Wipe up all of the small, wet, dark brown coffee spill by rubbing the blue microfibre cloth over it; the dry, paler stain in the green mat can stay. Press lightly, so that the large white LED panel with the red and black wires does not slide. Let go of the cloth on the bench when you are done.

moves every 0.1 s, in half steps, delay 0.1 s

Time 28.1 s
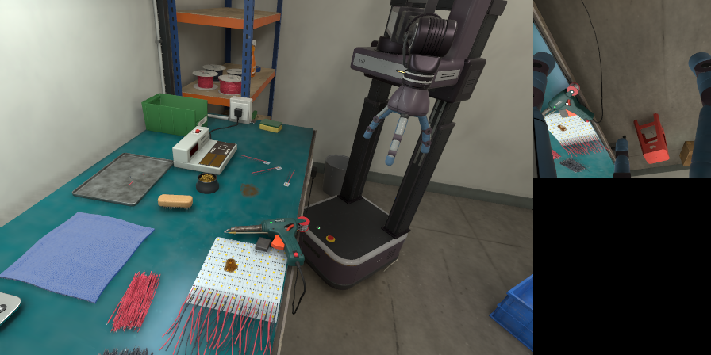C532 R582575414500600500555500416142t500418647i571541647m429541647e590514438

hold
R489500499498504499500t500506500i495497500m505497500
R471500495497512498500t500512500i490494500m510494500
R444500489492522498500t500511500i490494500m510494500
R419498485489532496500t500509499i491495499m509495499
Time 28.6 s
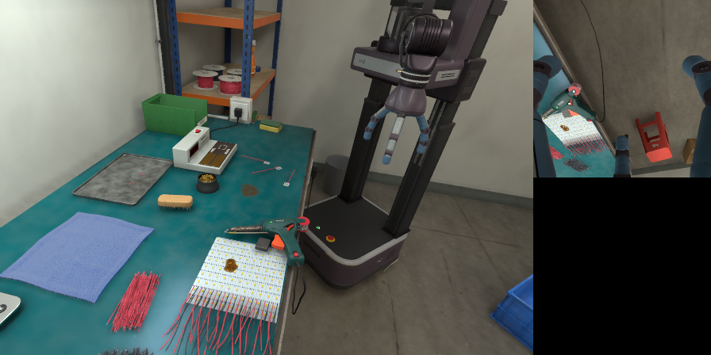C532 R580575414501600499551499414131t500427647i563537647m437537647e588514438

R401498481485540494500t500506500i491495500m509495500
R394498480483542493500t500505500i490495500m510495500
R393498479483544493500t500506500i490494500m510494500
R394496480485542494500t500507500i490494500m510494500
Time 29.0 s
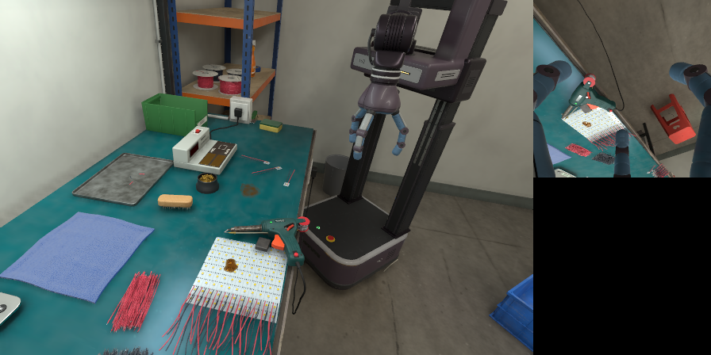C532 R563575410503599490530489405108t500435647i552531647m448531647e574514439

R393494479485544494500t500508500i490494500m510494500
R394494480485542494500t500508500i490494500m510494500
R393494479484544496500t500508500i490494500m510494500
R394492480484542496500t500508500i490494500m510494500
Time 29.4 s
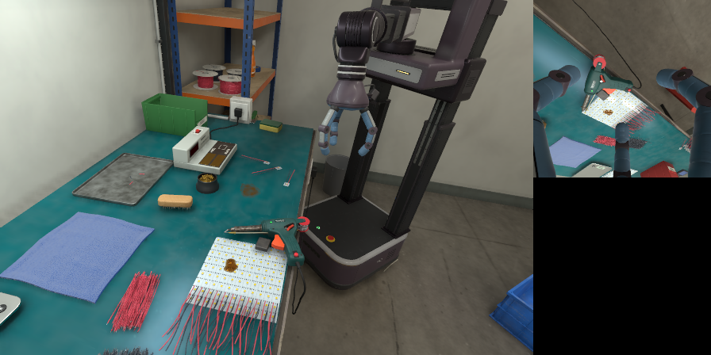C532 R545574406503598480504480402084t500444647i541524647m459524647e557514440

R395492478484544496500t500509500i496497500m504497500
R394490480485542494500t500510500i495497500m505497500
R395490478485544494500t500512500
R395490478485542494500t500503500i494497499m506497499
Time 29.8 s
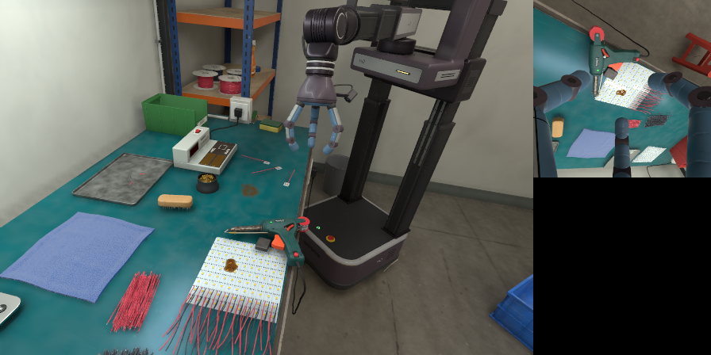C532 R526573402500596471479472407066t500456647i534519647m466519647e542514440

R394490480484544496500t500513497i481490494m519490494
R394490480482542495500t500504500i499500500m501500500
R394488480482542495500t500510498i492496498m508496498
R395488478483542493500t500498501i509505502m491505502
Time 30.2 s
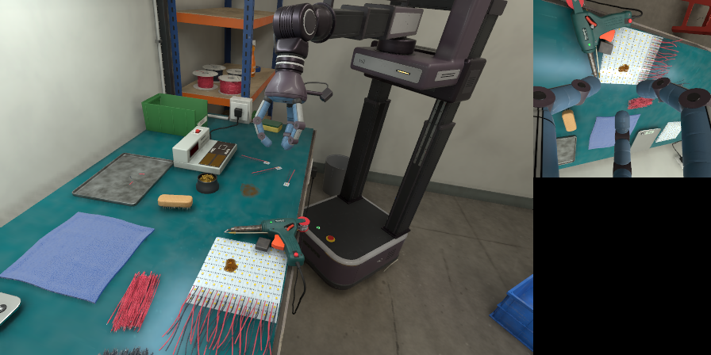C532 R506571398494592461452464420045t500466646i525515645m475515645e525514441

R395488478485544494500
R395488478485544494500i507504502
R395488478484544496500m496502501
R395486478484542496500
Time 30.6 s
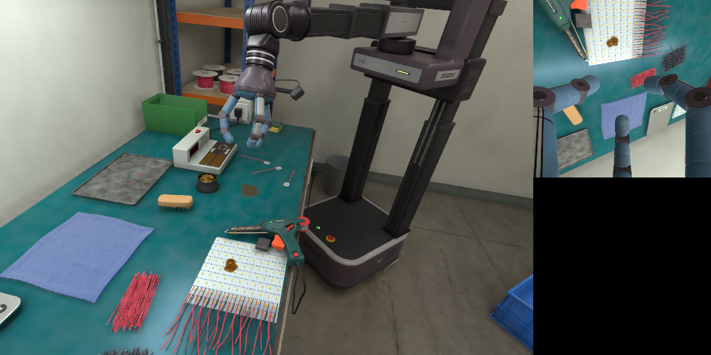C532 R490569394488589456434460437055t500464646i530518646m470518646e515514439

R395488478484542496500
R395488478485542494500
R395488478485544494500
R394488480483544493500
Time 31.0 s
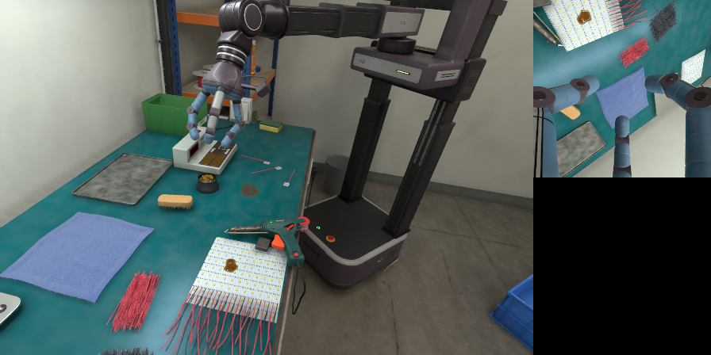C532 R471566390480586453419458459056t500464646i531518647m469518647e503514437

R397486479484544496500
R395486478484542496500
R396488476484542496500
R395488478485542494500
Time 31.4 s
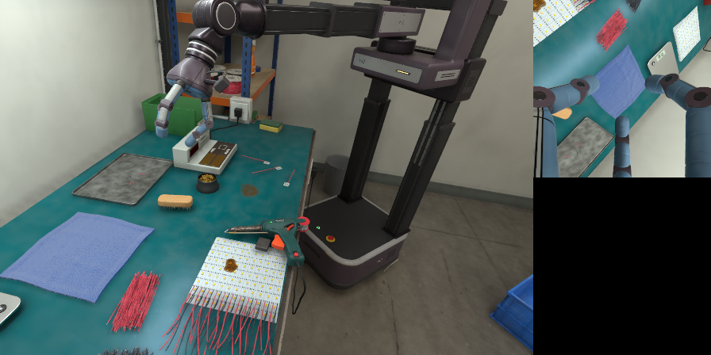C532 R453564386470582451410459486056t500464646i531518647m469518647e491514434

R396488476485544494500
R396490476485544494500
R396490476485544494500
R395490478484542496500
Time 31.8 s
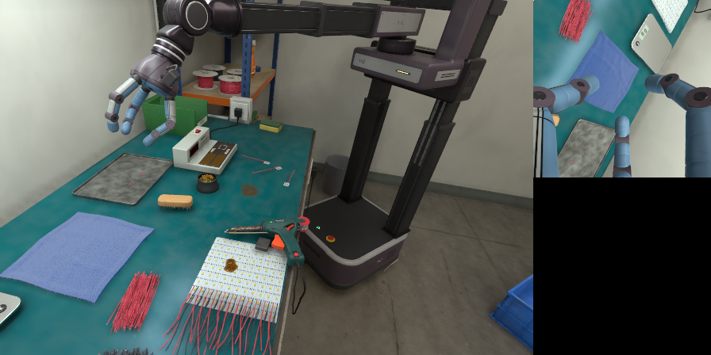C532 R434562382461579453408462513056t500464646i531518647m469518647e478514428

R405490481484538496500
R424492485489532496500
R451496489492522498500
R476498494
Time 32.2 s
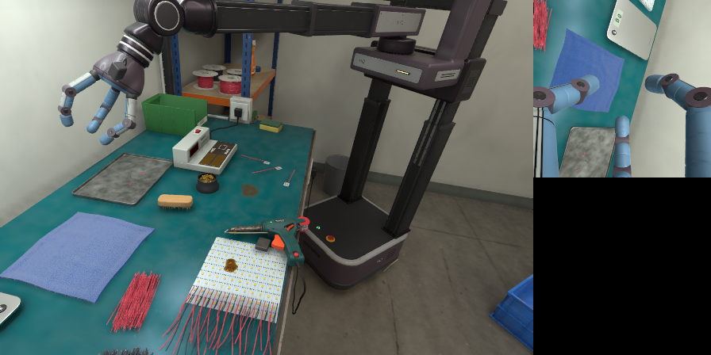C532 R418561379453577456413467536056t500464646i531518647m469518647e467514423

hold
hold
hold
hold
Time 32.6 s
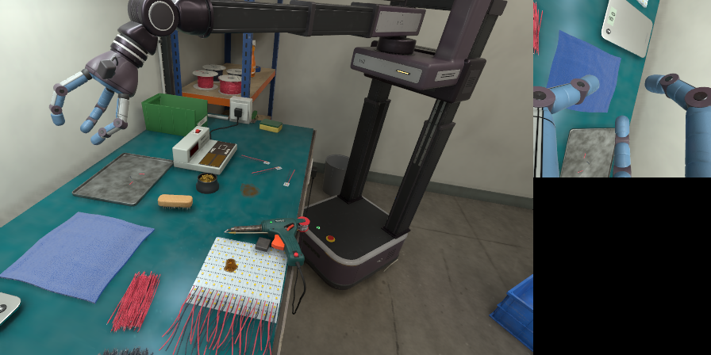C532 R416561378452576457414468539056t500464646i531518647m469518647e465514421

R500502500
R500508500
R500518500e500518500
R500528500e500528500
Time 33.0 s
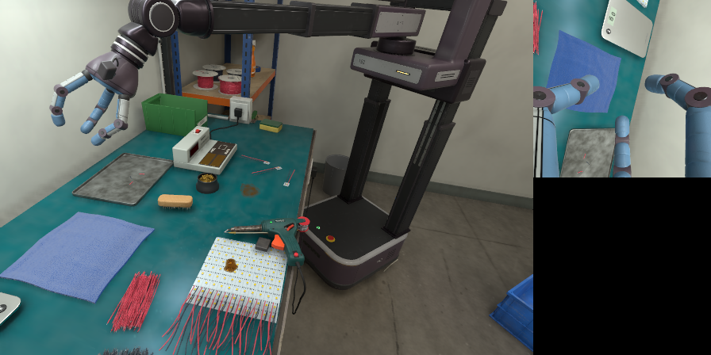C532 R417561378452576457414468539056t500464646i531518647m469518647e465514421

R500540500e500540500
R500550500e500548500
R500560500e498554499
R500566500e496556495
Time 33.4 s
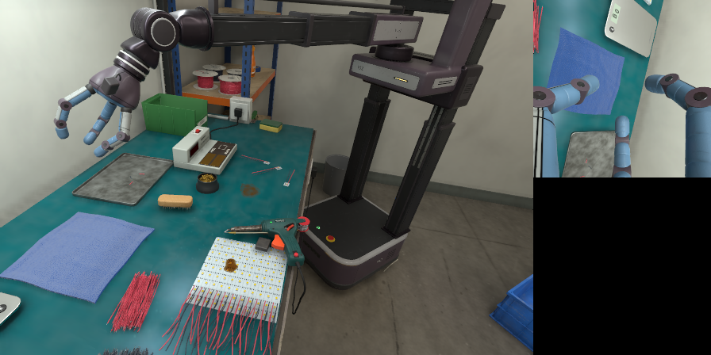C532 R417570378452576457414468539056t500464646i531518647m469518647e465523421

R500568500e494556494
R500568500e496556495
R500566500e497556498
R500564500e498556499
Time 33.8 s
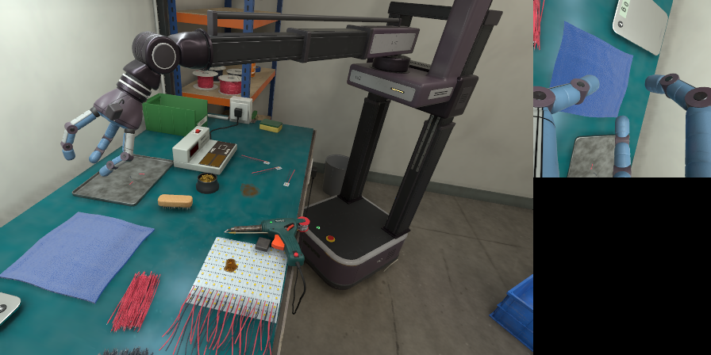C532 R417579378453577458413468539056t500464646i531518647m469518647e464530421

R500562500e500556500
R500562500e500556500
R500562500e500556500
R500564500e498556499
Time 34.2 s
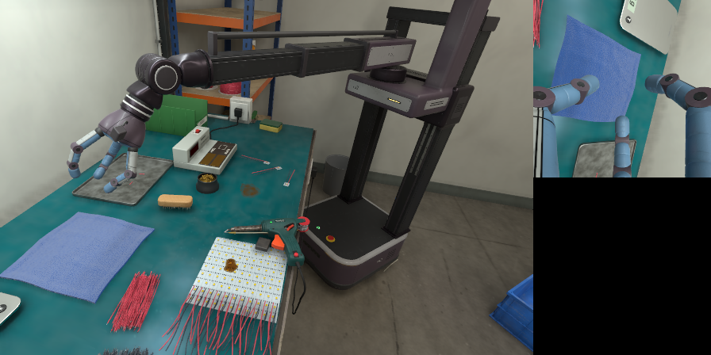C532 R417590378453577458413468539056t500464646i531518647m469518647e464543421

R500564500e498556499
R500564500e498556499
R500564500e498556499
R500562500e498556499
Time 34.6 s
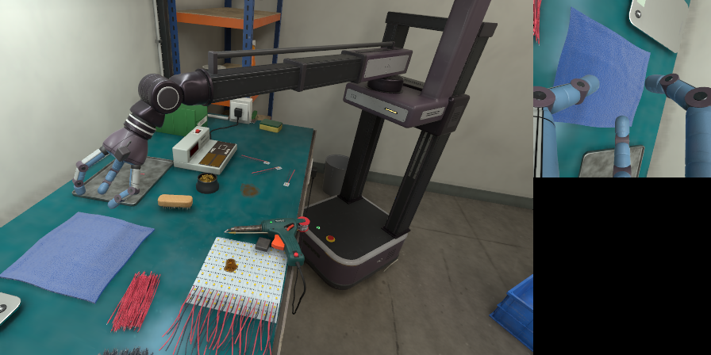C532 R417600378453577458413468539056t500464646i531518647m469518647e464553421

R500562500e500556500
R500564500e498556499
R500564500e498556499
R500564500e498556499
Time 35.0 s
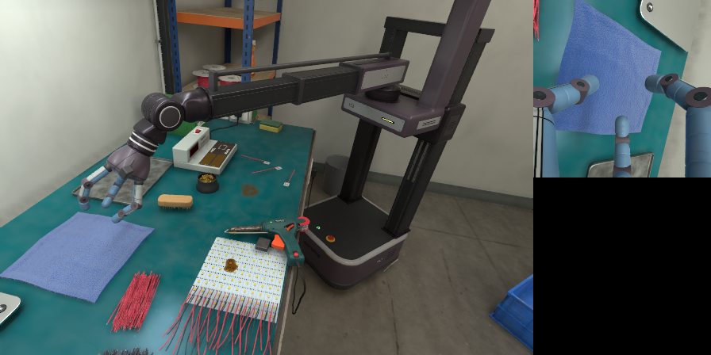C532 R417609378453577458413468539056t500464646i531518647m469518647e464560421

R500562500e498556499
R500564500e498556499
R500564500e498556499
R500564500e498556499
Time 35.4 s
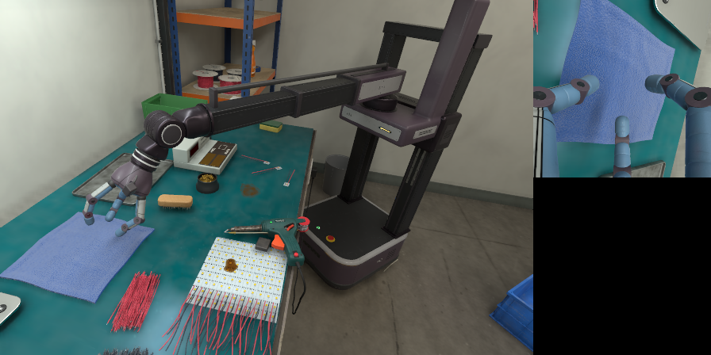C532 R417619378453577458413468539056t500464646i531518647m469518647e464570421

R500562500e500556500
R500558500e502556501
R500550500e504556505
R500540500e504544505
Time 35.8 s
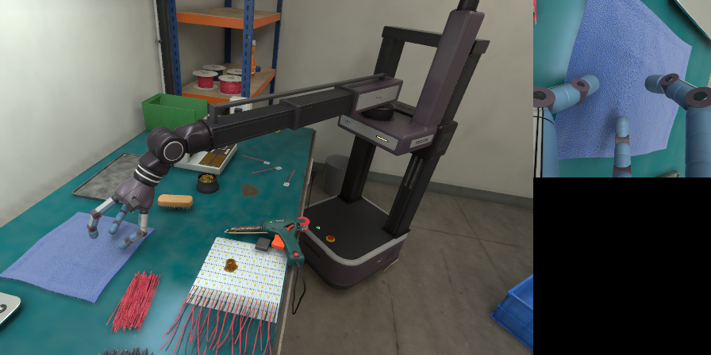C532 R417630378452577457414468539056t500464646i531518647m469518647e464583421

R500526500e503528504
hold
hold
R497508501m498496501
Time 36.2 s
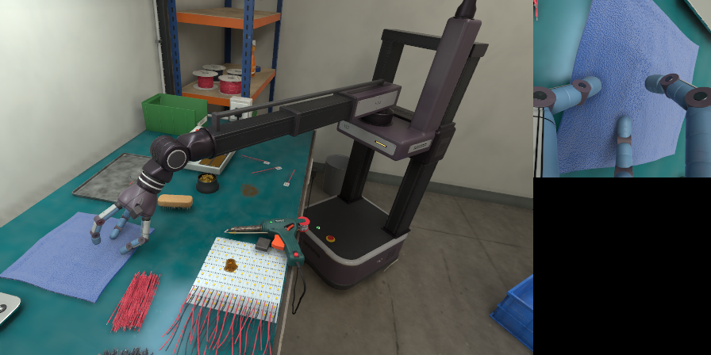C532 R417632378452576456414468540055t500467645i531518647m470521646e465586421

Rt500496502
Rt500495502m498495501
Rm498494501
Rt500494502m497493500
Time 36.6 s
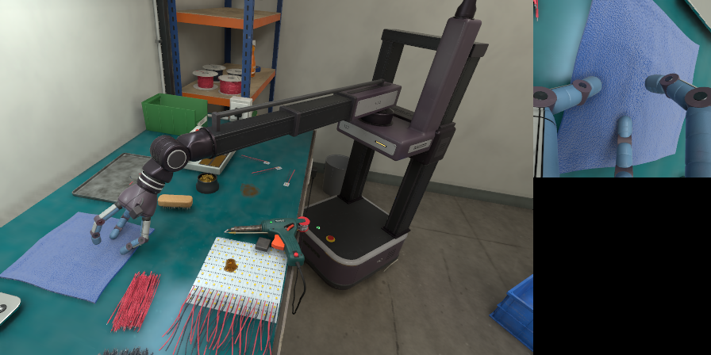C532 R417632378452576456414468540055t500467646i531518647m470521646e465586421

R496504500
R496500500t500493502m496492500
R497496501
R497498501t500493502m496492500
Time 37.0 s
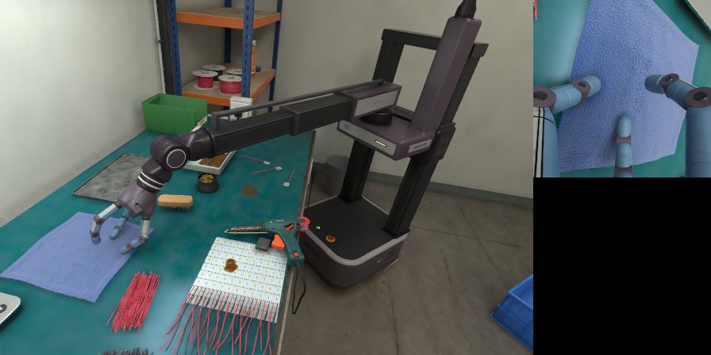C532 R417632378452576456414468540055t500465646i531518647m470519646e465586421

hold
hold
R500502500m497497501
Rm497498501
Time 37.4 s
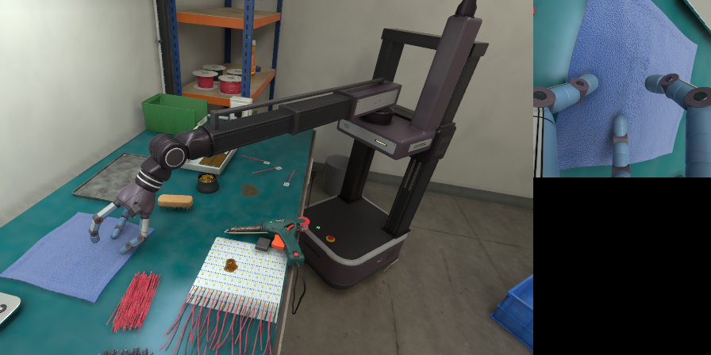C532 R416632378452576457414468539056t500463647i531518647m469515646e464585421

Rt500497501m497499501
R502502501
R502502505500498500500m497500500
R501502514500494500500t500498500m497500500
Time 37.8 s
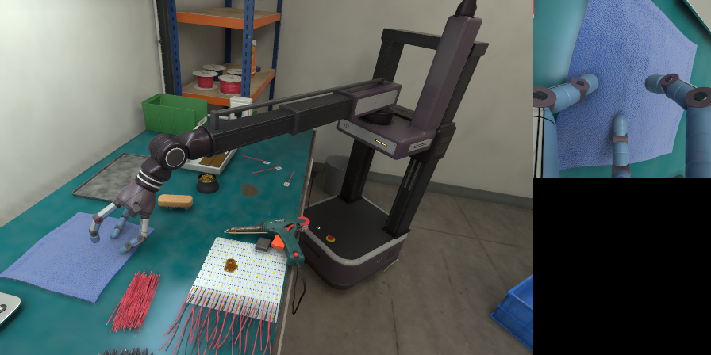C532 R416632378452576456414468539056t500463647i531518647m469516647e465585422

R500502525500492500500m497501500
R499502534503490499500
R499502538503488499500
R499502538502486501500t500499500m496502501
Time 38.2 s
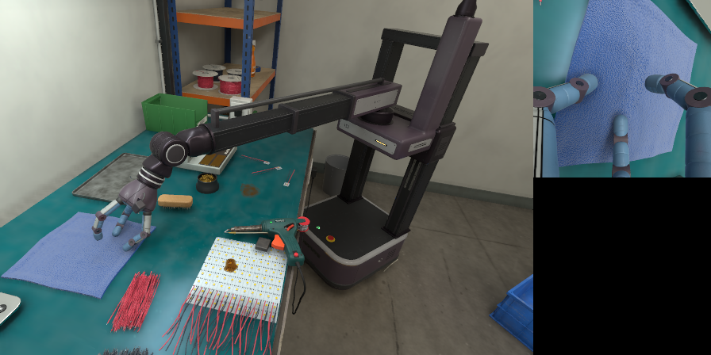C532 R417632381454576454412468535057t500462647i531518647m469516646e464585425

R500502541502486501500
R503502540502486501500t500500499m496503501
R505502540503488499500t500501499m496503500
R507502536501488498500
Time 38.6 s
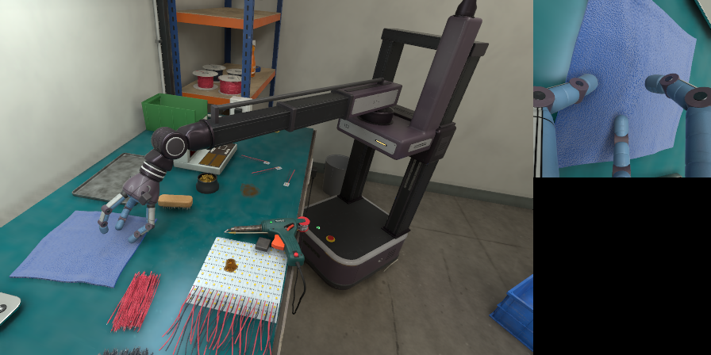C532 R417632388458576450409468527057t500463646i531518647m469518647e463585434

R506502531501490498500
R506502522
R503500511502496501500t500499500i499499499m497501500
R502500505t500503500i495497499m504497500
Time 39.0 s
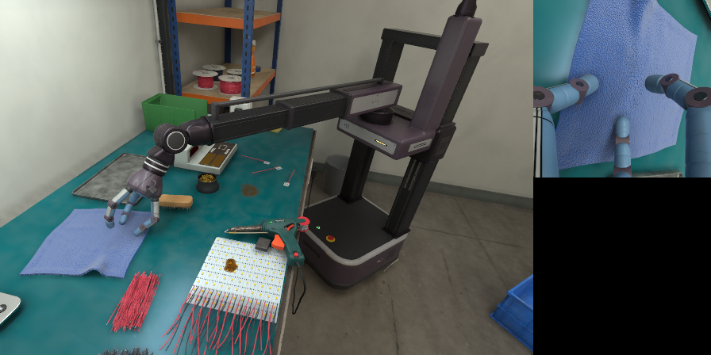C532 R418632392460576449408468523057t500463646i531518647m468519646e462585439

Rt500506499i490494497m509494498
Rt500507498i490494497m510493497
Rt500505499i494496498m507495498
R500500500t500497501i507504502m494503501
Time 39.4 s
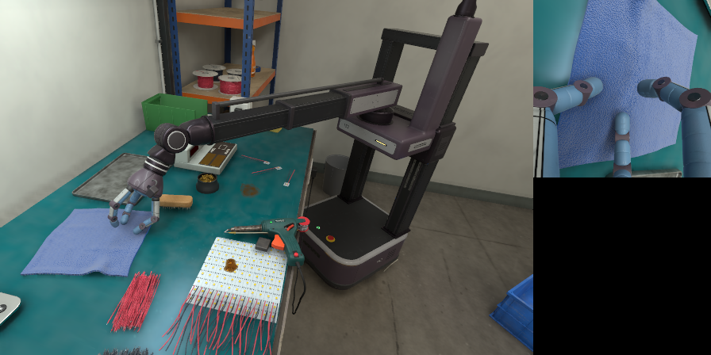C532 R418632393460576449408467523038t500470645i521512644m477513644e462585439

Rt500494502i510506503m492505503
hold
Rm496502501
Rt500497501
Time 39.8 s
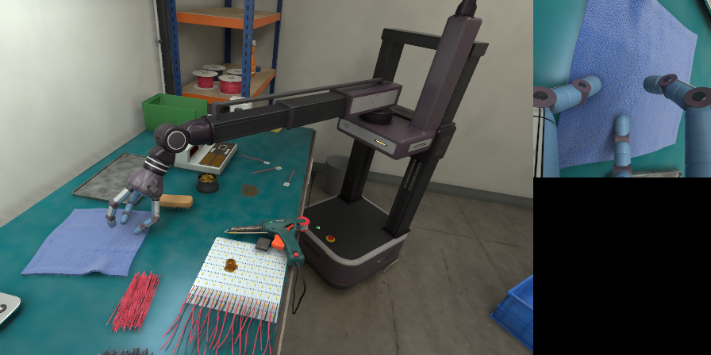C532 R418632393460576449408467523053t500466646i530518647m471517647e462585439

R505502503m497501500
R515502506t500497501
R526502510t500497501m497501500
R535502511t500496501
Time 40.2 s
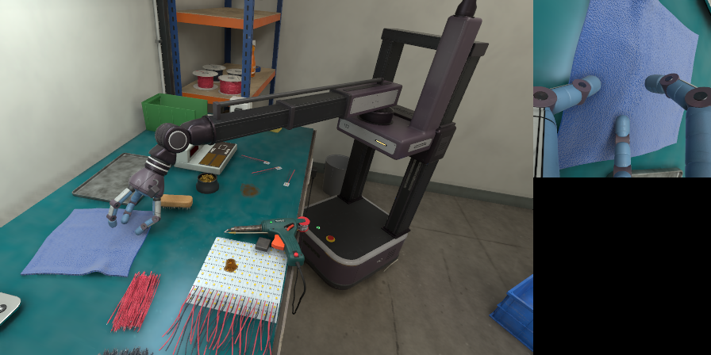C532 R420632393460576449408467523055t500466646i531518647m470518646e463585440

R542502507
R545502502t500495501
R546500496501500498500
R547500494t500494501
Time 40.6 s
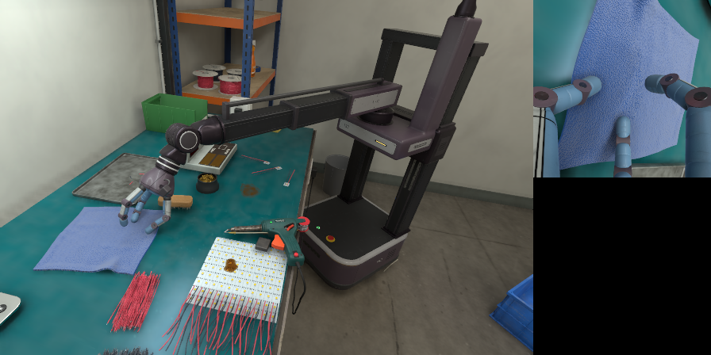C532 R426632394460576449408467523055t500466646i531518647m469520646e469585441

R547500494t500493501m498498501
R547502494
R546502496m499497501
R548502497
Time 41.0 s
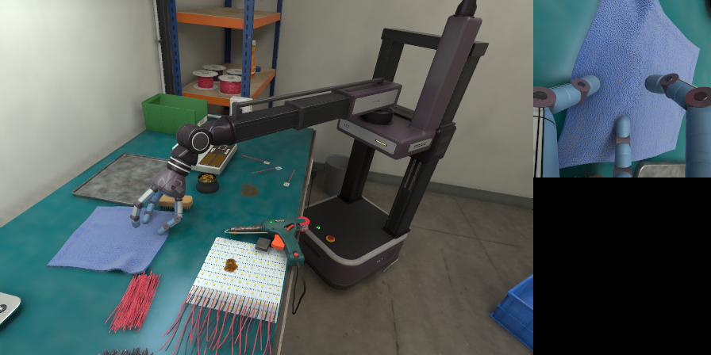C532 R433632394460577449408468523057t500465647i531518647m468520647e476585441

R547502499t500494501m499496500
R548502500
R546502500
R547502501t500493501m499496499
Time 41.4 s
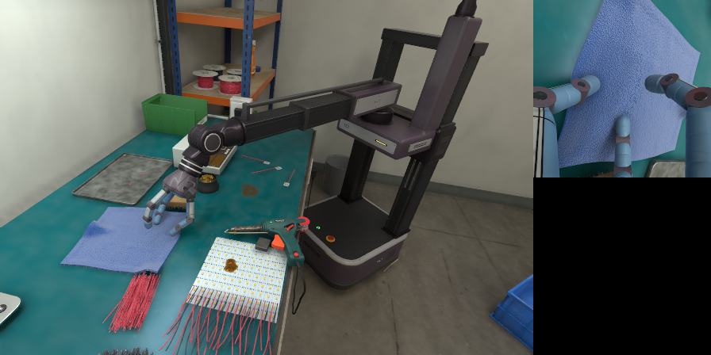C532 R441632394460577449408467523056t500465646i531518647m469519647e483585441

R547502501
R547502501m498496499
R547502501
R546502500m498497500
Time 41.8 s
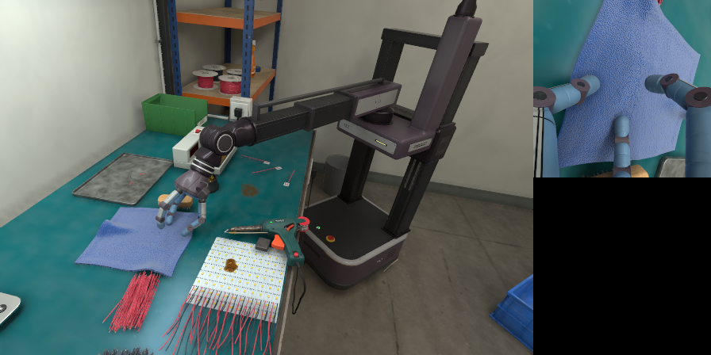C532 R448632394460577449408468523056t500464646i531518647m469517646e490585442

R540502502
R532502500t500493501
R521502500
Rm498498501
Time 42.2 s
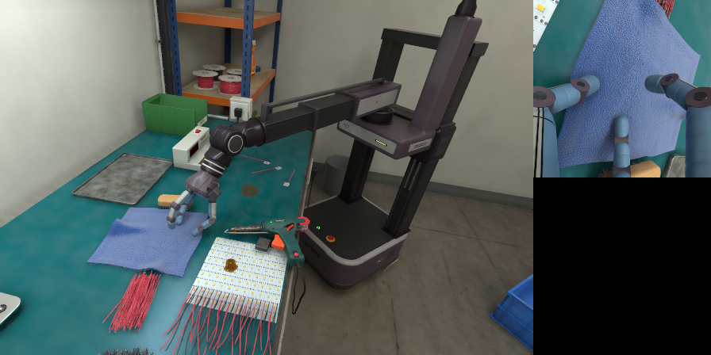C532 R454632395460577449408468523056t500464646i531518647m469517646e496585443

Rt500493501
hold
hold
Rm498498500
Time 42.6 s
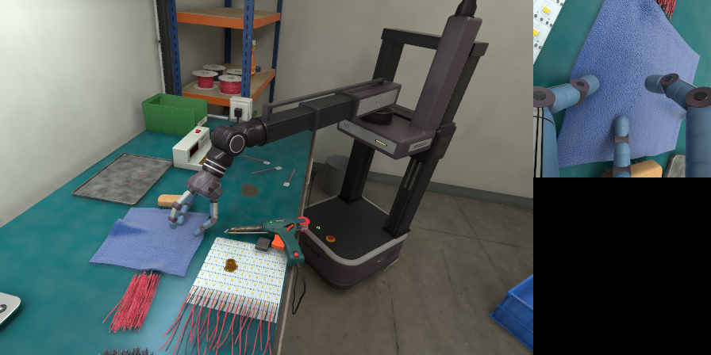C532 R455632395460577449408468523056t500464646i531518647m469517647e497585443

R504498497
R504484497m498499500e503484499
R504464497e502466501
R503446499e503450502
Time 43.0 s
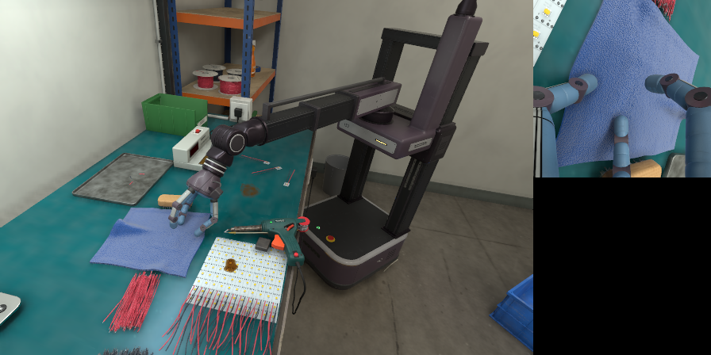C532 R455631394461577449408468523059t500460647i531518647m468517647e497584443

R500438500t500502500m501501500e501444503
R500444500t500505499e500444500
R498456499t500506499m501502500e498456499
R500476500m501501500
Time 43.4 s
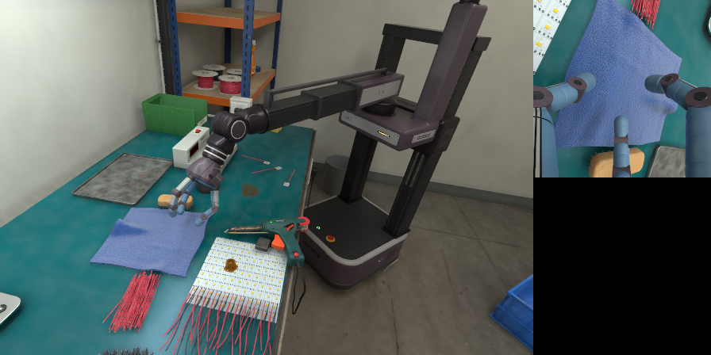C532 R456620394461577449408468523058t500462647i531518647m468518647e498573443

hold
hold
R497510501505496498500t500499500i501501500m499501500
R495518502512490495500t500493500i506503500m494503500
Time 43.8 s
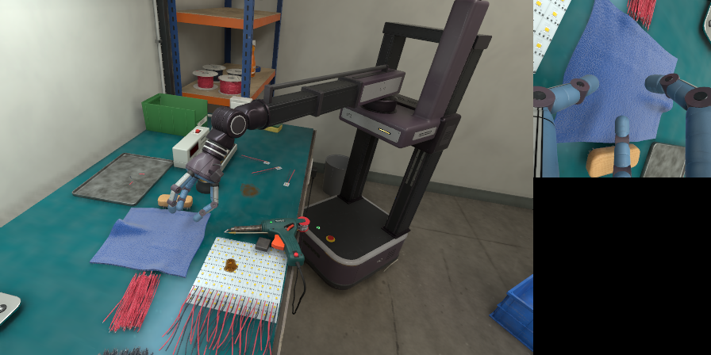C532 R455619394461577449408468523057t500464646i531518647m469518647e498572443

R491528504522484489500t500488500i511506500m489506500
R489536508528480486500t500486500i513507500m487507500
R486538508534476485500
R486538508535476483500
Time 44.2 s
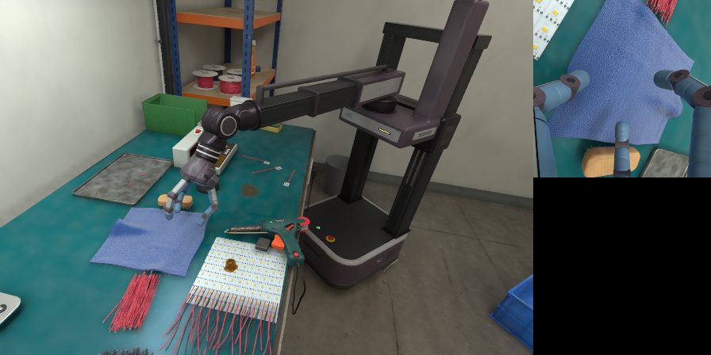C532 R454625396471586458404472507084t500450647i543525647m457525647e490572438

R486534508537474484500
R487528507537476484500
R487524507537474484500
R487520507537476484500
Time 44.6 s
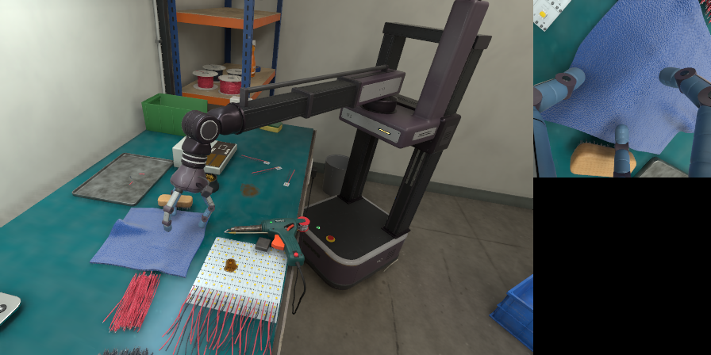C532 R452630397484595472403480490088t500448646i545526647m455526647e482572432

R487518507535476483500
R487512507534476485500
R488508505528480486500
R491504504524484490500
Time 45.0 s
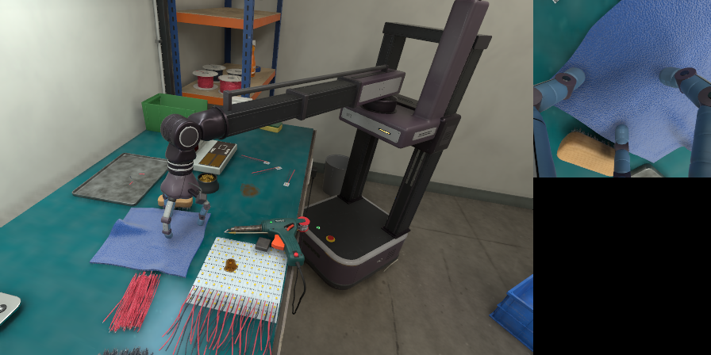C532 R450633399497600493404495471088t500448646i545526647m455526647e471572420

hold
R499500502506496497500
hold
hold
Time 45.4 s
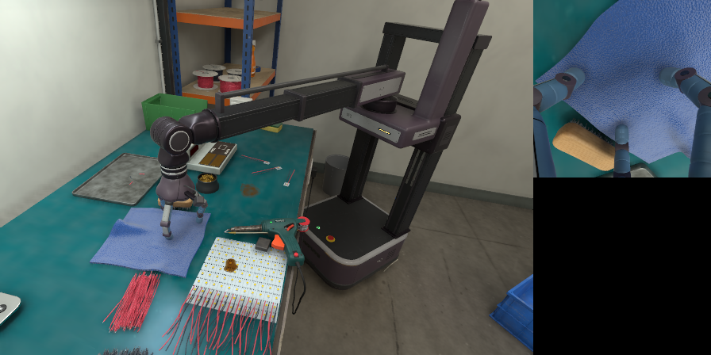C532 R450634399499600499406499467088t500448646i545526647m455526647e469572417

hold
hold
R500504500
R500508500
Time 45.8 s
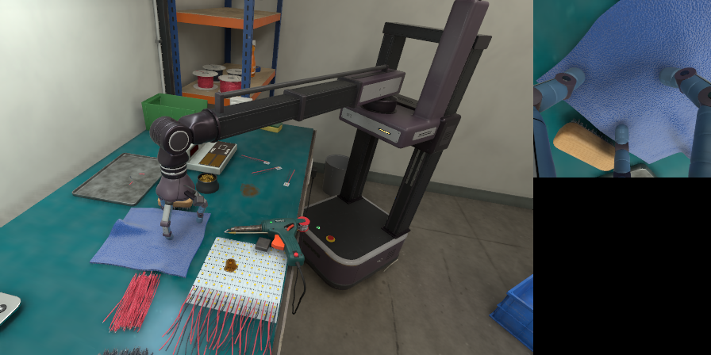C532 R450634400500600499406499467088t500448646i545526647m455526647e468572417

R500508500
hold
hold
Rt500501500m501500500
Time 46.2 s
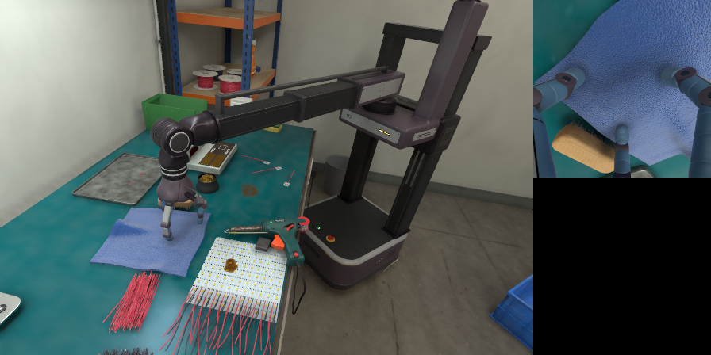C532 R450634400499600499406499467088t500448646i545526647m455526646e468573417

Rt500505500i496498500m505498500
hold
Rt500505500
Rt500505500i496498500m504497500
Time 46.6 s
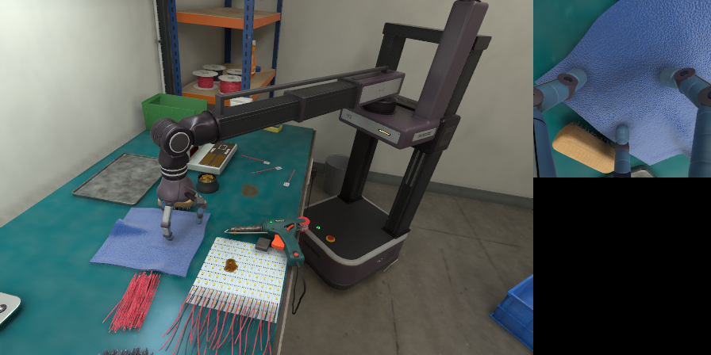C532 R450634400499600499405499467085t500451647i544525647m455526646e468573417

Rt500505500i496498500
Rt500505500m500499500
Rt500505500i496498500
Rt500505500i496498500
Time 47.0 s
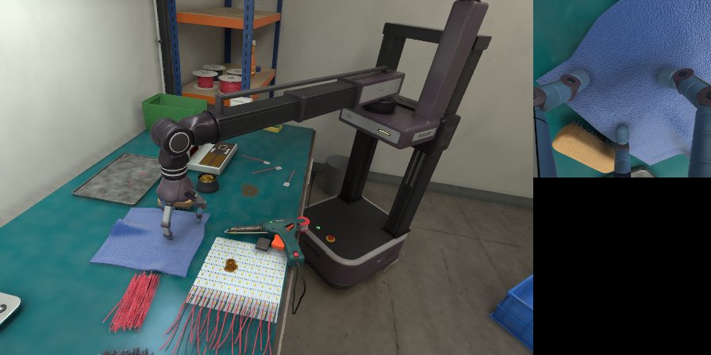C532 R450634400499600499406499467083t500453647i543525647m455526646e468573417

R498502499500500500500t500505500
Rt500505500i496497500
Rt500505500m501500501
Rt500505500i496497500
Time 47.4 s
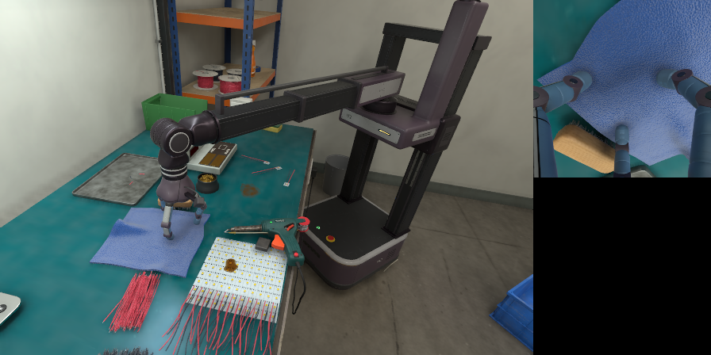C532 R450634400499600499406499467081t500456647i542524647m455526646e468573417

Rt500506500i500499500
Rm500499500
R498504499t500506500
Rt500507498i492495498m508495499
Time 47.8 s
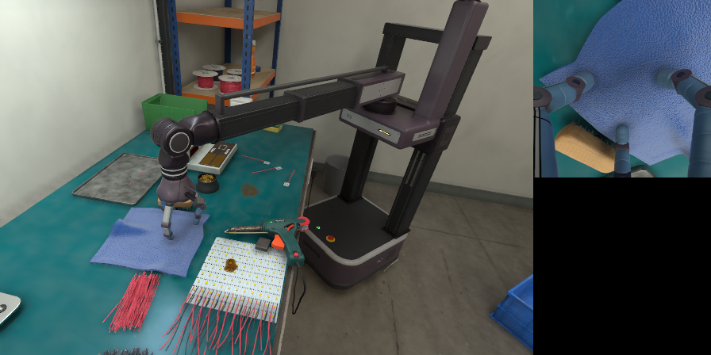C532 R450634400499600499406499467079t500458647i541524647m455526647e468573417

Rt500520495i476486494m524486496
Rt500531489i463478486m538477488
Rt500532487i464479483m540476484
Rt500525489i473484485m532481484
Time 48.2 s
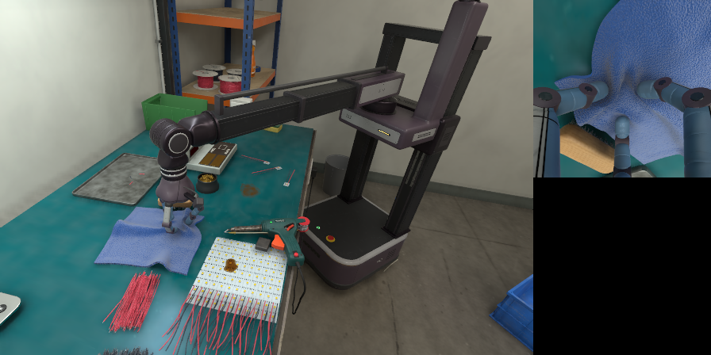C532 R450635400499600499405499467026t500481641i516509640m479512641e468573417

Rt500516495i484491493m517490492
R500498500t500514496m511494496
Rt500516493i485489492m514492493
Rt500521490i481487488m518489490
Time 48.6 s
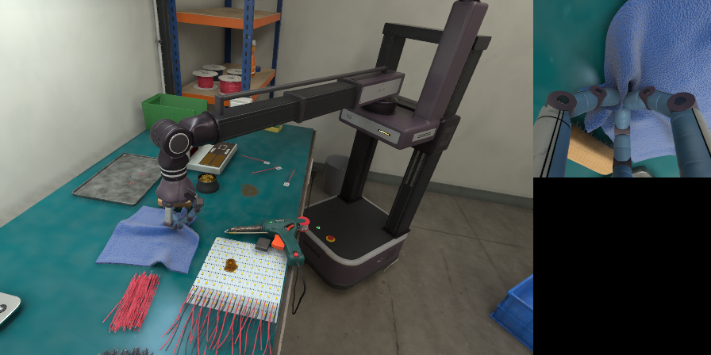C532 R450635399499600499406499467004t500489641i506506638m491505638e468573417

R500500500t500524488i479486486m520489488
Rt500525487i478485485m521488487
Rt500526485i477484482m522486484
Rt500526483i476482480m523485482
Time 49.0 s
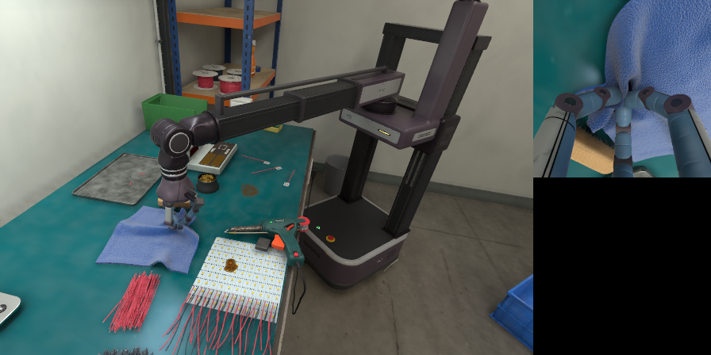C532 R450635399499600499406499467003t500492645i506507641m492507641e468573417

R500498500t500526483i475482479
R500492500t500526482m523484480e500490500
R500480500i475481478e500480500
R498466499e498466499
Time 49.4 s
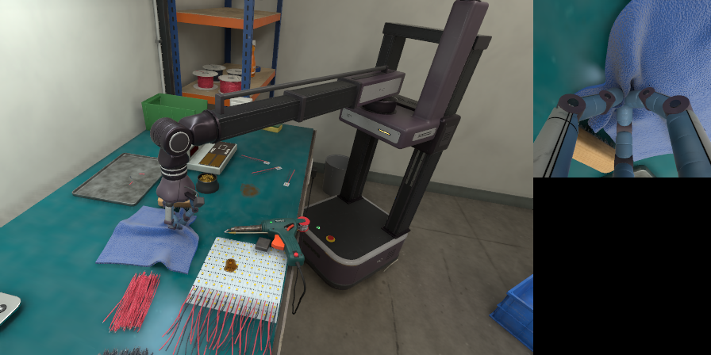C532 R450634399499600499406499467003t500493645i506509643m492508642e468573417

R500452500m524483480e498454499
R500440500e500446500
R500430500e500444500
R500428500m524483479e500444500
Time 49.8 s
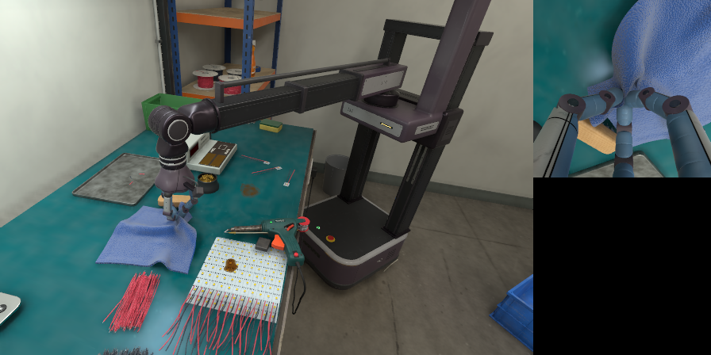C532 R450626399499600499406499467003t500493645i506508643m492508643e468566417

R500432500i475480477e500444500
R500430500e500444500
R500430500e500444500
R500430500e500444500
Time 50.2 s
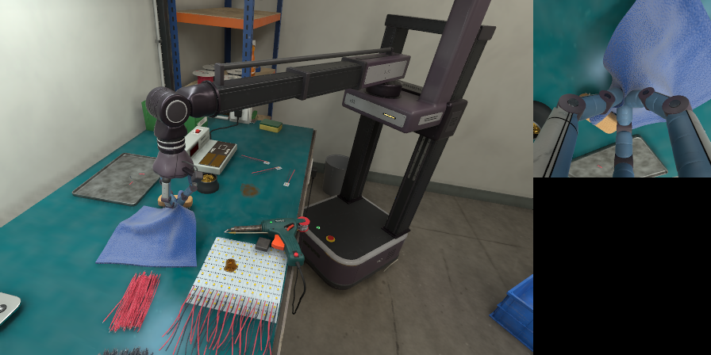C532 R450616399499600499406499467003t500493645i506508643m492508643e468556417

R500432500e500444500
R500430500e500444500
R500430500e500444500
R500430500e500444500
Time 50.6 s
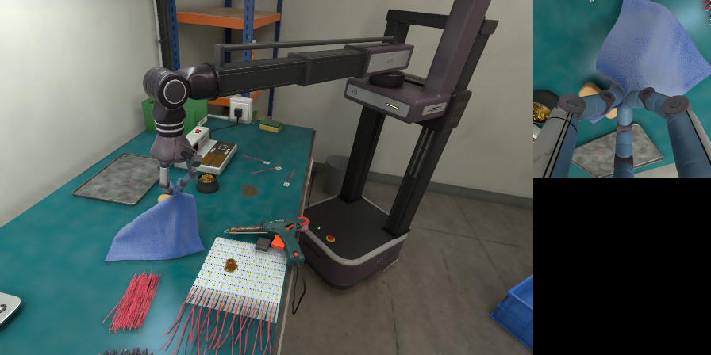C532 R450606399499600499406499467003t500493645i506508643m492508643e468546417

R500430500e500444500
R500430500e500444500
R500430500e500444500
R499430502e500444500
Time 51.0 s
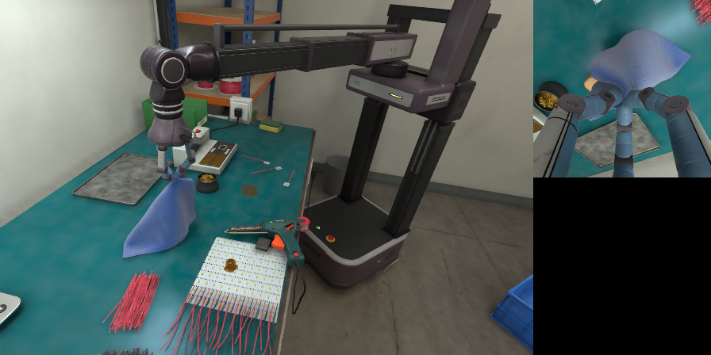C532 R450596399499600499406499467003t500493645i506508643m492508643e468536417

R499432502e500444500
R499438502e500444500
R500450500e500450500
R500464500e500466500
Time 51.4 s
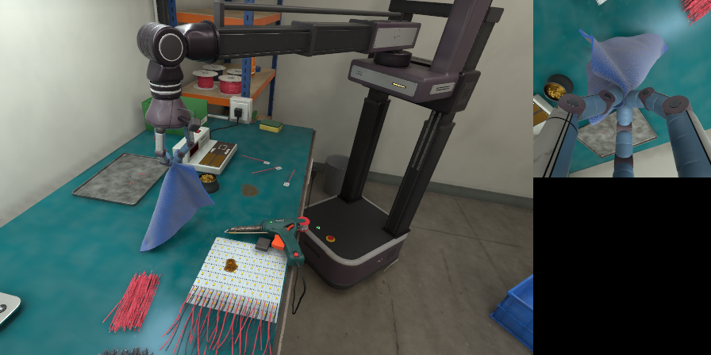C532 R450586399499600499406499467003t500493645i506508643m492508643e468526417

hold
hold
hold
hold
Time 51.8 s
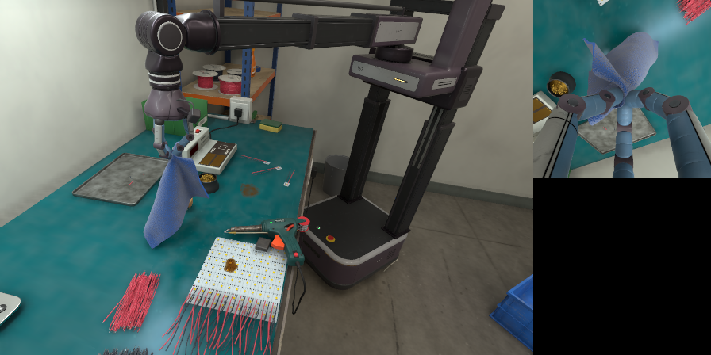C532 R450583399499600499406499467003t500493645i506508643m492508643e468521417

hold
hold
hold
hold
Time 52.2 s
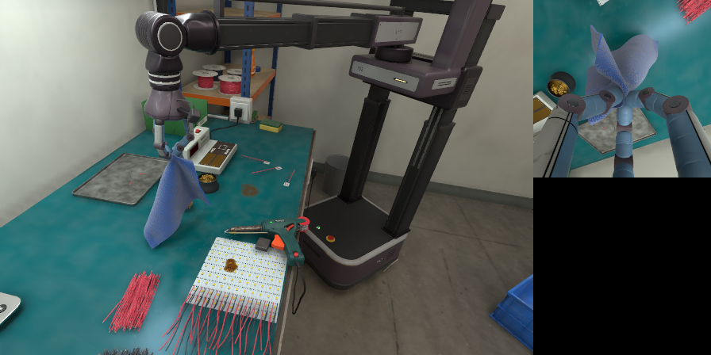C532 R450583399499600499406499467003t500493645i506508643m492508643e468521417

hold
hold
hold
hold
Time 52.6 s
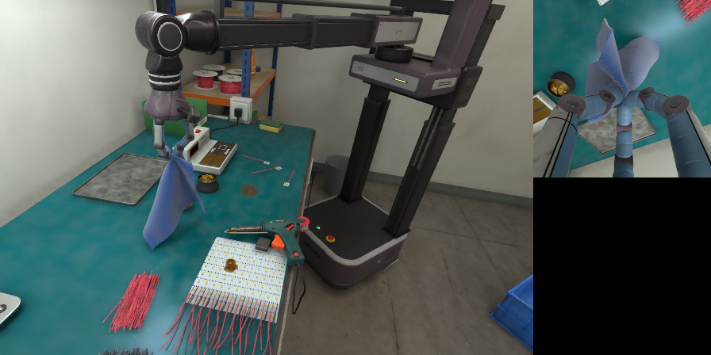C532 R450583399499600499406499467003t500493645i506508643m492508643e468521417

hold
hold
hold
hold
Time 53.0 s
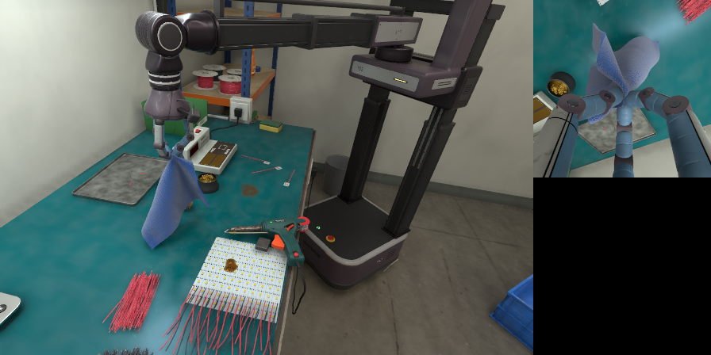C532 R450583399499600499406499467003t500493645i506508643m492508643e468521417

hold
hold
hold
hold
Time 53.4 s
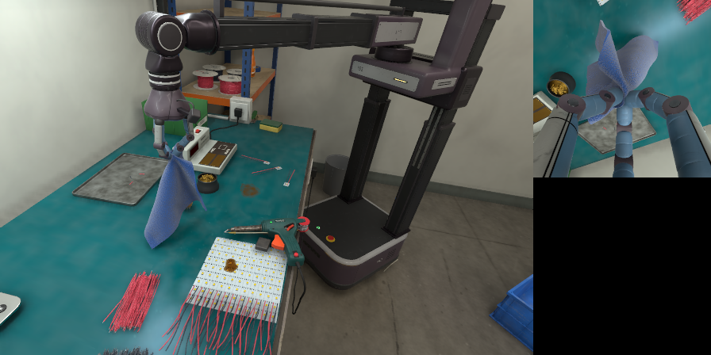C532 R450583399499600499406499467003t500493645i506508643m492508643e468521417

hold
hold
hold
hold
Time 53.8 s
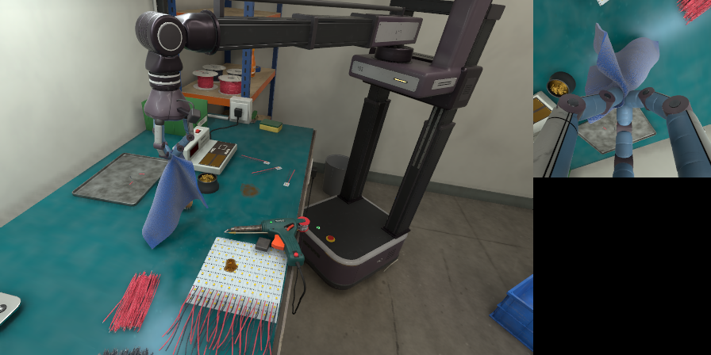C532 R450583399499600499406499467003t500493645i506508643m492508643e468521417

hold
hold
hold
hold
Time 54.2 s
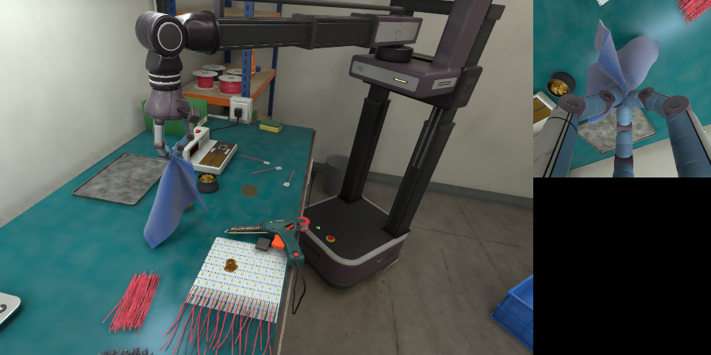C532 R450583399499600499406499467003t500493645i506508643m492508643e468521417

hold
hold
hold
hold
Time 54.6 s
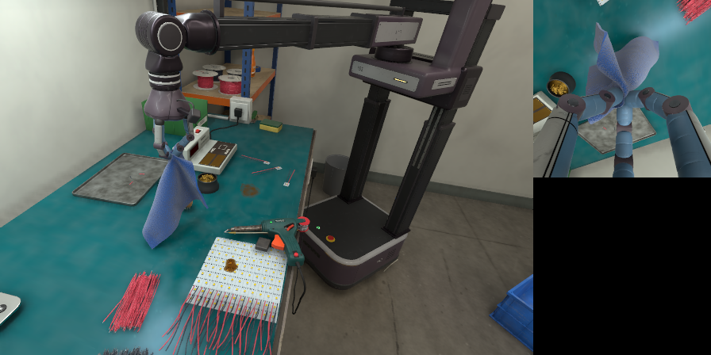C532 R450583399499600499406499467003t500493645i506508643m492508643e468521417

hold
hold
hold
hold
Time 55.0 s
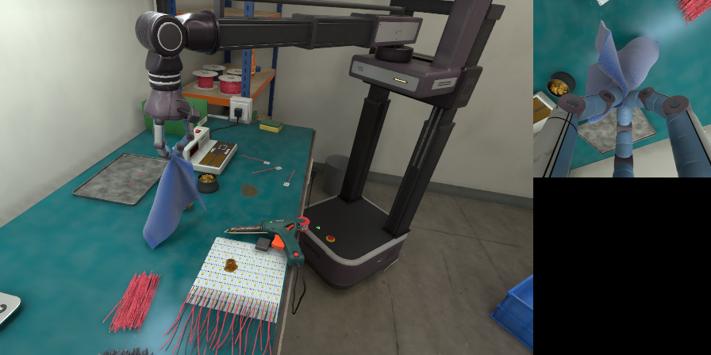C532 R450583399499600499406499467003t500493645i506508643m492508643e468521417

hold
hold
hold
hold
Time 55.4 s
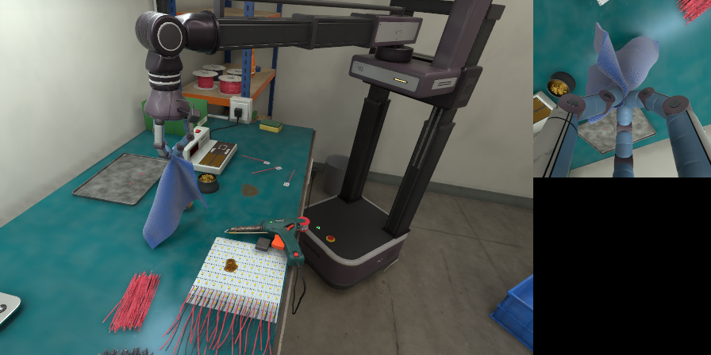C532 R450583399499600499406499467003t500493645i506508643m492508643e468521417

hold
hold
hold
hold
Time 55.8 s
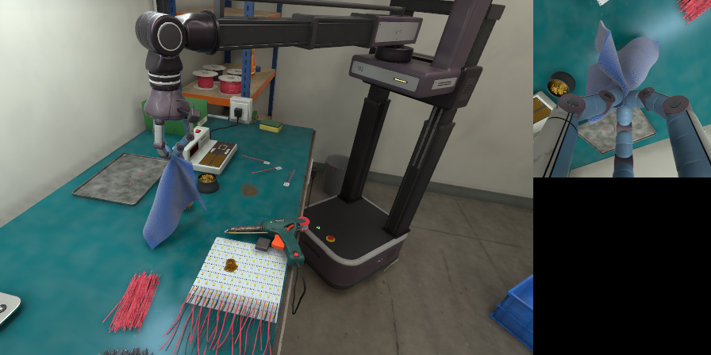C532 R450583399499600499406499467003t500493645i506508643m492508643e468521417

hold
hold
hold
hold
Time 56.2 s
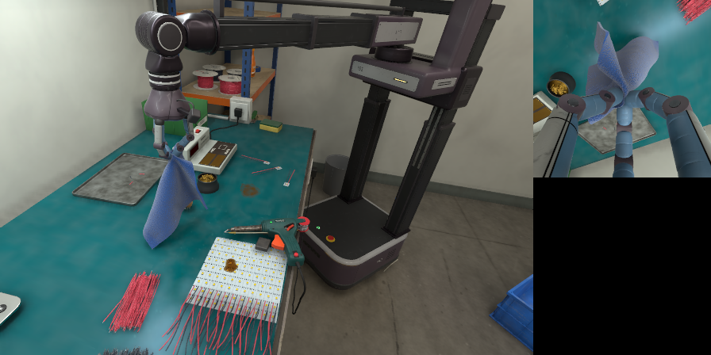C532 R450583399499600499406499467003t500493645i506508643m492508643e468521417

hold
hold
R500496500
R500484500e500484500
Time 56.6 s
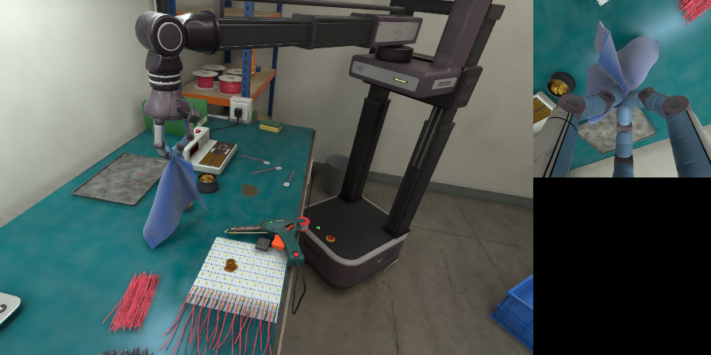C532 R450583399499600499406499467003t500493645i506508643m492508643e468521417

R500468500e500468500
R500456500e500458500
R500458500e500458500
R500472500e500472500
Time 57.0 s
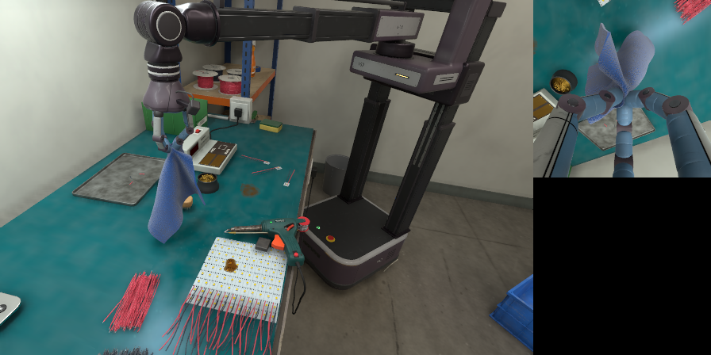C532 R450577399499600499406499467003t500493645i506508643m492508643e468517417

hold
hold
hold
hold
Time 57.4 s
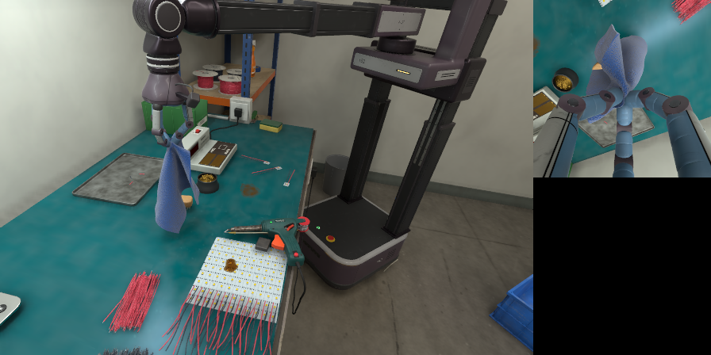C532 R450575399499600499406499467003t500493645i506508643m492508643e468513417

hold
R518500487499496502500
R540500474498490503500
R570500452494484506500
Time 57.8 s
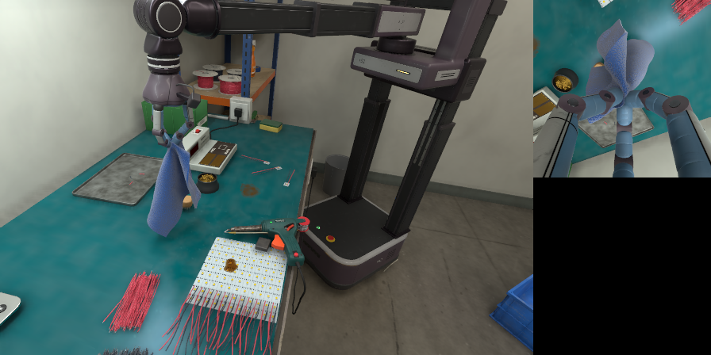C532 R452575398499600499406498465003t500493645i506508643m492508643e471513416

R592498439492478509500
R605498428491476509500
R610498426491474509500
R608498425491476509500
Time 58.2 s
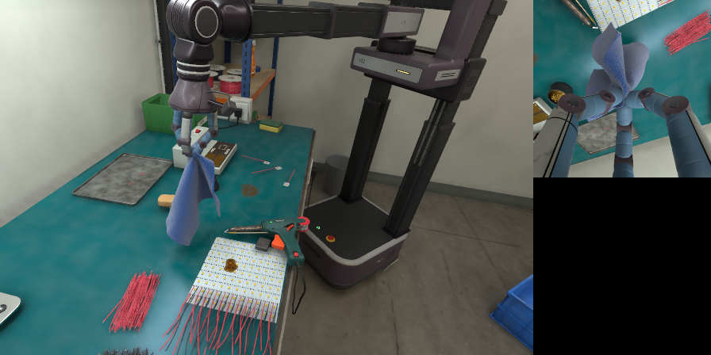C532 R467575388495600494411493455003t500493645i505508643m492508643e484513411

R608496425490476510500
R608496425490474510500
R606496429490474510500
R589496440492478507500
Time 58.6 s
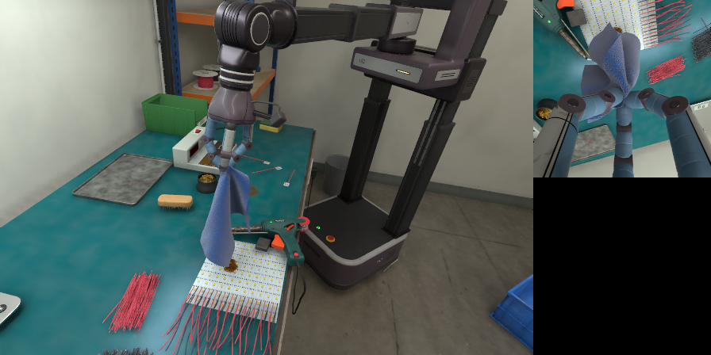C532 R488574373490599487421484441003t500493645i505509643m492507643e509513402

R569496454494484506500
R539498471
R518500487
hold
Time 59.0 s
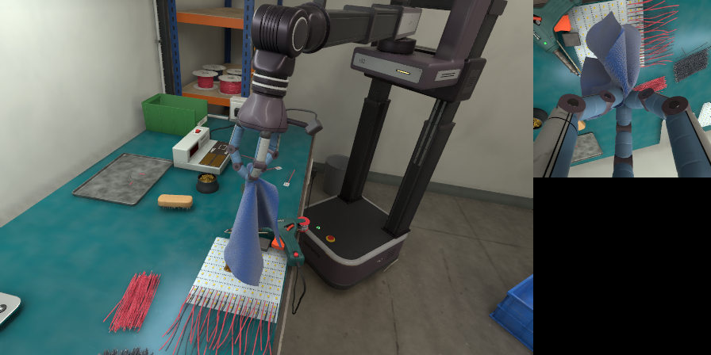C532 R497574367488598483426480436003t500493645i505509643m492507643e517513398

R500500500
hold
hold
hold
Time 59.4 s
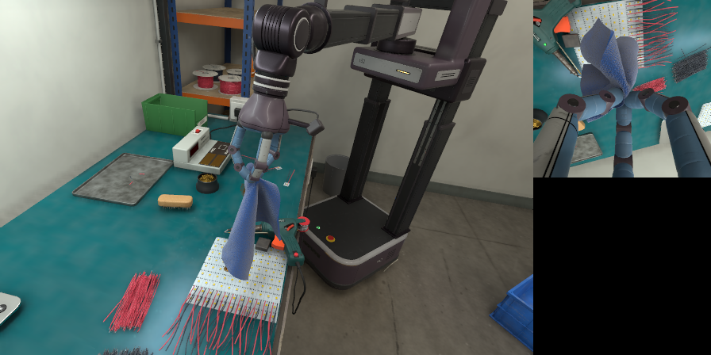C532 R497574367488598483426480436003t500493645i505509643m492507643e518513398

hold
hold
hold
hold
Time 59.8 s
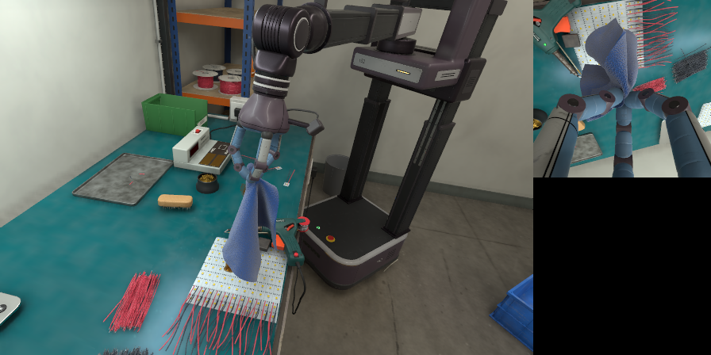C532 R497574367488598483426480436003t500493645i505509643m492507643e518513398

R500502500
R500510500e501510503
R500520500e501522503
R500534500e501534503
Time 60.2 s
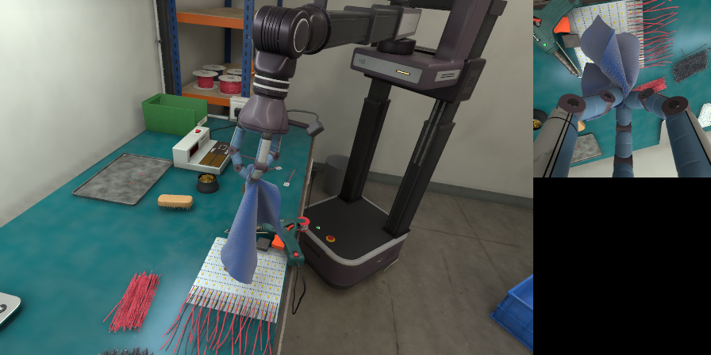C532 R497575367488598483426480436003t500493645i505509643m492507643e518514398

R500546500e499544502
R500556500e500552500
R500566500e498556499
R500568500e497556496
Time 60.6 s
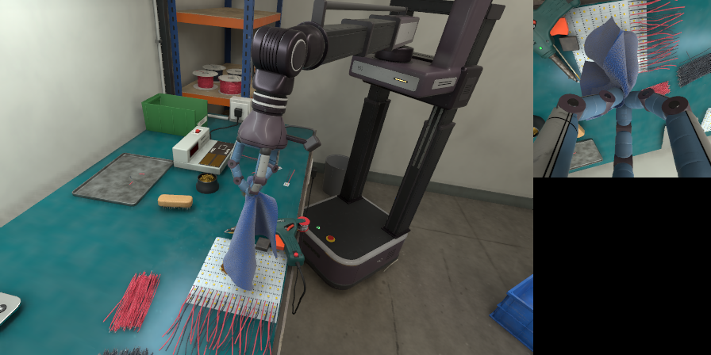C532 R497582367488598483426480436003t500493645i505509643m492507643e518521398

R500568500e498556499
R500566500e500556500
R500568500e500556500
R500568500e500556500
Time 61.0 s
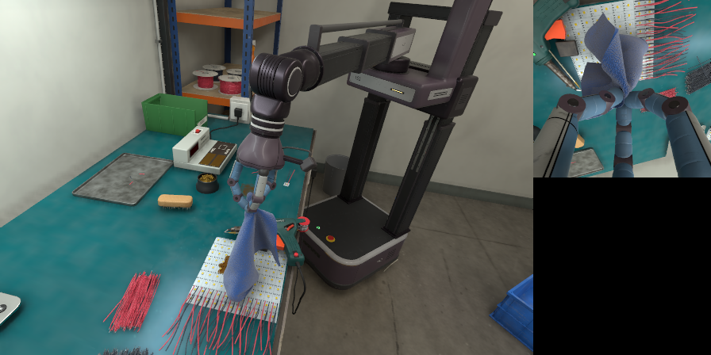C532 R497593367489598484426481436003t500493645i505509643m492507643e517531397

R499568502e499556502
R499568502e499556502
R499566502e499556502
R500566500e502556501
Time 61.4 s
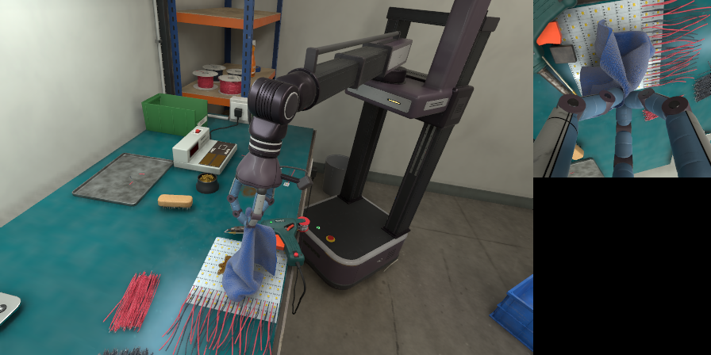C532 R497603367489598484426481436003t500493645i505509643m492507643e517541398

R500568500e500556500
R500566500e500556500
R500568500e500556500
R500568500e500556500
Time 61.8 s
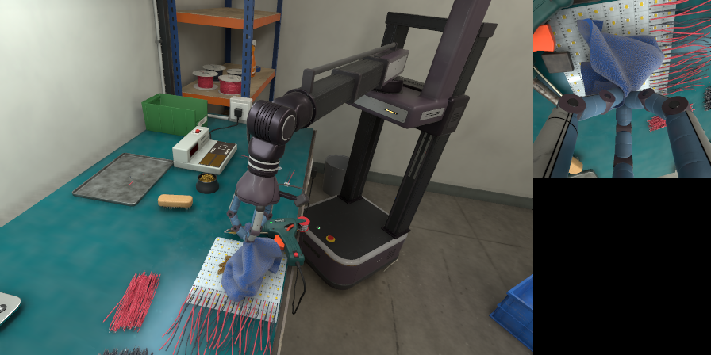C532 R497613367489598484426481436003t500493645i505509643m492507643e517551398

R500568500e500556500
R500568500e500556500
R500568500e500556500
R500564500e502556501
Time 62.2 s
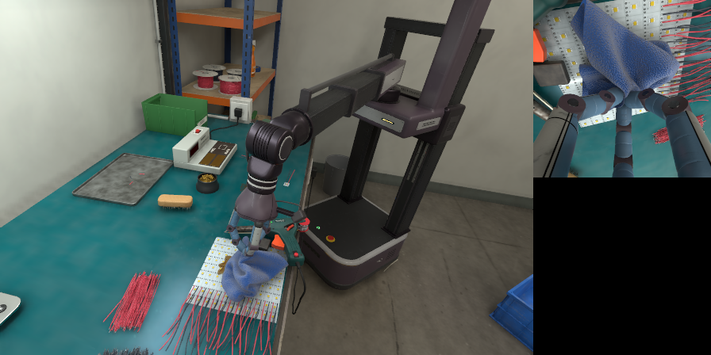C532 R497624367489598484426481436003t500493645i505509643m492507643e517563398

R500560500e503556504
R500548500e504550505
R500534500e503536504
R500518500t500526482e501518503
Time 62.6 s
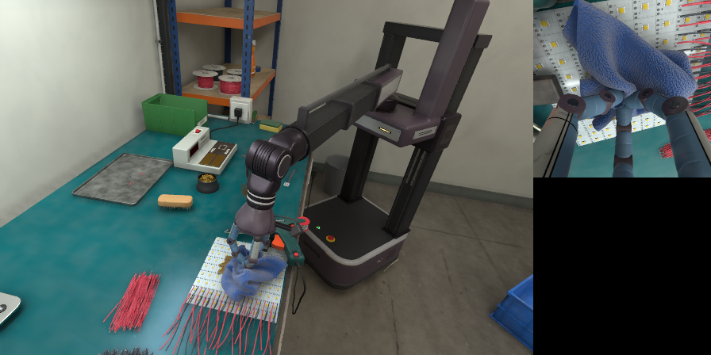C532 R497632367488598483426480436003t500493645i505509643m492507643e518572398

hold
hold
hold
hold
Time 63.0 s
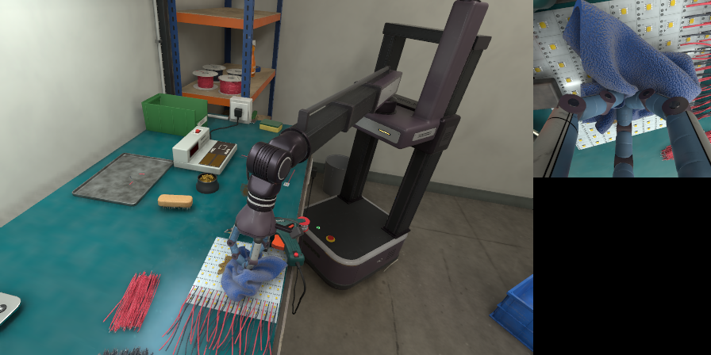C532 R497633367488598483426480436003t500494645i505509643m492508643e518573398

hold
hold
R499502497
R499500497
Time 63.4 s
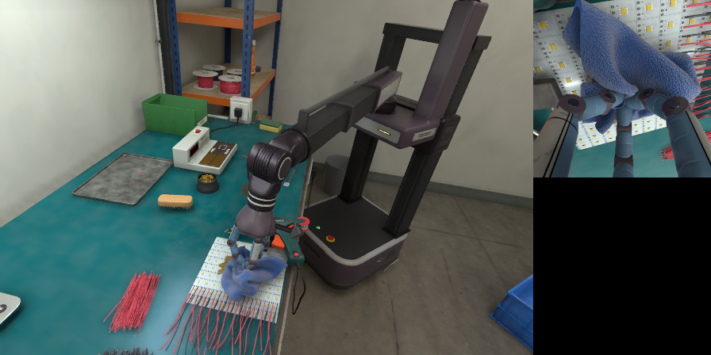C532 R497633367488598483426479436003t500494645i505509643m492508643e518573398

hold
hold
hold
hold
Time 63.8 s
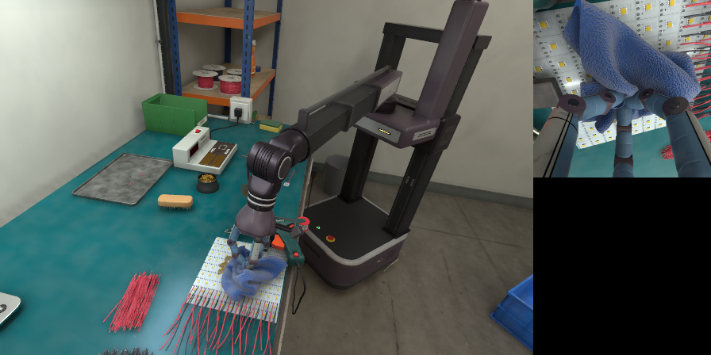C532 R497632367488598483426480436003t500493645i505509643m492508643e518572398

hold
hold
hold
hold
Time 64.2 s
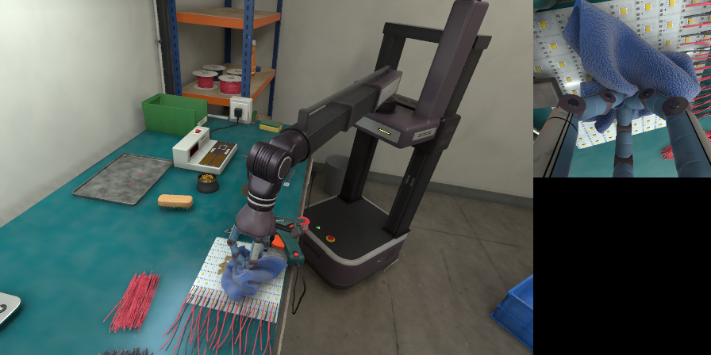C532 R497632367488598483426480436003t500493645i505509643m492508643e518572398

hold
R485504485503500499500
R468504475504500497500
R446506474505500496500
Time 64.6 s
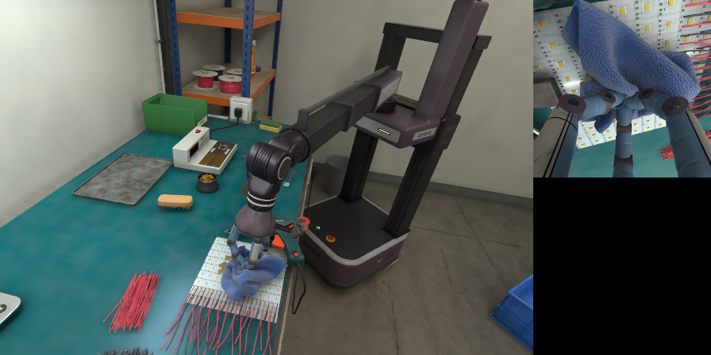C532 R496632367488598484426480436003t500493645i505509643m492508643e518572398

R429506483506500494500
R421506502507500495500
R423504519507500495500
R438504534506500497500
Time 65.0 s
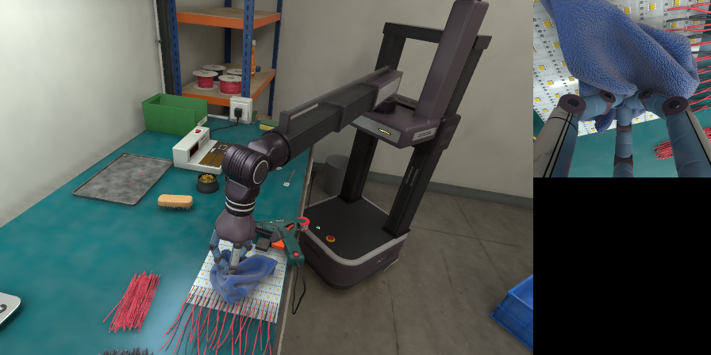C532 R486633364491599487425485435003t500493645i505509643m492508643e507572393

R459504541506500497500
R486506541506500497500
R513506537507500495500
R541506525507500495500
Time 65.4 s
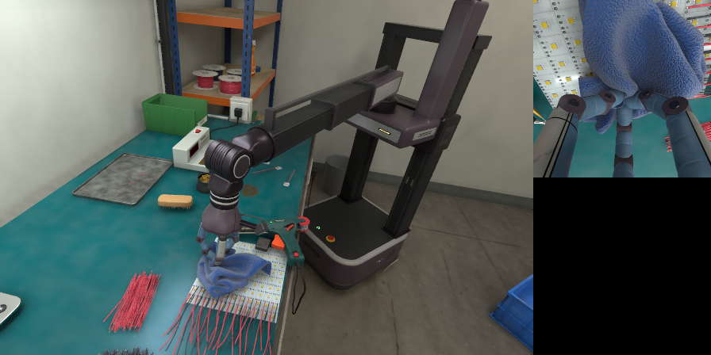C532 R480633371493599490425488435003t500493645i505509643m492508642e499572396

R561504514507500495500
R574504495
R574504478
R563504462
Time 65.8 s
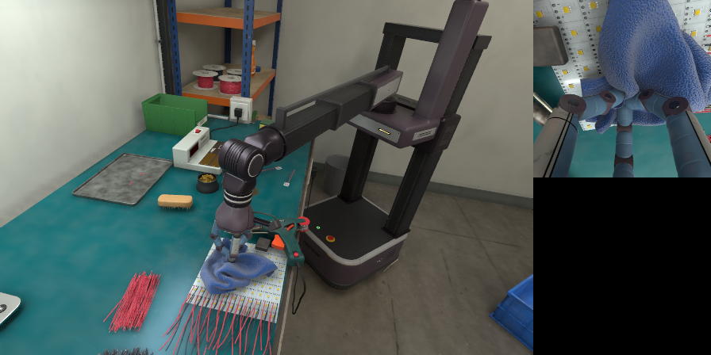C532 R489633373495600493425491435003t500493645i504510643m492508642e505572398

R545504456
R527504465
hold
hold
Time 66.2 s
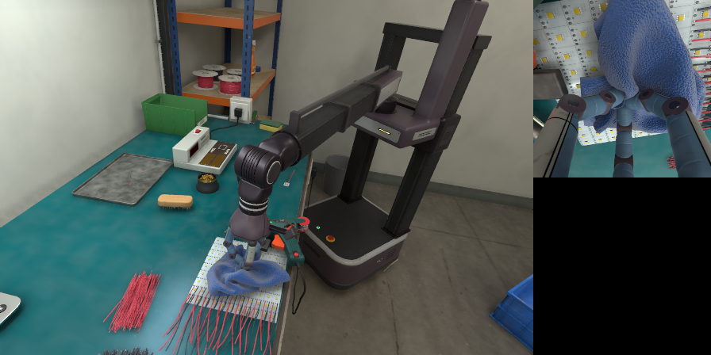C532 R496633368495600493425492435003t500493645i504510643m492508642e512572393

hold
hold
hold
hold
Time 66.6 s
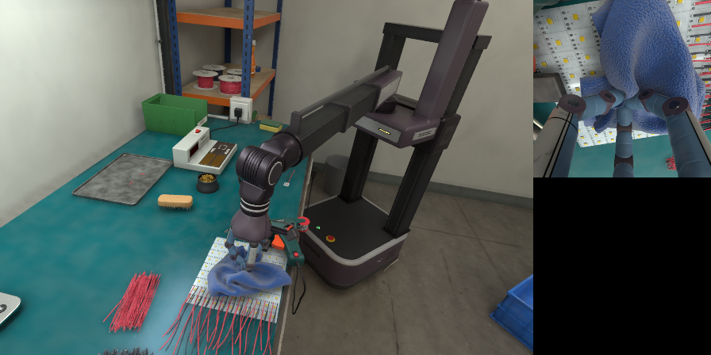C532 R496633368495600493425492434003t500493645i504510643m492508642e513572392

R487504486
R472504480
R450504479501500498500
R433504488
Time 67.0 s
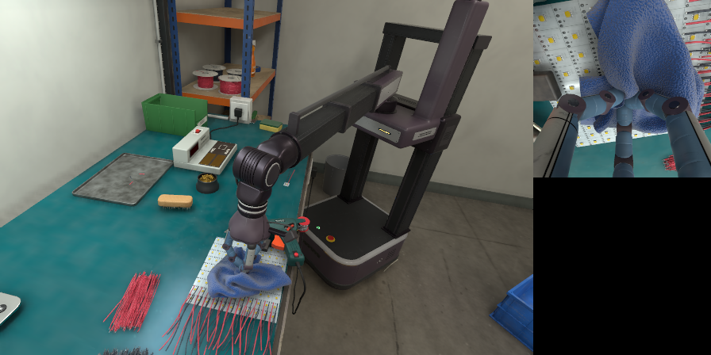C532 R494633366495600493425492434003t500493645i504509643m492508642e510572390

R423506503
R421504518
R435504530
R453504535
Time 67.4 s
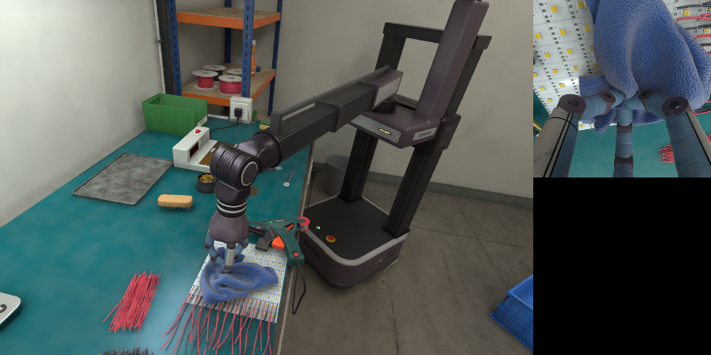C532 R484633366496600493425492434003t500493645i504509643m492508642e502572390

R483504534
R509504528
R539504517
R561504506
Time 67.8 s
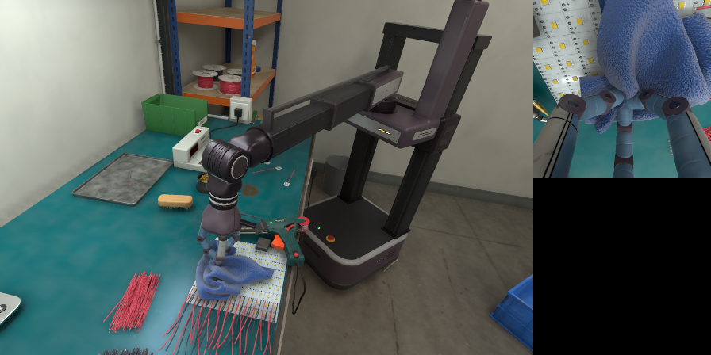C532 R481633372495600493425492434003t500494645i504510643m492508642e498572395

R573504493
R574504479
R560504467
R542504462
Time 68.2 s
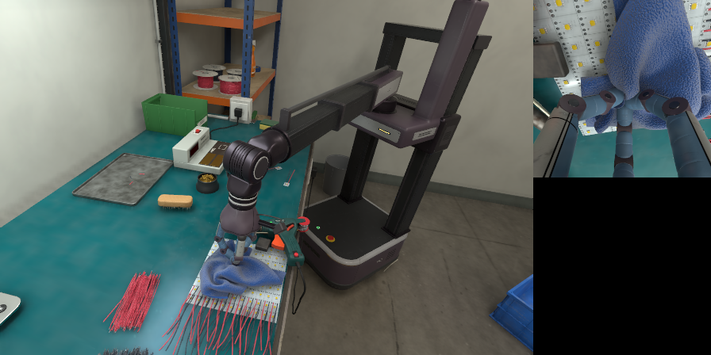C532 R491633371495600494425492435003t500493645i504510642m492508642e507572396

R515504465
R488504473
R461504483
R439504494
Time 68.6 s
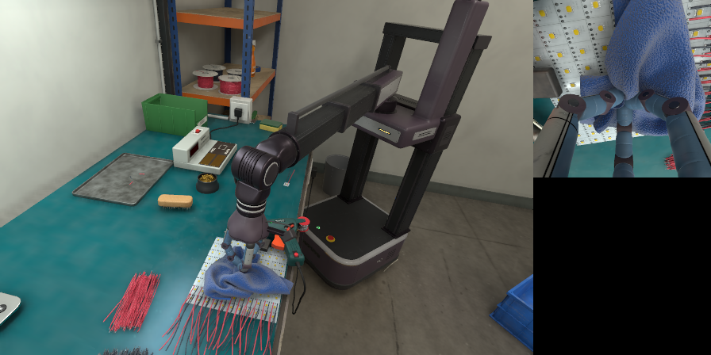C532 R494633367495600494425492434003t500493645i504509642m492508642e511572391

R426504505
R425504515
R436506524
R455504527
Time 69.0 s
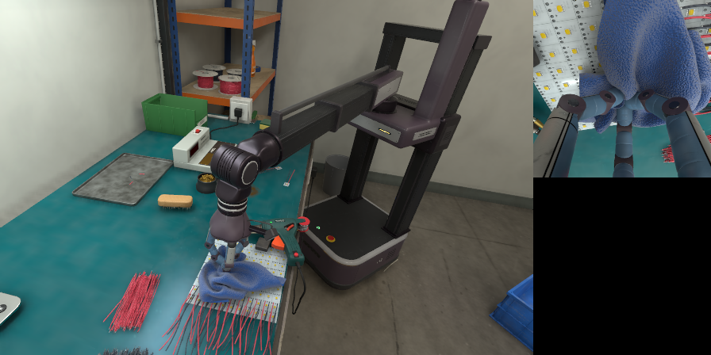C532 R484633367496600494425493434003t500493645i504510642m492508642e502572391

R482504524
R505504519
R534504510
R554504503
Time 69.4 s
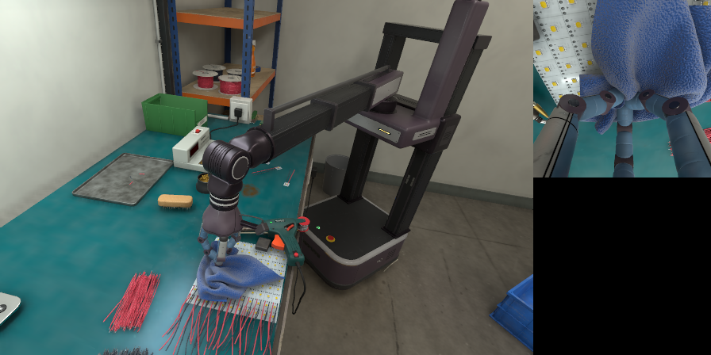C532 R481633371495600493425492434003t500494645i504510642m492508642e498572395

R568504490
R571504480
R559504473
R545504473
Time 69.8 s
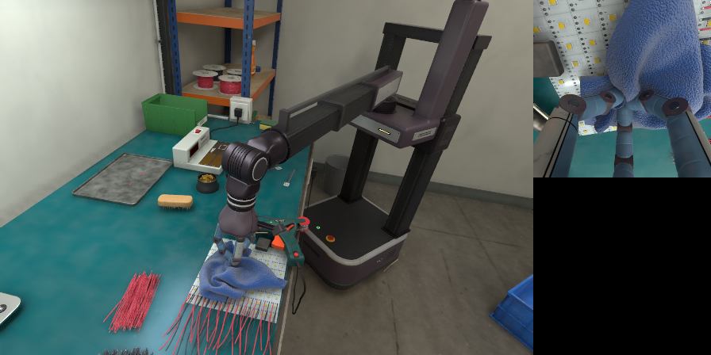C532 R491633370495600493425492435003t500494645i503510642m492508642e507572395

R529504477
hold
hold
hold
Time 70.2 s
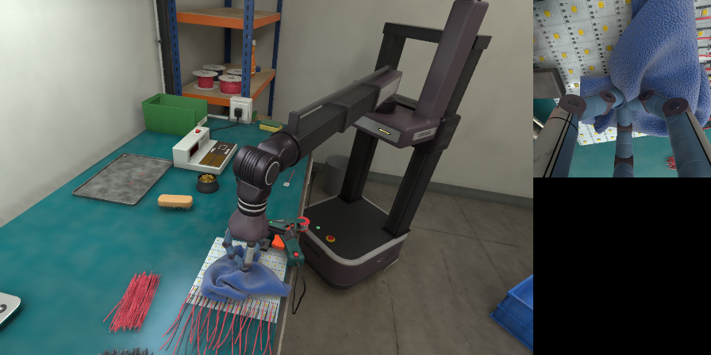C532 R495633368495600494425492434003t500494645i503510642m492508642e512572392

R499504497
hold
R500504496
hold
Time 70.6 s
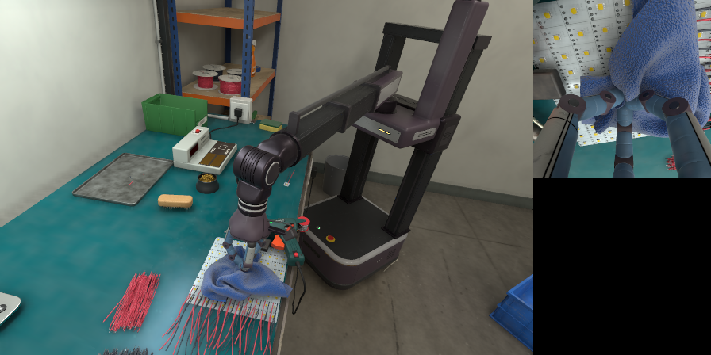C532 R495633368495600494425492434003t500494645i503510642m492508642e512572392

R500498496
R502490497e501486498
R502476497e500474500
R502462497e501462498
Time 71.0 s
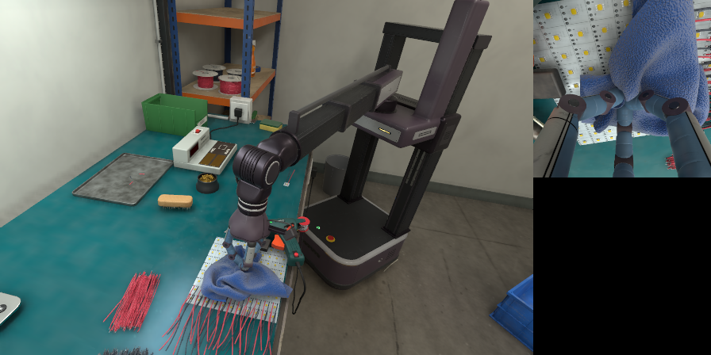C532 R495632367495600494425492434003t500493645i503510642m492508642e512572392

R501448498e498452499
R500438500e500446500
R500430500e501444503
R500430500e501444503
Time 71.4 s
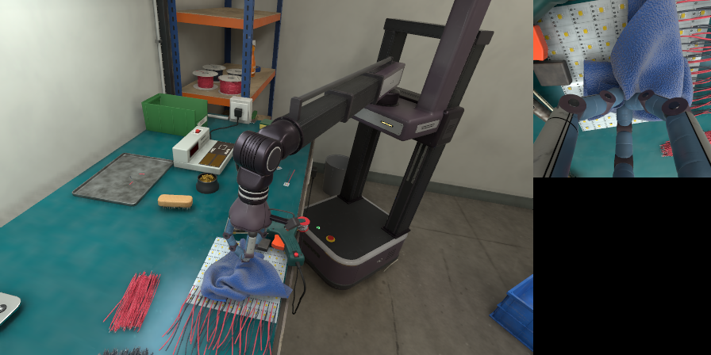C532 R496624367496600494425493434003t500493645i503510642m492508642e512564392

R500432500e500444500
R500430500e500444500
R500430500e500444500
R500432500e500444500
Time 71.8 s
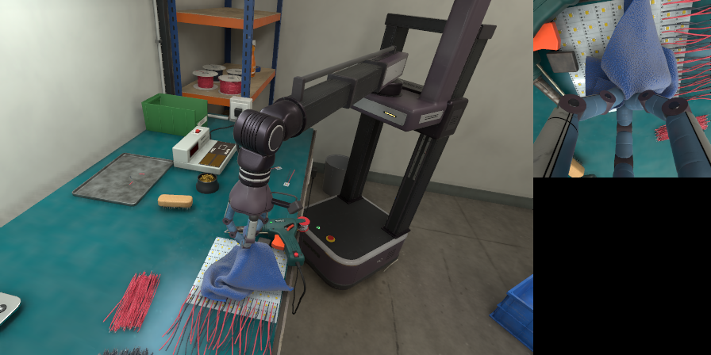C532 R495614367495600493425492434003t500493645i503510642m492508642e512554392

R500432500e500444500
R500432500e500444500
R500430500e500444500
R500430500e500444500
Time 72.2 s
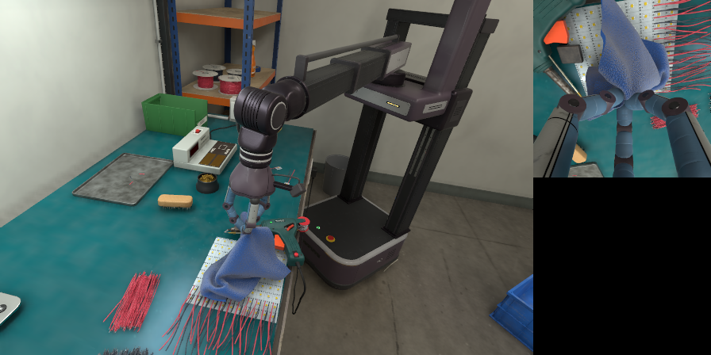C532 R495604367495600493425492434003t500493645i503510642m492508642e512544392

R500432500e500444500
R500430500e500444500
R500430500e500444500
R500432500e500444500
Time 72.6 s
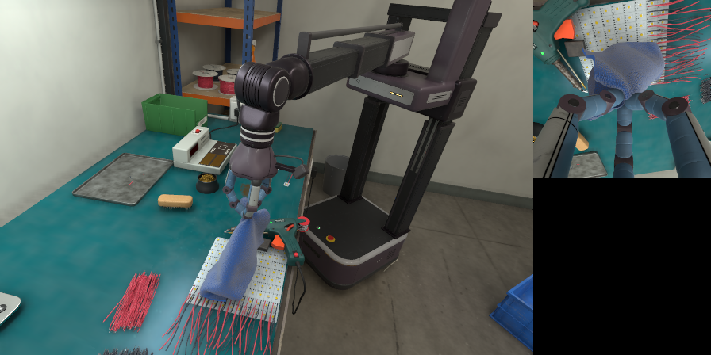C532 R495594367495600493425492434003t500493645i503510642m492508642e512534392

R500430500e500444500
R500430500e499444502
R500432500e499444502
R500436500e500444500
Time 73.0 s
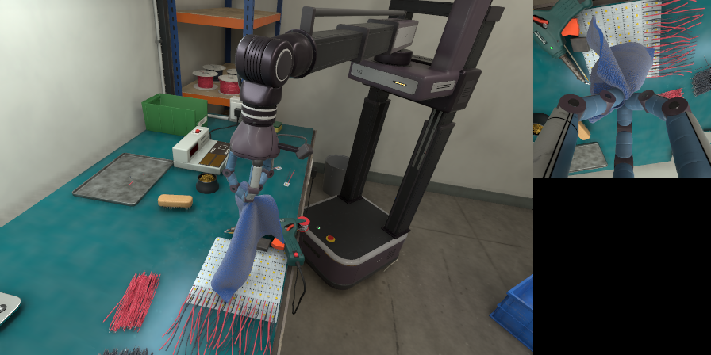C532 R495584367495600493425492434003t500493645i503510642m492508642e512524392

R500446500e498446499
R500458500e498458499
R500476500e498476499
hold
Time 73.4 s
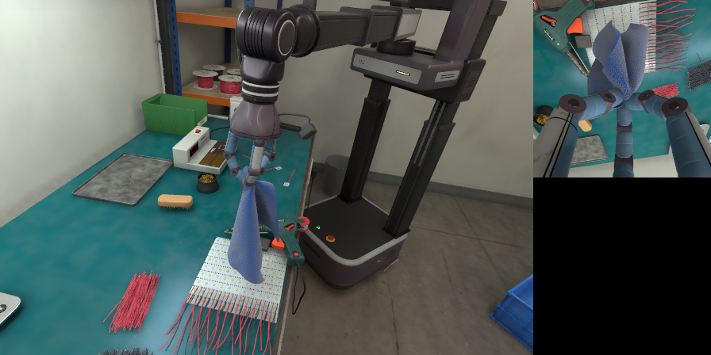C532 R496575367496600494425493434003t500493645i503510642m492508642e512514392

hold
hold
hold
hold
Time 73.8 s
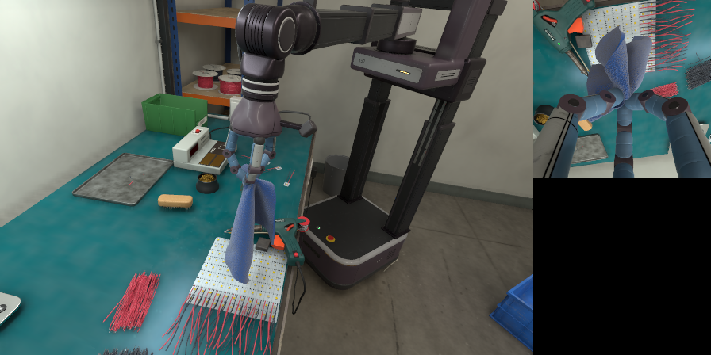C532 R496575367496600494425493434003t500493645i503510642m492508642e512513392

hold
hold
hold
hold
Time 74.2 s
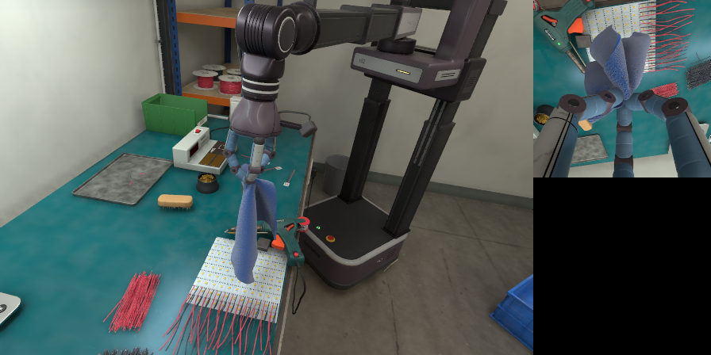C532 R495575367496600494425493434003t500493645i503510642m492508642e512513392

hold
hold
hold
hold
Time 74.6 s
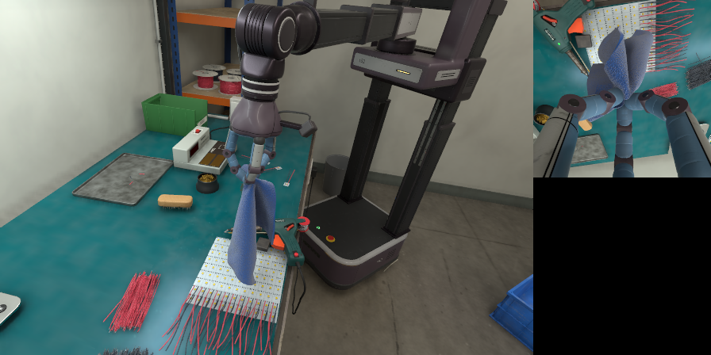C532 R495575367496600494425493434003t500493645i503510642m492508642e512513392

hold
hold
hold
hold
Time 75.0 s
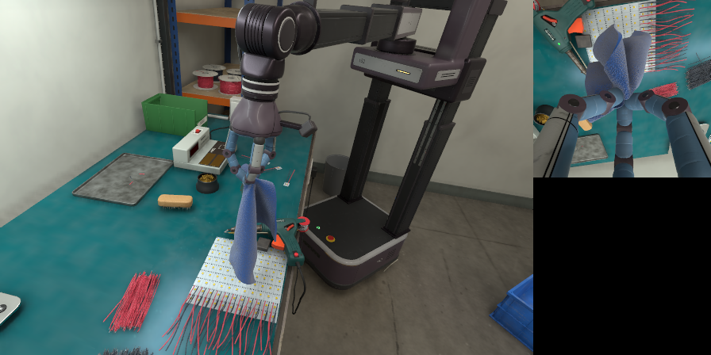C532 R495575367496600494425493434003t500493645i503510642m492508642e512513392

hold
hold
R479498509497504501500
R456498517496508503500
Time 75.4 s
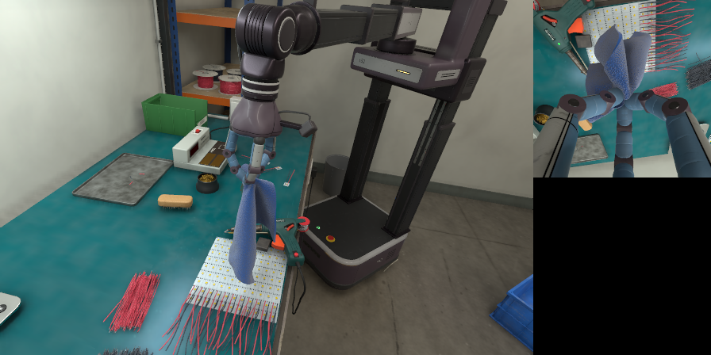C532 R495575367496600494425493434003t500493645i503510642m492508642e512513392

R422498529493514505500
R397498536489518508500
R382496544488520509500
R378494546488520509500
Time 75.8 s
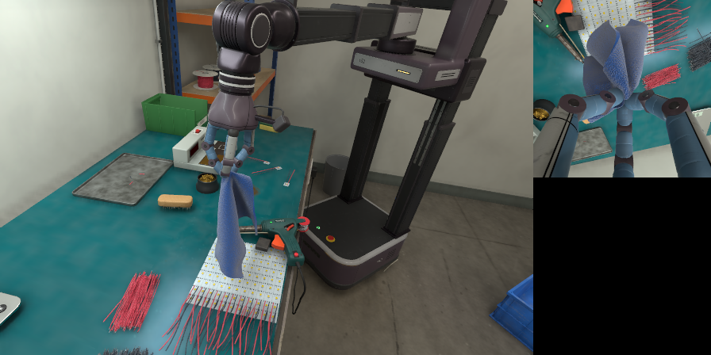C532 R482574372492599490420487441003t500493645i503510643m492508642e504513397

R378494546488520509500
R378494546486522508500
R379494544486522508500
R379492544488522509500
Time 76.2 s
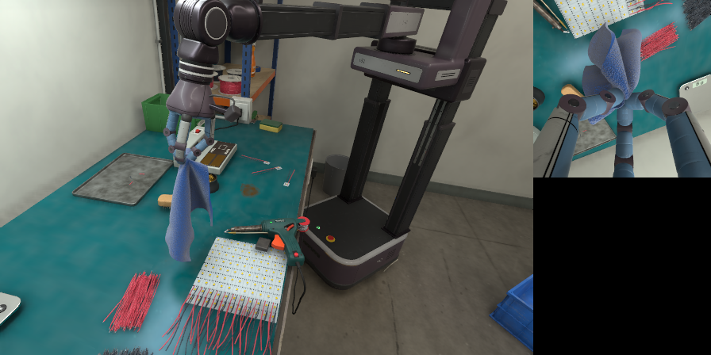C532 R460573380486598484414479453003t500493645i504510643m492508642e488513407

R379490544488520509500
R383490542488520509500
R399492537489518508500
R422494529492514507500
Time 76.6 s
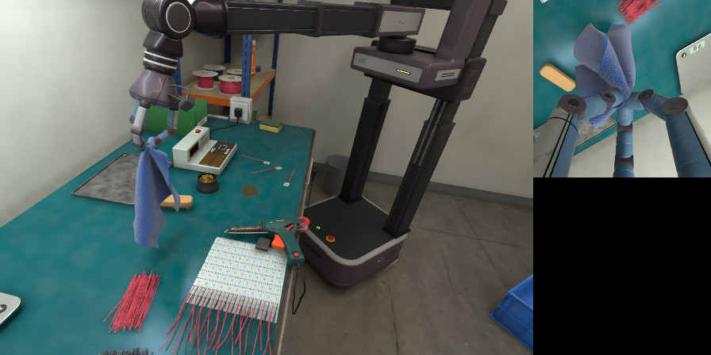C532 R437572388478595478410471467003t500493645i504510643m493508642e469513418

R456496517
hold
R496500503
R500500500
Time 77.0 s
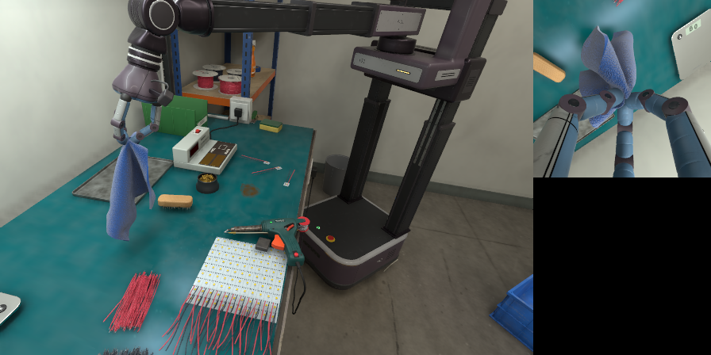C532 R431571390476594477410469470003t500493645i504510643m493508642e465513420

hold
hold
hold
hold
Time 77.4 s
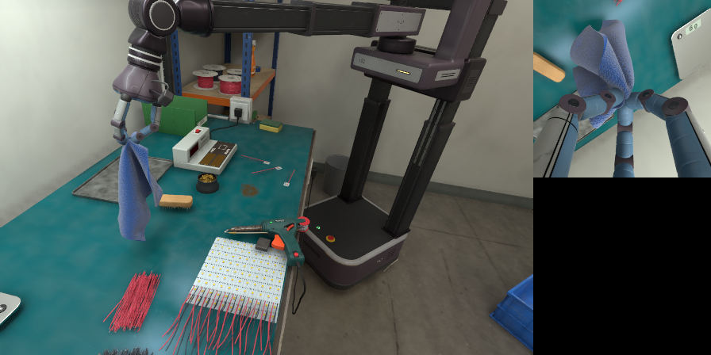C532 R431571390475594477410469470003t500493645i504510643m493508642e465513421

hold
hold
hold
hold
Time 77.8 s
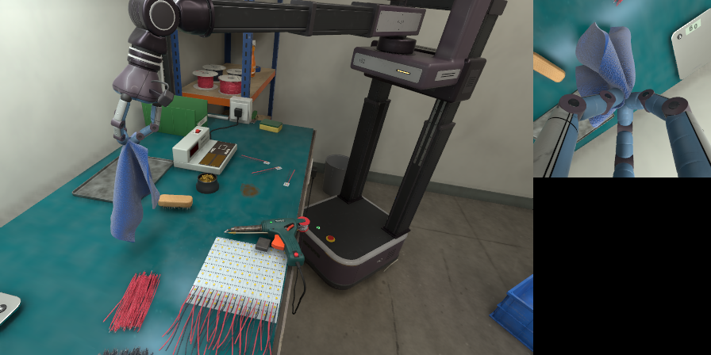C532 R432571390475594477410469470003t500493645i504510643m493508642e465513421

hold
hold
hold
hold
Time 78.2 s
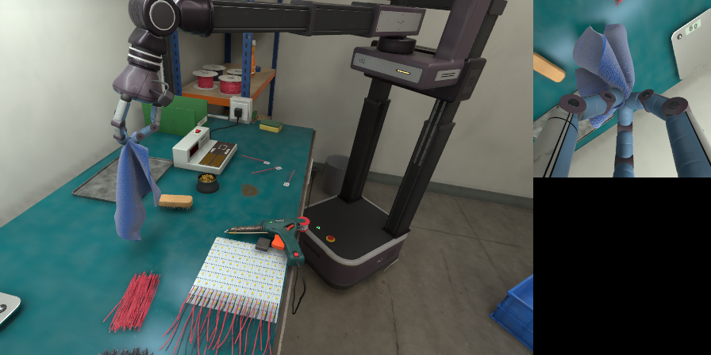C532 R432571390475594477410469470003t500493645i504510643m493508642e465513420

hold
hold
hold
hold
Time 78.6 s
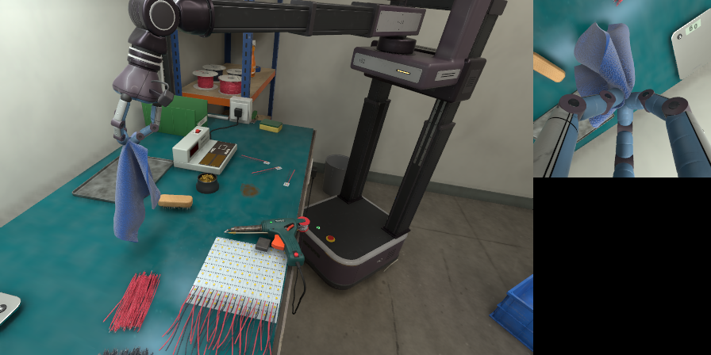C532 R432571390475594477410469470003t500493645i504510643m493508642e465513420

hold
hold
hold
hold
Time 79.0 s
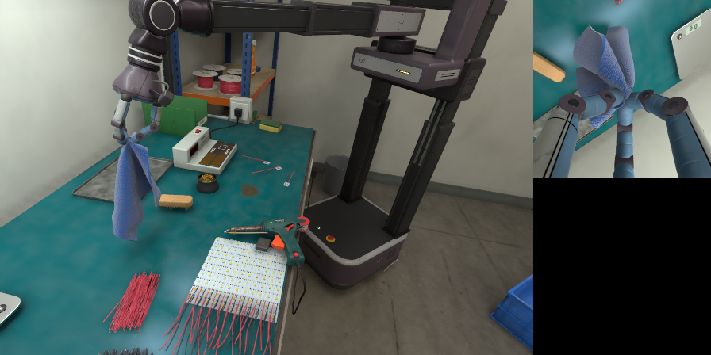C532 R432571390475594477410469470003t500493645i504510643m493508642e465513420

hold
hold
hold
hold
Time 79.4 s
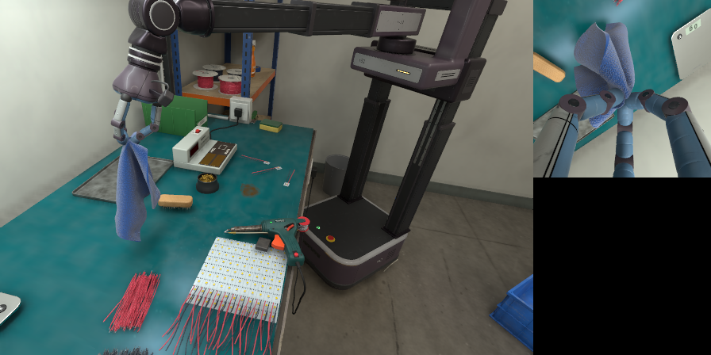C532 R432571390475594477410469470003t500493645i504510643m493508642e465513420

R500504500
R500514500e501514498
R500528500e500528500
R500542500e501542498
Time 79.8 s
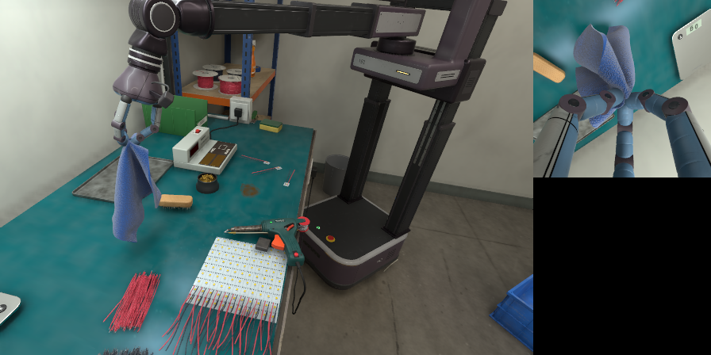C532 R432573390475594477410469470003t500493645i504510643m493508642e465514420

R500554500e499550497
R500564500e496554495
R500570500e494556494
R500568500e496556495
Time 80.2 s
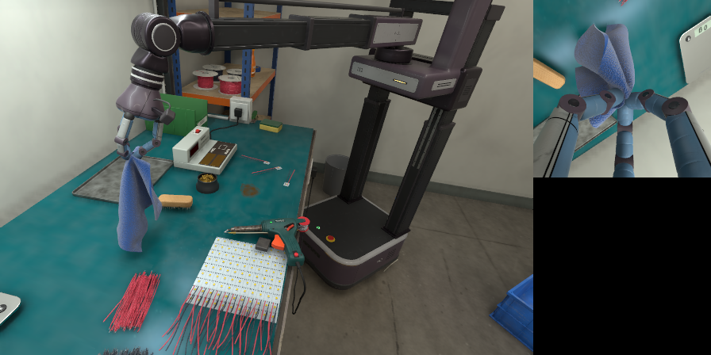C532 R432583390476594478409470470003t500493645i504510643m493508642e465525420

R500568500e497556496
R500566500e500556500
R500564500e500556500
R500568500e498556499
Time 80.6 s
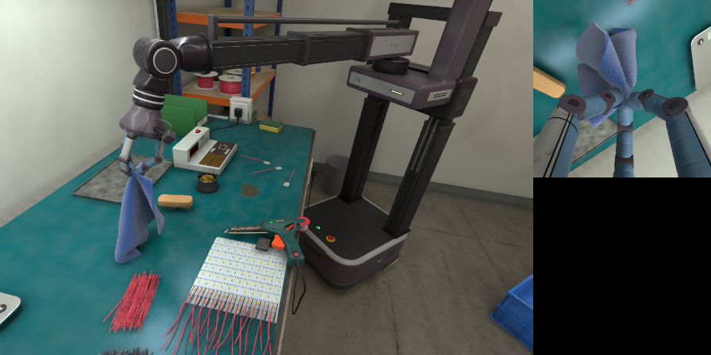C532 R432592390476595478409470470003t500493645i504510643m493508642e465532420

R500566500e498556499
R500566500e498556499
R500568500e498556499
R500566500e500556500
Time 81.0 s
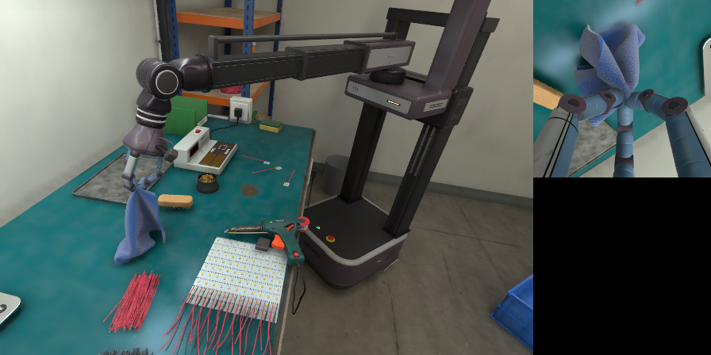C532 R432603390476595478409470470003t500493645i504510643m493508642e465545420

R500566500e500556500
R500566500e500556500
R500566500e500556500
R500566500e500556500
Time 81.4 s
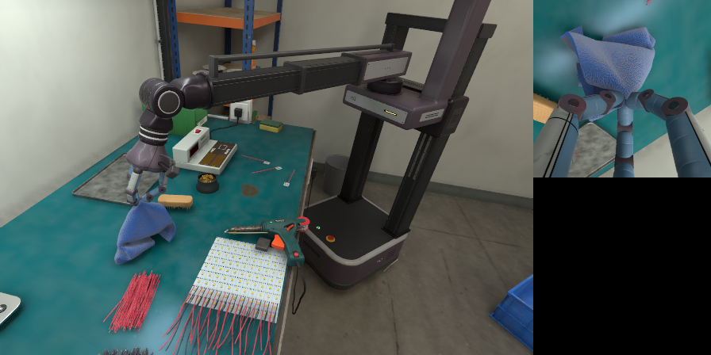C532 R432612390476595478409470470003t500493645i504510643m493508642e465552420

R500562500e502556501
R500556500e505556503
R500546500e504548505
R500530500e503532502
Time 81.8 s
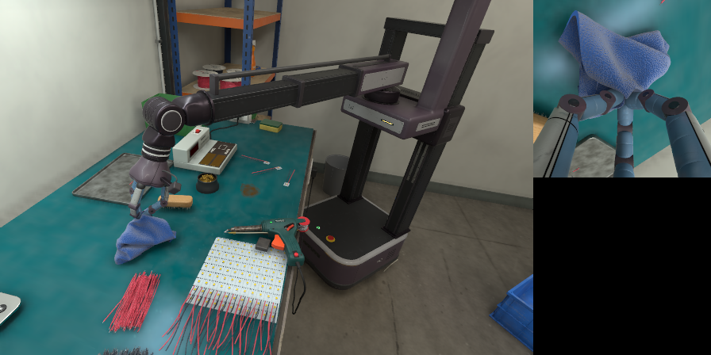C532 R432622390475594477410469470003t500493645i504510643m493508642e465564420

hold
hold
hold
Rt500523484i478480479m521484482
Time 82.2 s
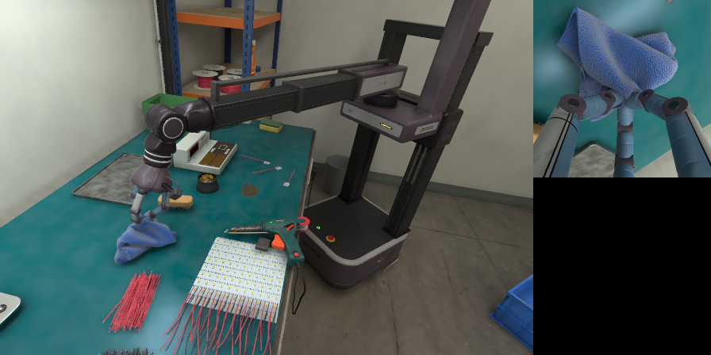C532 R432624390475594477410469470003t500493645i504510643m493508642e465566420

Rt500498501i499493499m501496501
Rt500452509i539516510m465517510
Rt500431503i560528505m442530505
Rt500432497i565534499m442531501
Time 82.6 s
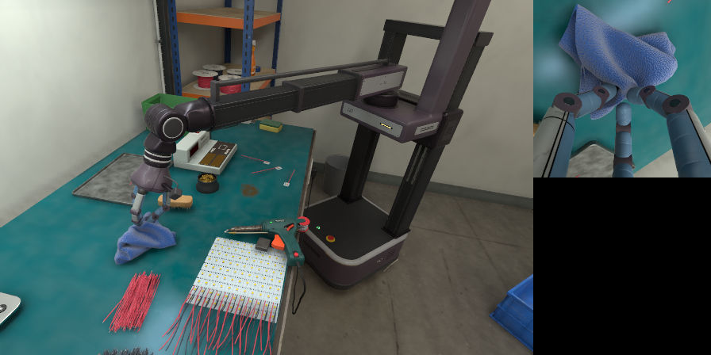C532 R432624390475594477410469470064t500455654i531520653m467520652e465566420

Rt500462492i541522493m461521494
Ri518509495
Rt500497499m494504498
hold
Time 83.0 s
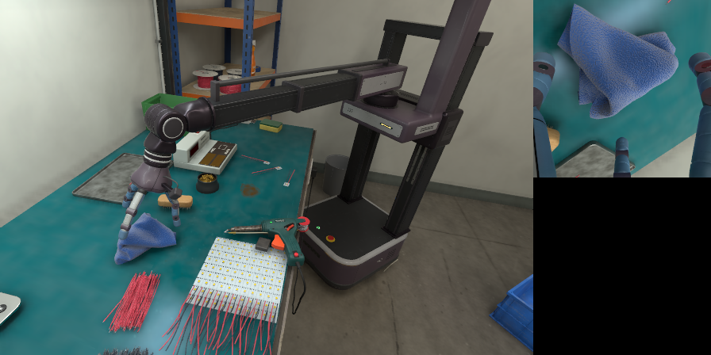C532 R432624390475594477410469471142t500418647i571541647m430540647e465566420

Ri499500500
hold
hold
hold
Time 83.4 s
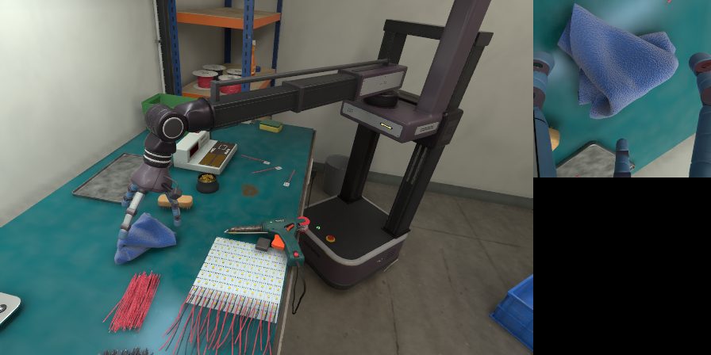C532 R432624390475594477410469470142t500417647i571541647m429541647e465566420

R500498500
R500488500e500488500
R500472500e500472500
R499452502e502458501
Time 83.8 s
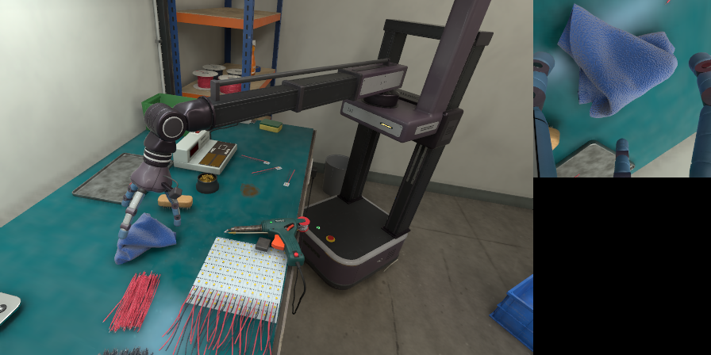C532 R432623389475594477410469470142t500417647i571541647m429541647e465566420

R499438502e504448505
R499430502e506444506
R500430500e507444504
R500432500e503444502
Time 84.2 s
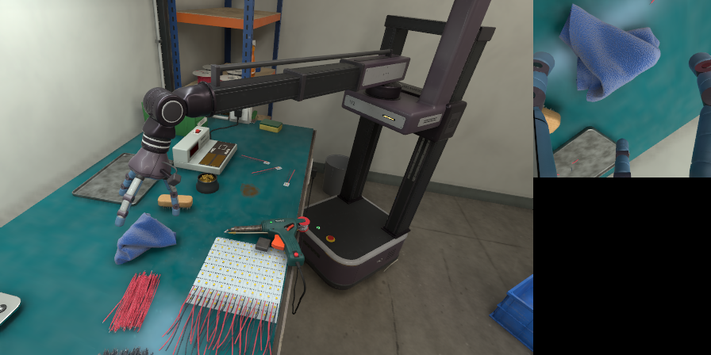C532 R431614390474594476410468471142t500417647i571541647m429541647e466557421

R500434500e502444501
R500440500e499444497
R500454500e496450495
R500472500
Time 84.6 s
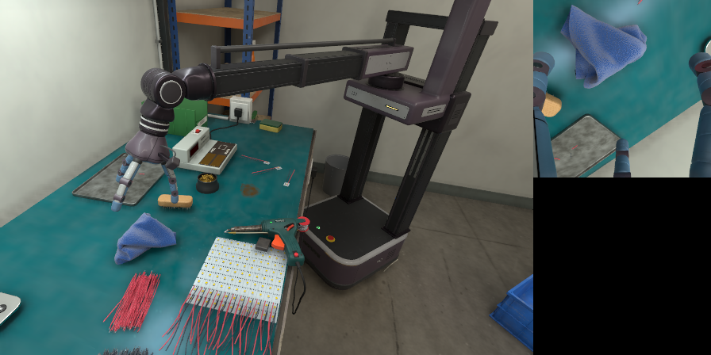C532 R431603390475594477410468471142t500417647i571541647m429541647e465545421

hold
hold
hold
hold
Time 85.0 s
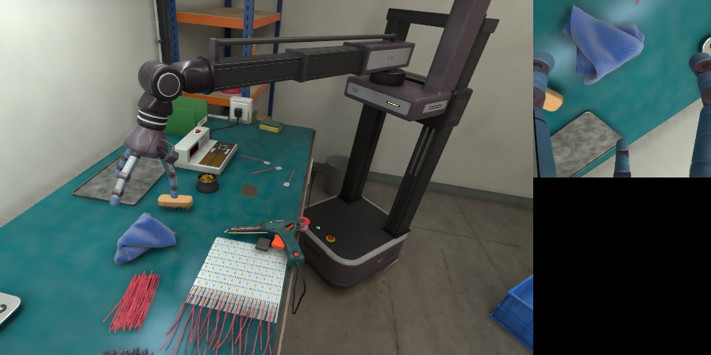C532 R431601390475594477410469470142t500417647i571541647m429541647e465544420

hold
hold
hold
hold
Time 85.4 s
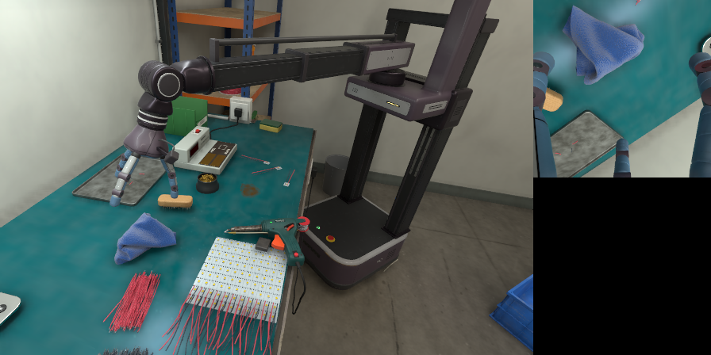C532 R431601390475594477410469470142t500417647i571541647m429541647e465544420

hold
hold
hold
hold
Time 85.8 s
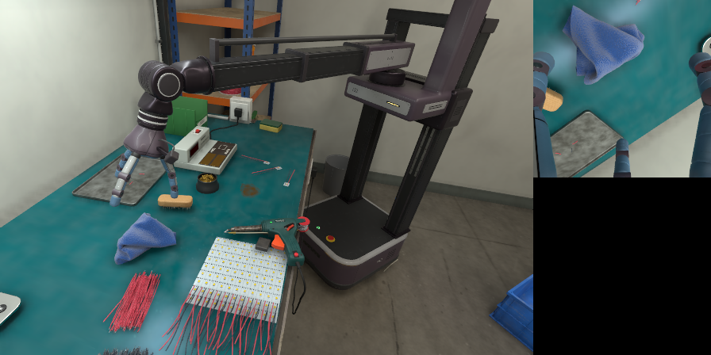C532 R431601390475594477410469470142t500417647i571541647m429541647e465544420

hold
hold
hold
hold
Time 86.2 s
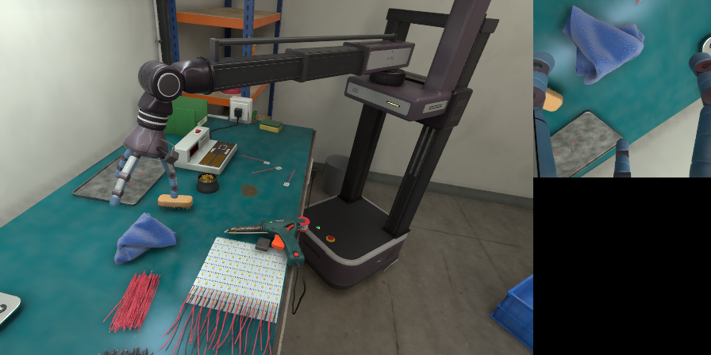C532 R431601390475594477410469470142t500417647i571541647m429541647e465544420

hold
hold
hold
hold
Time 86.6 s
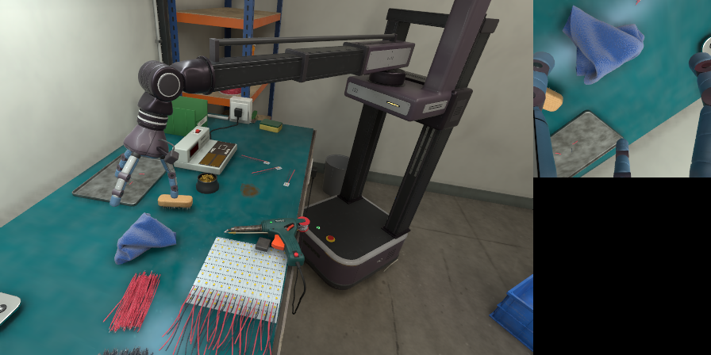C532 R431601390475594477410469470142t500417647i571541647m429541647e465544420

done
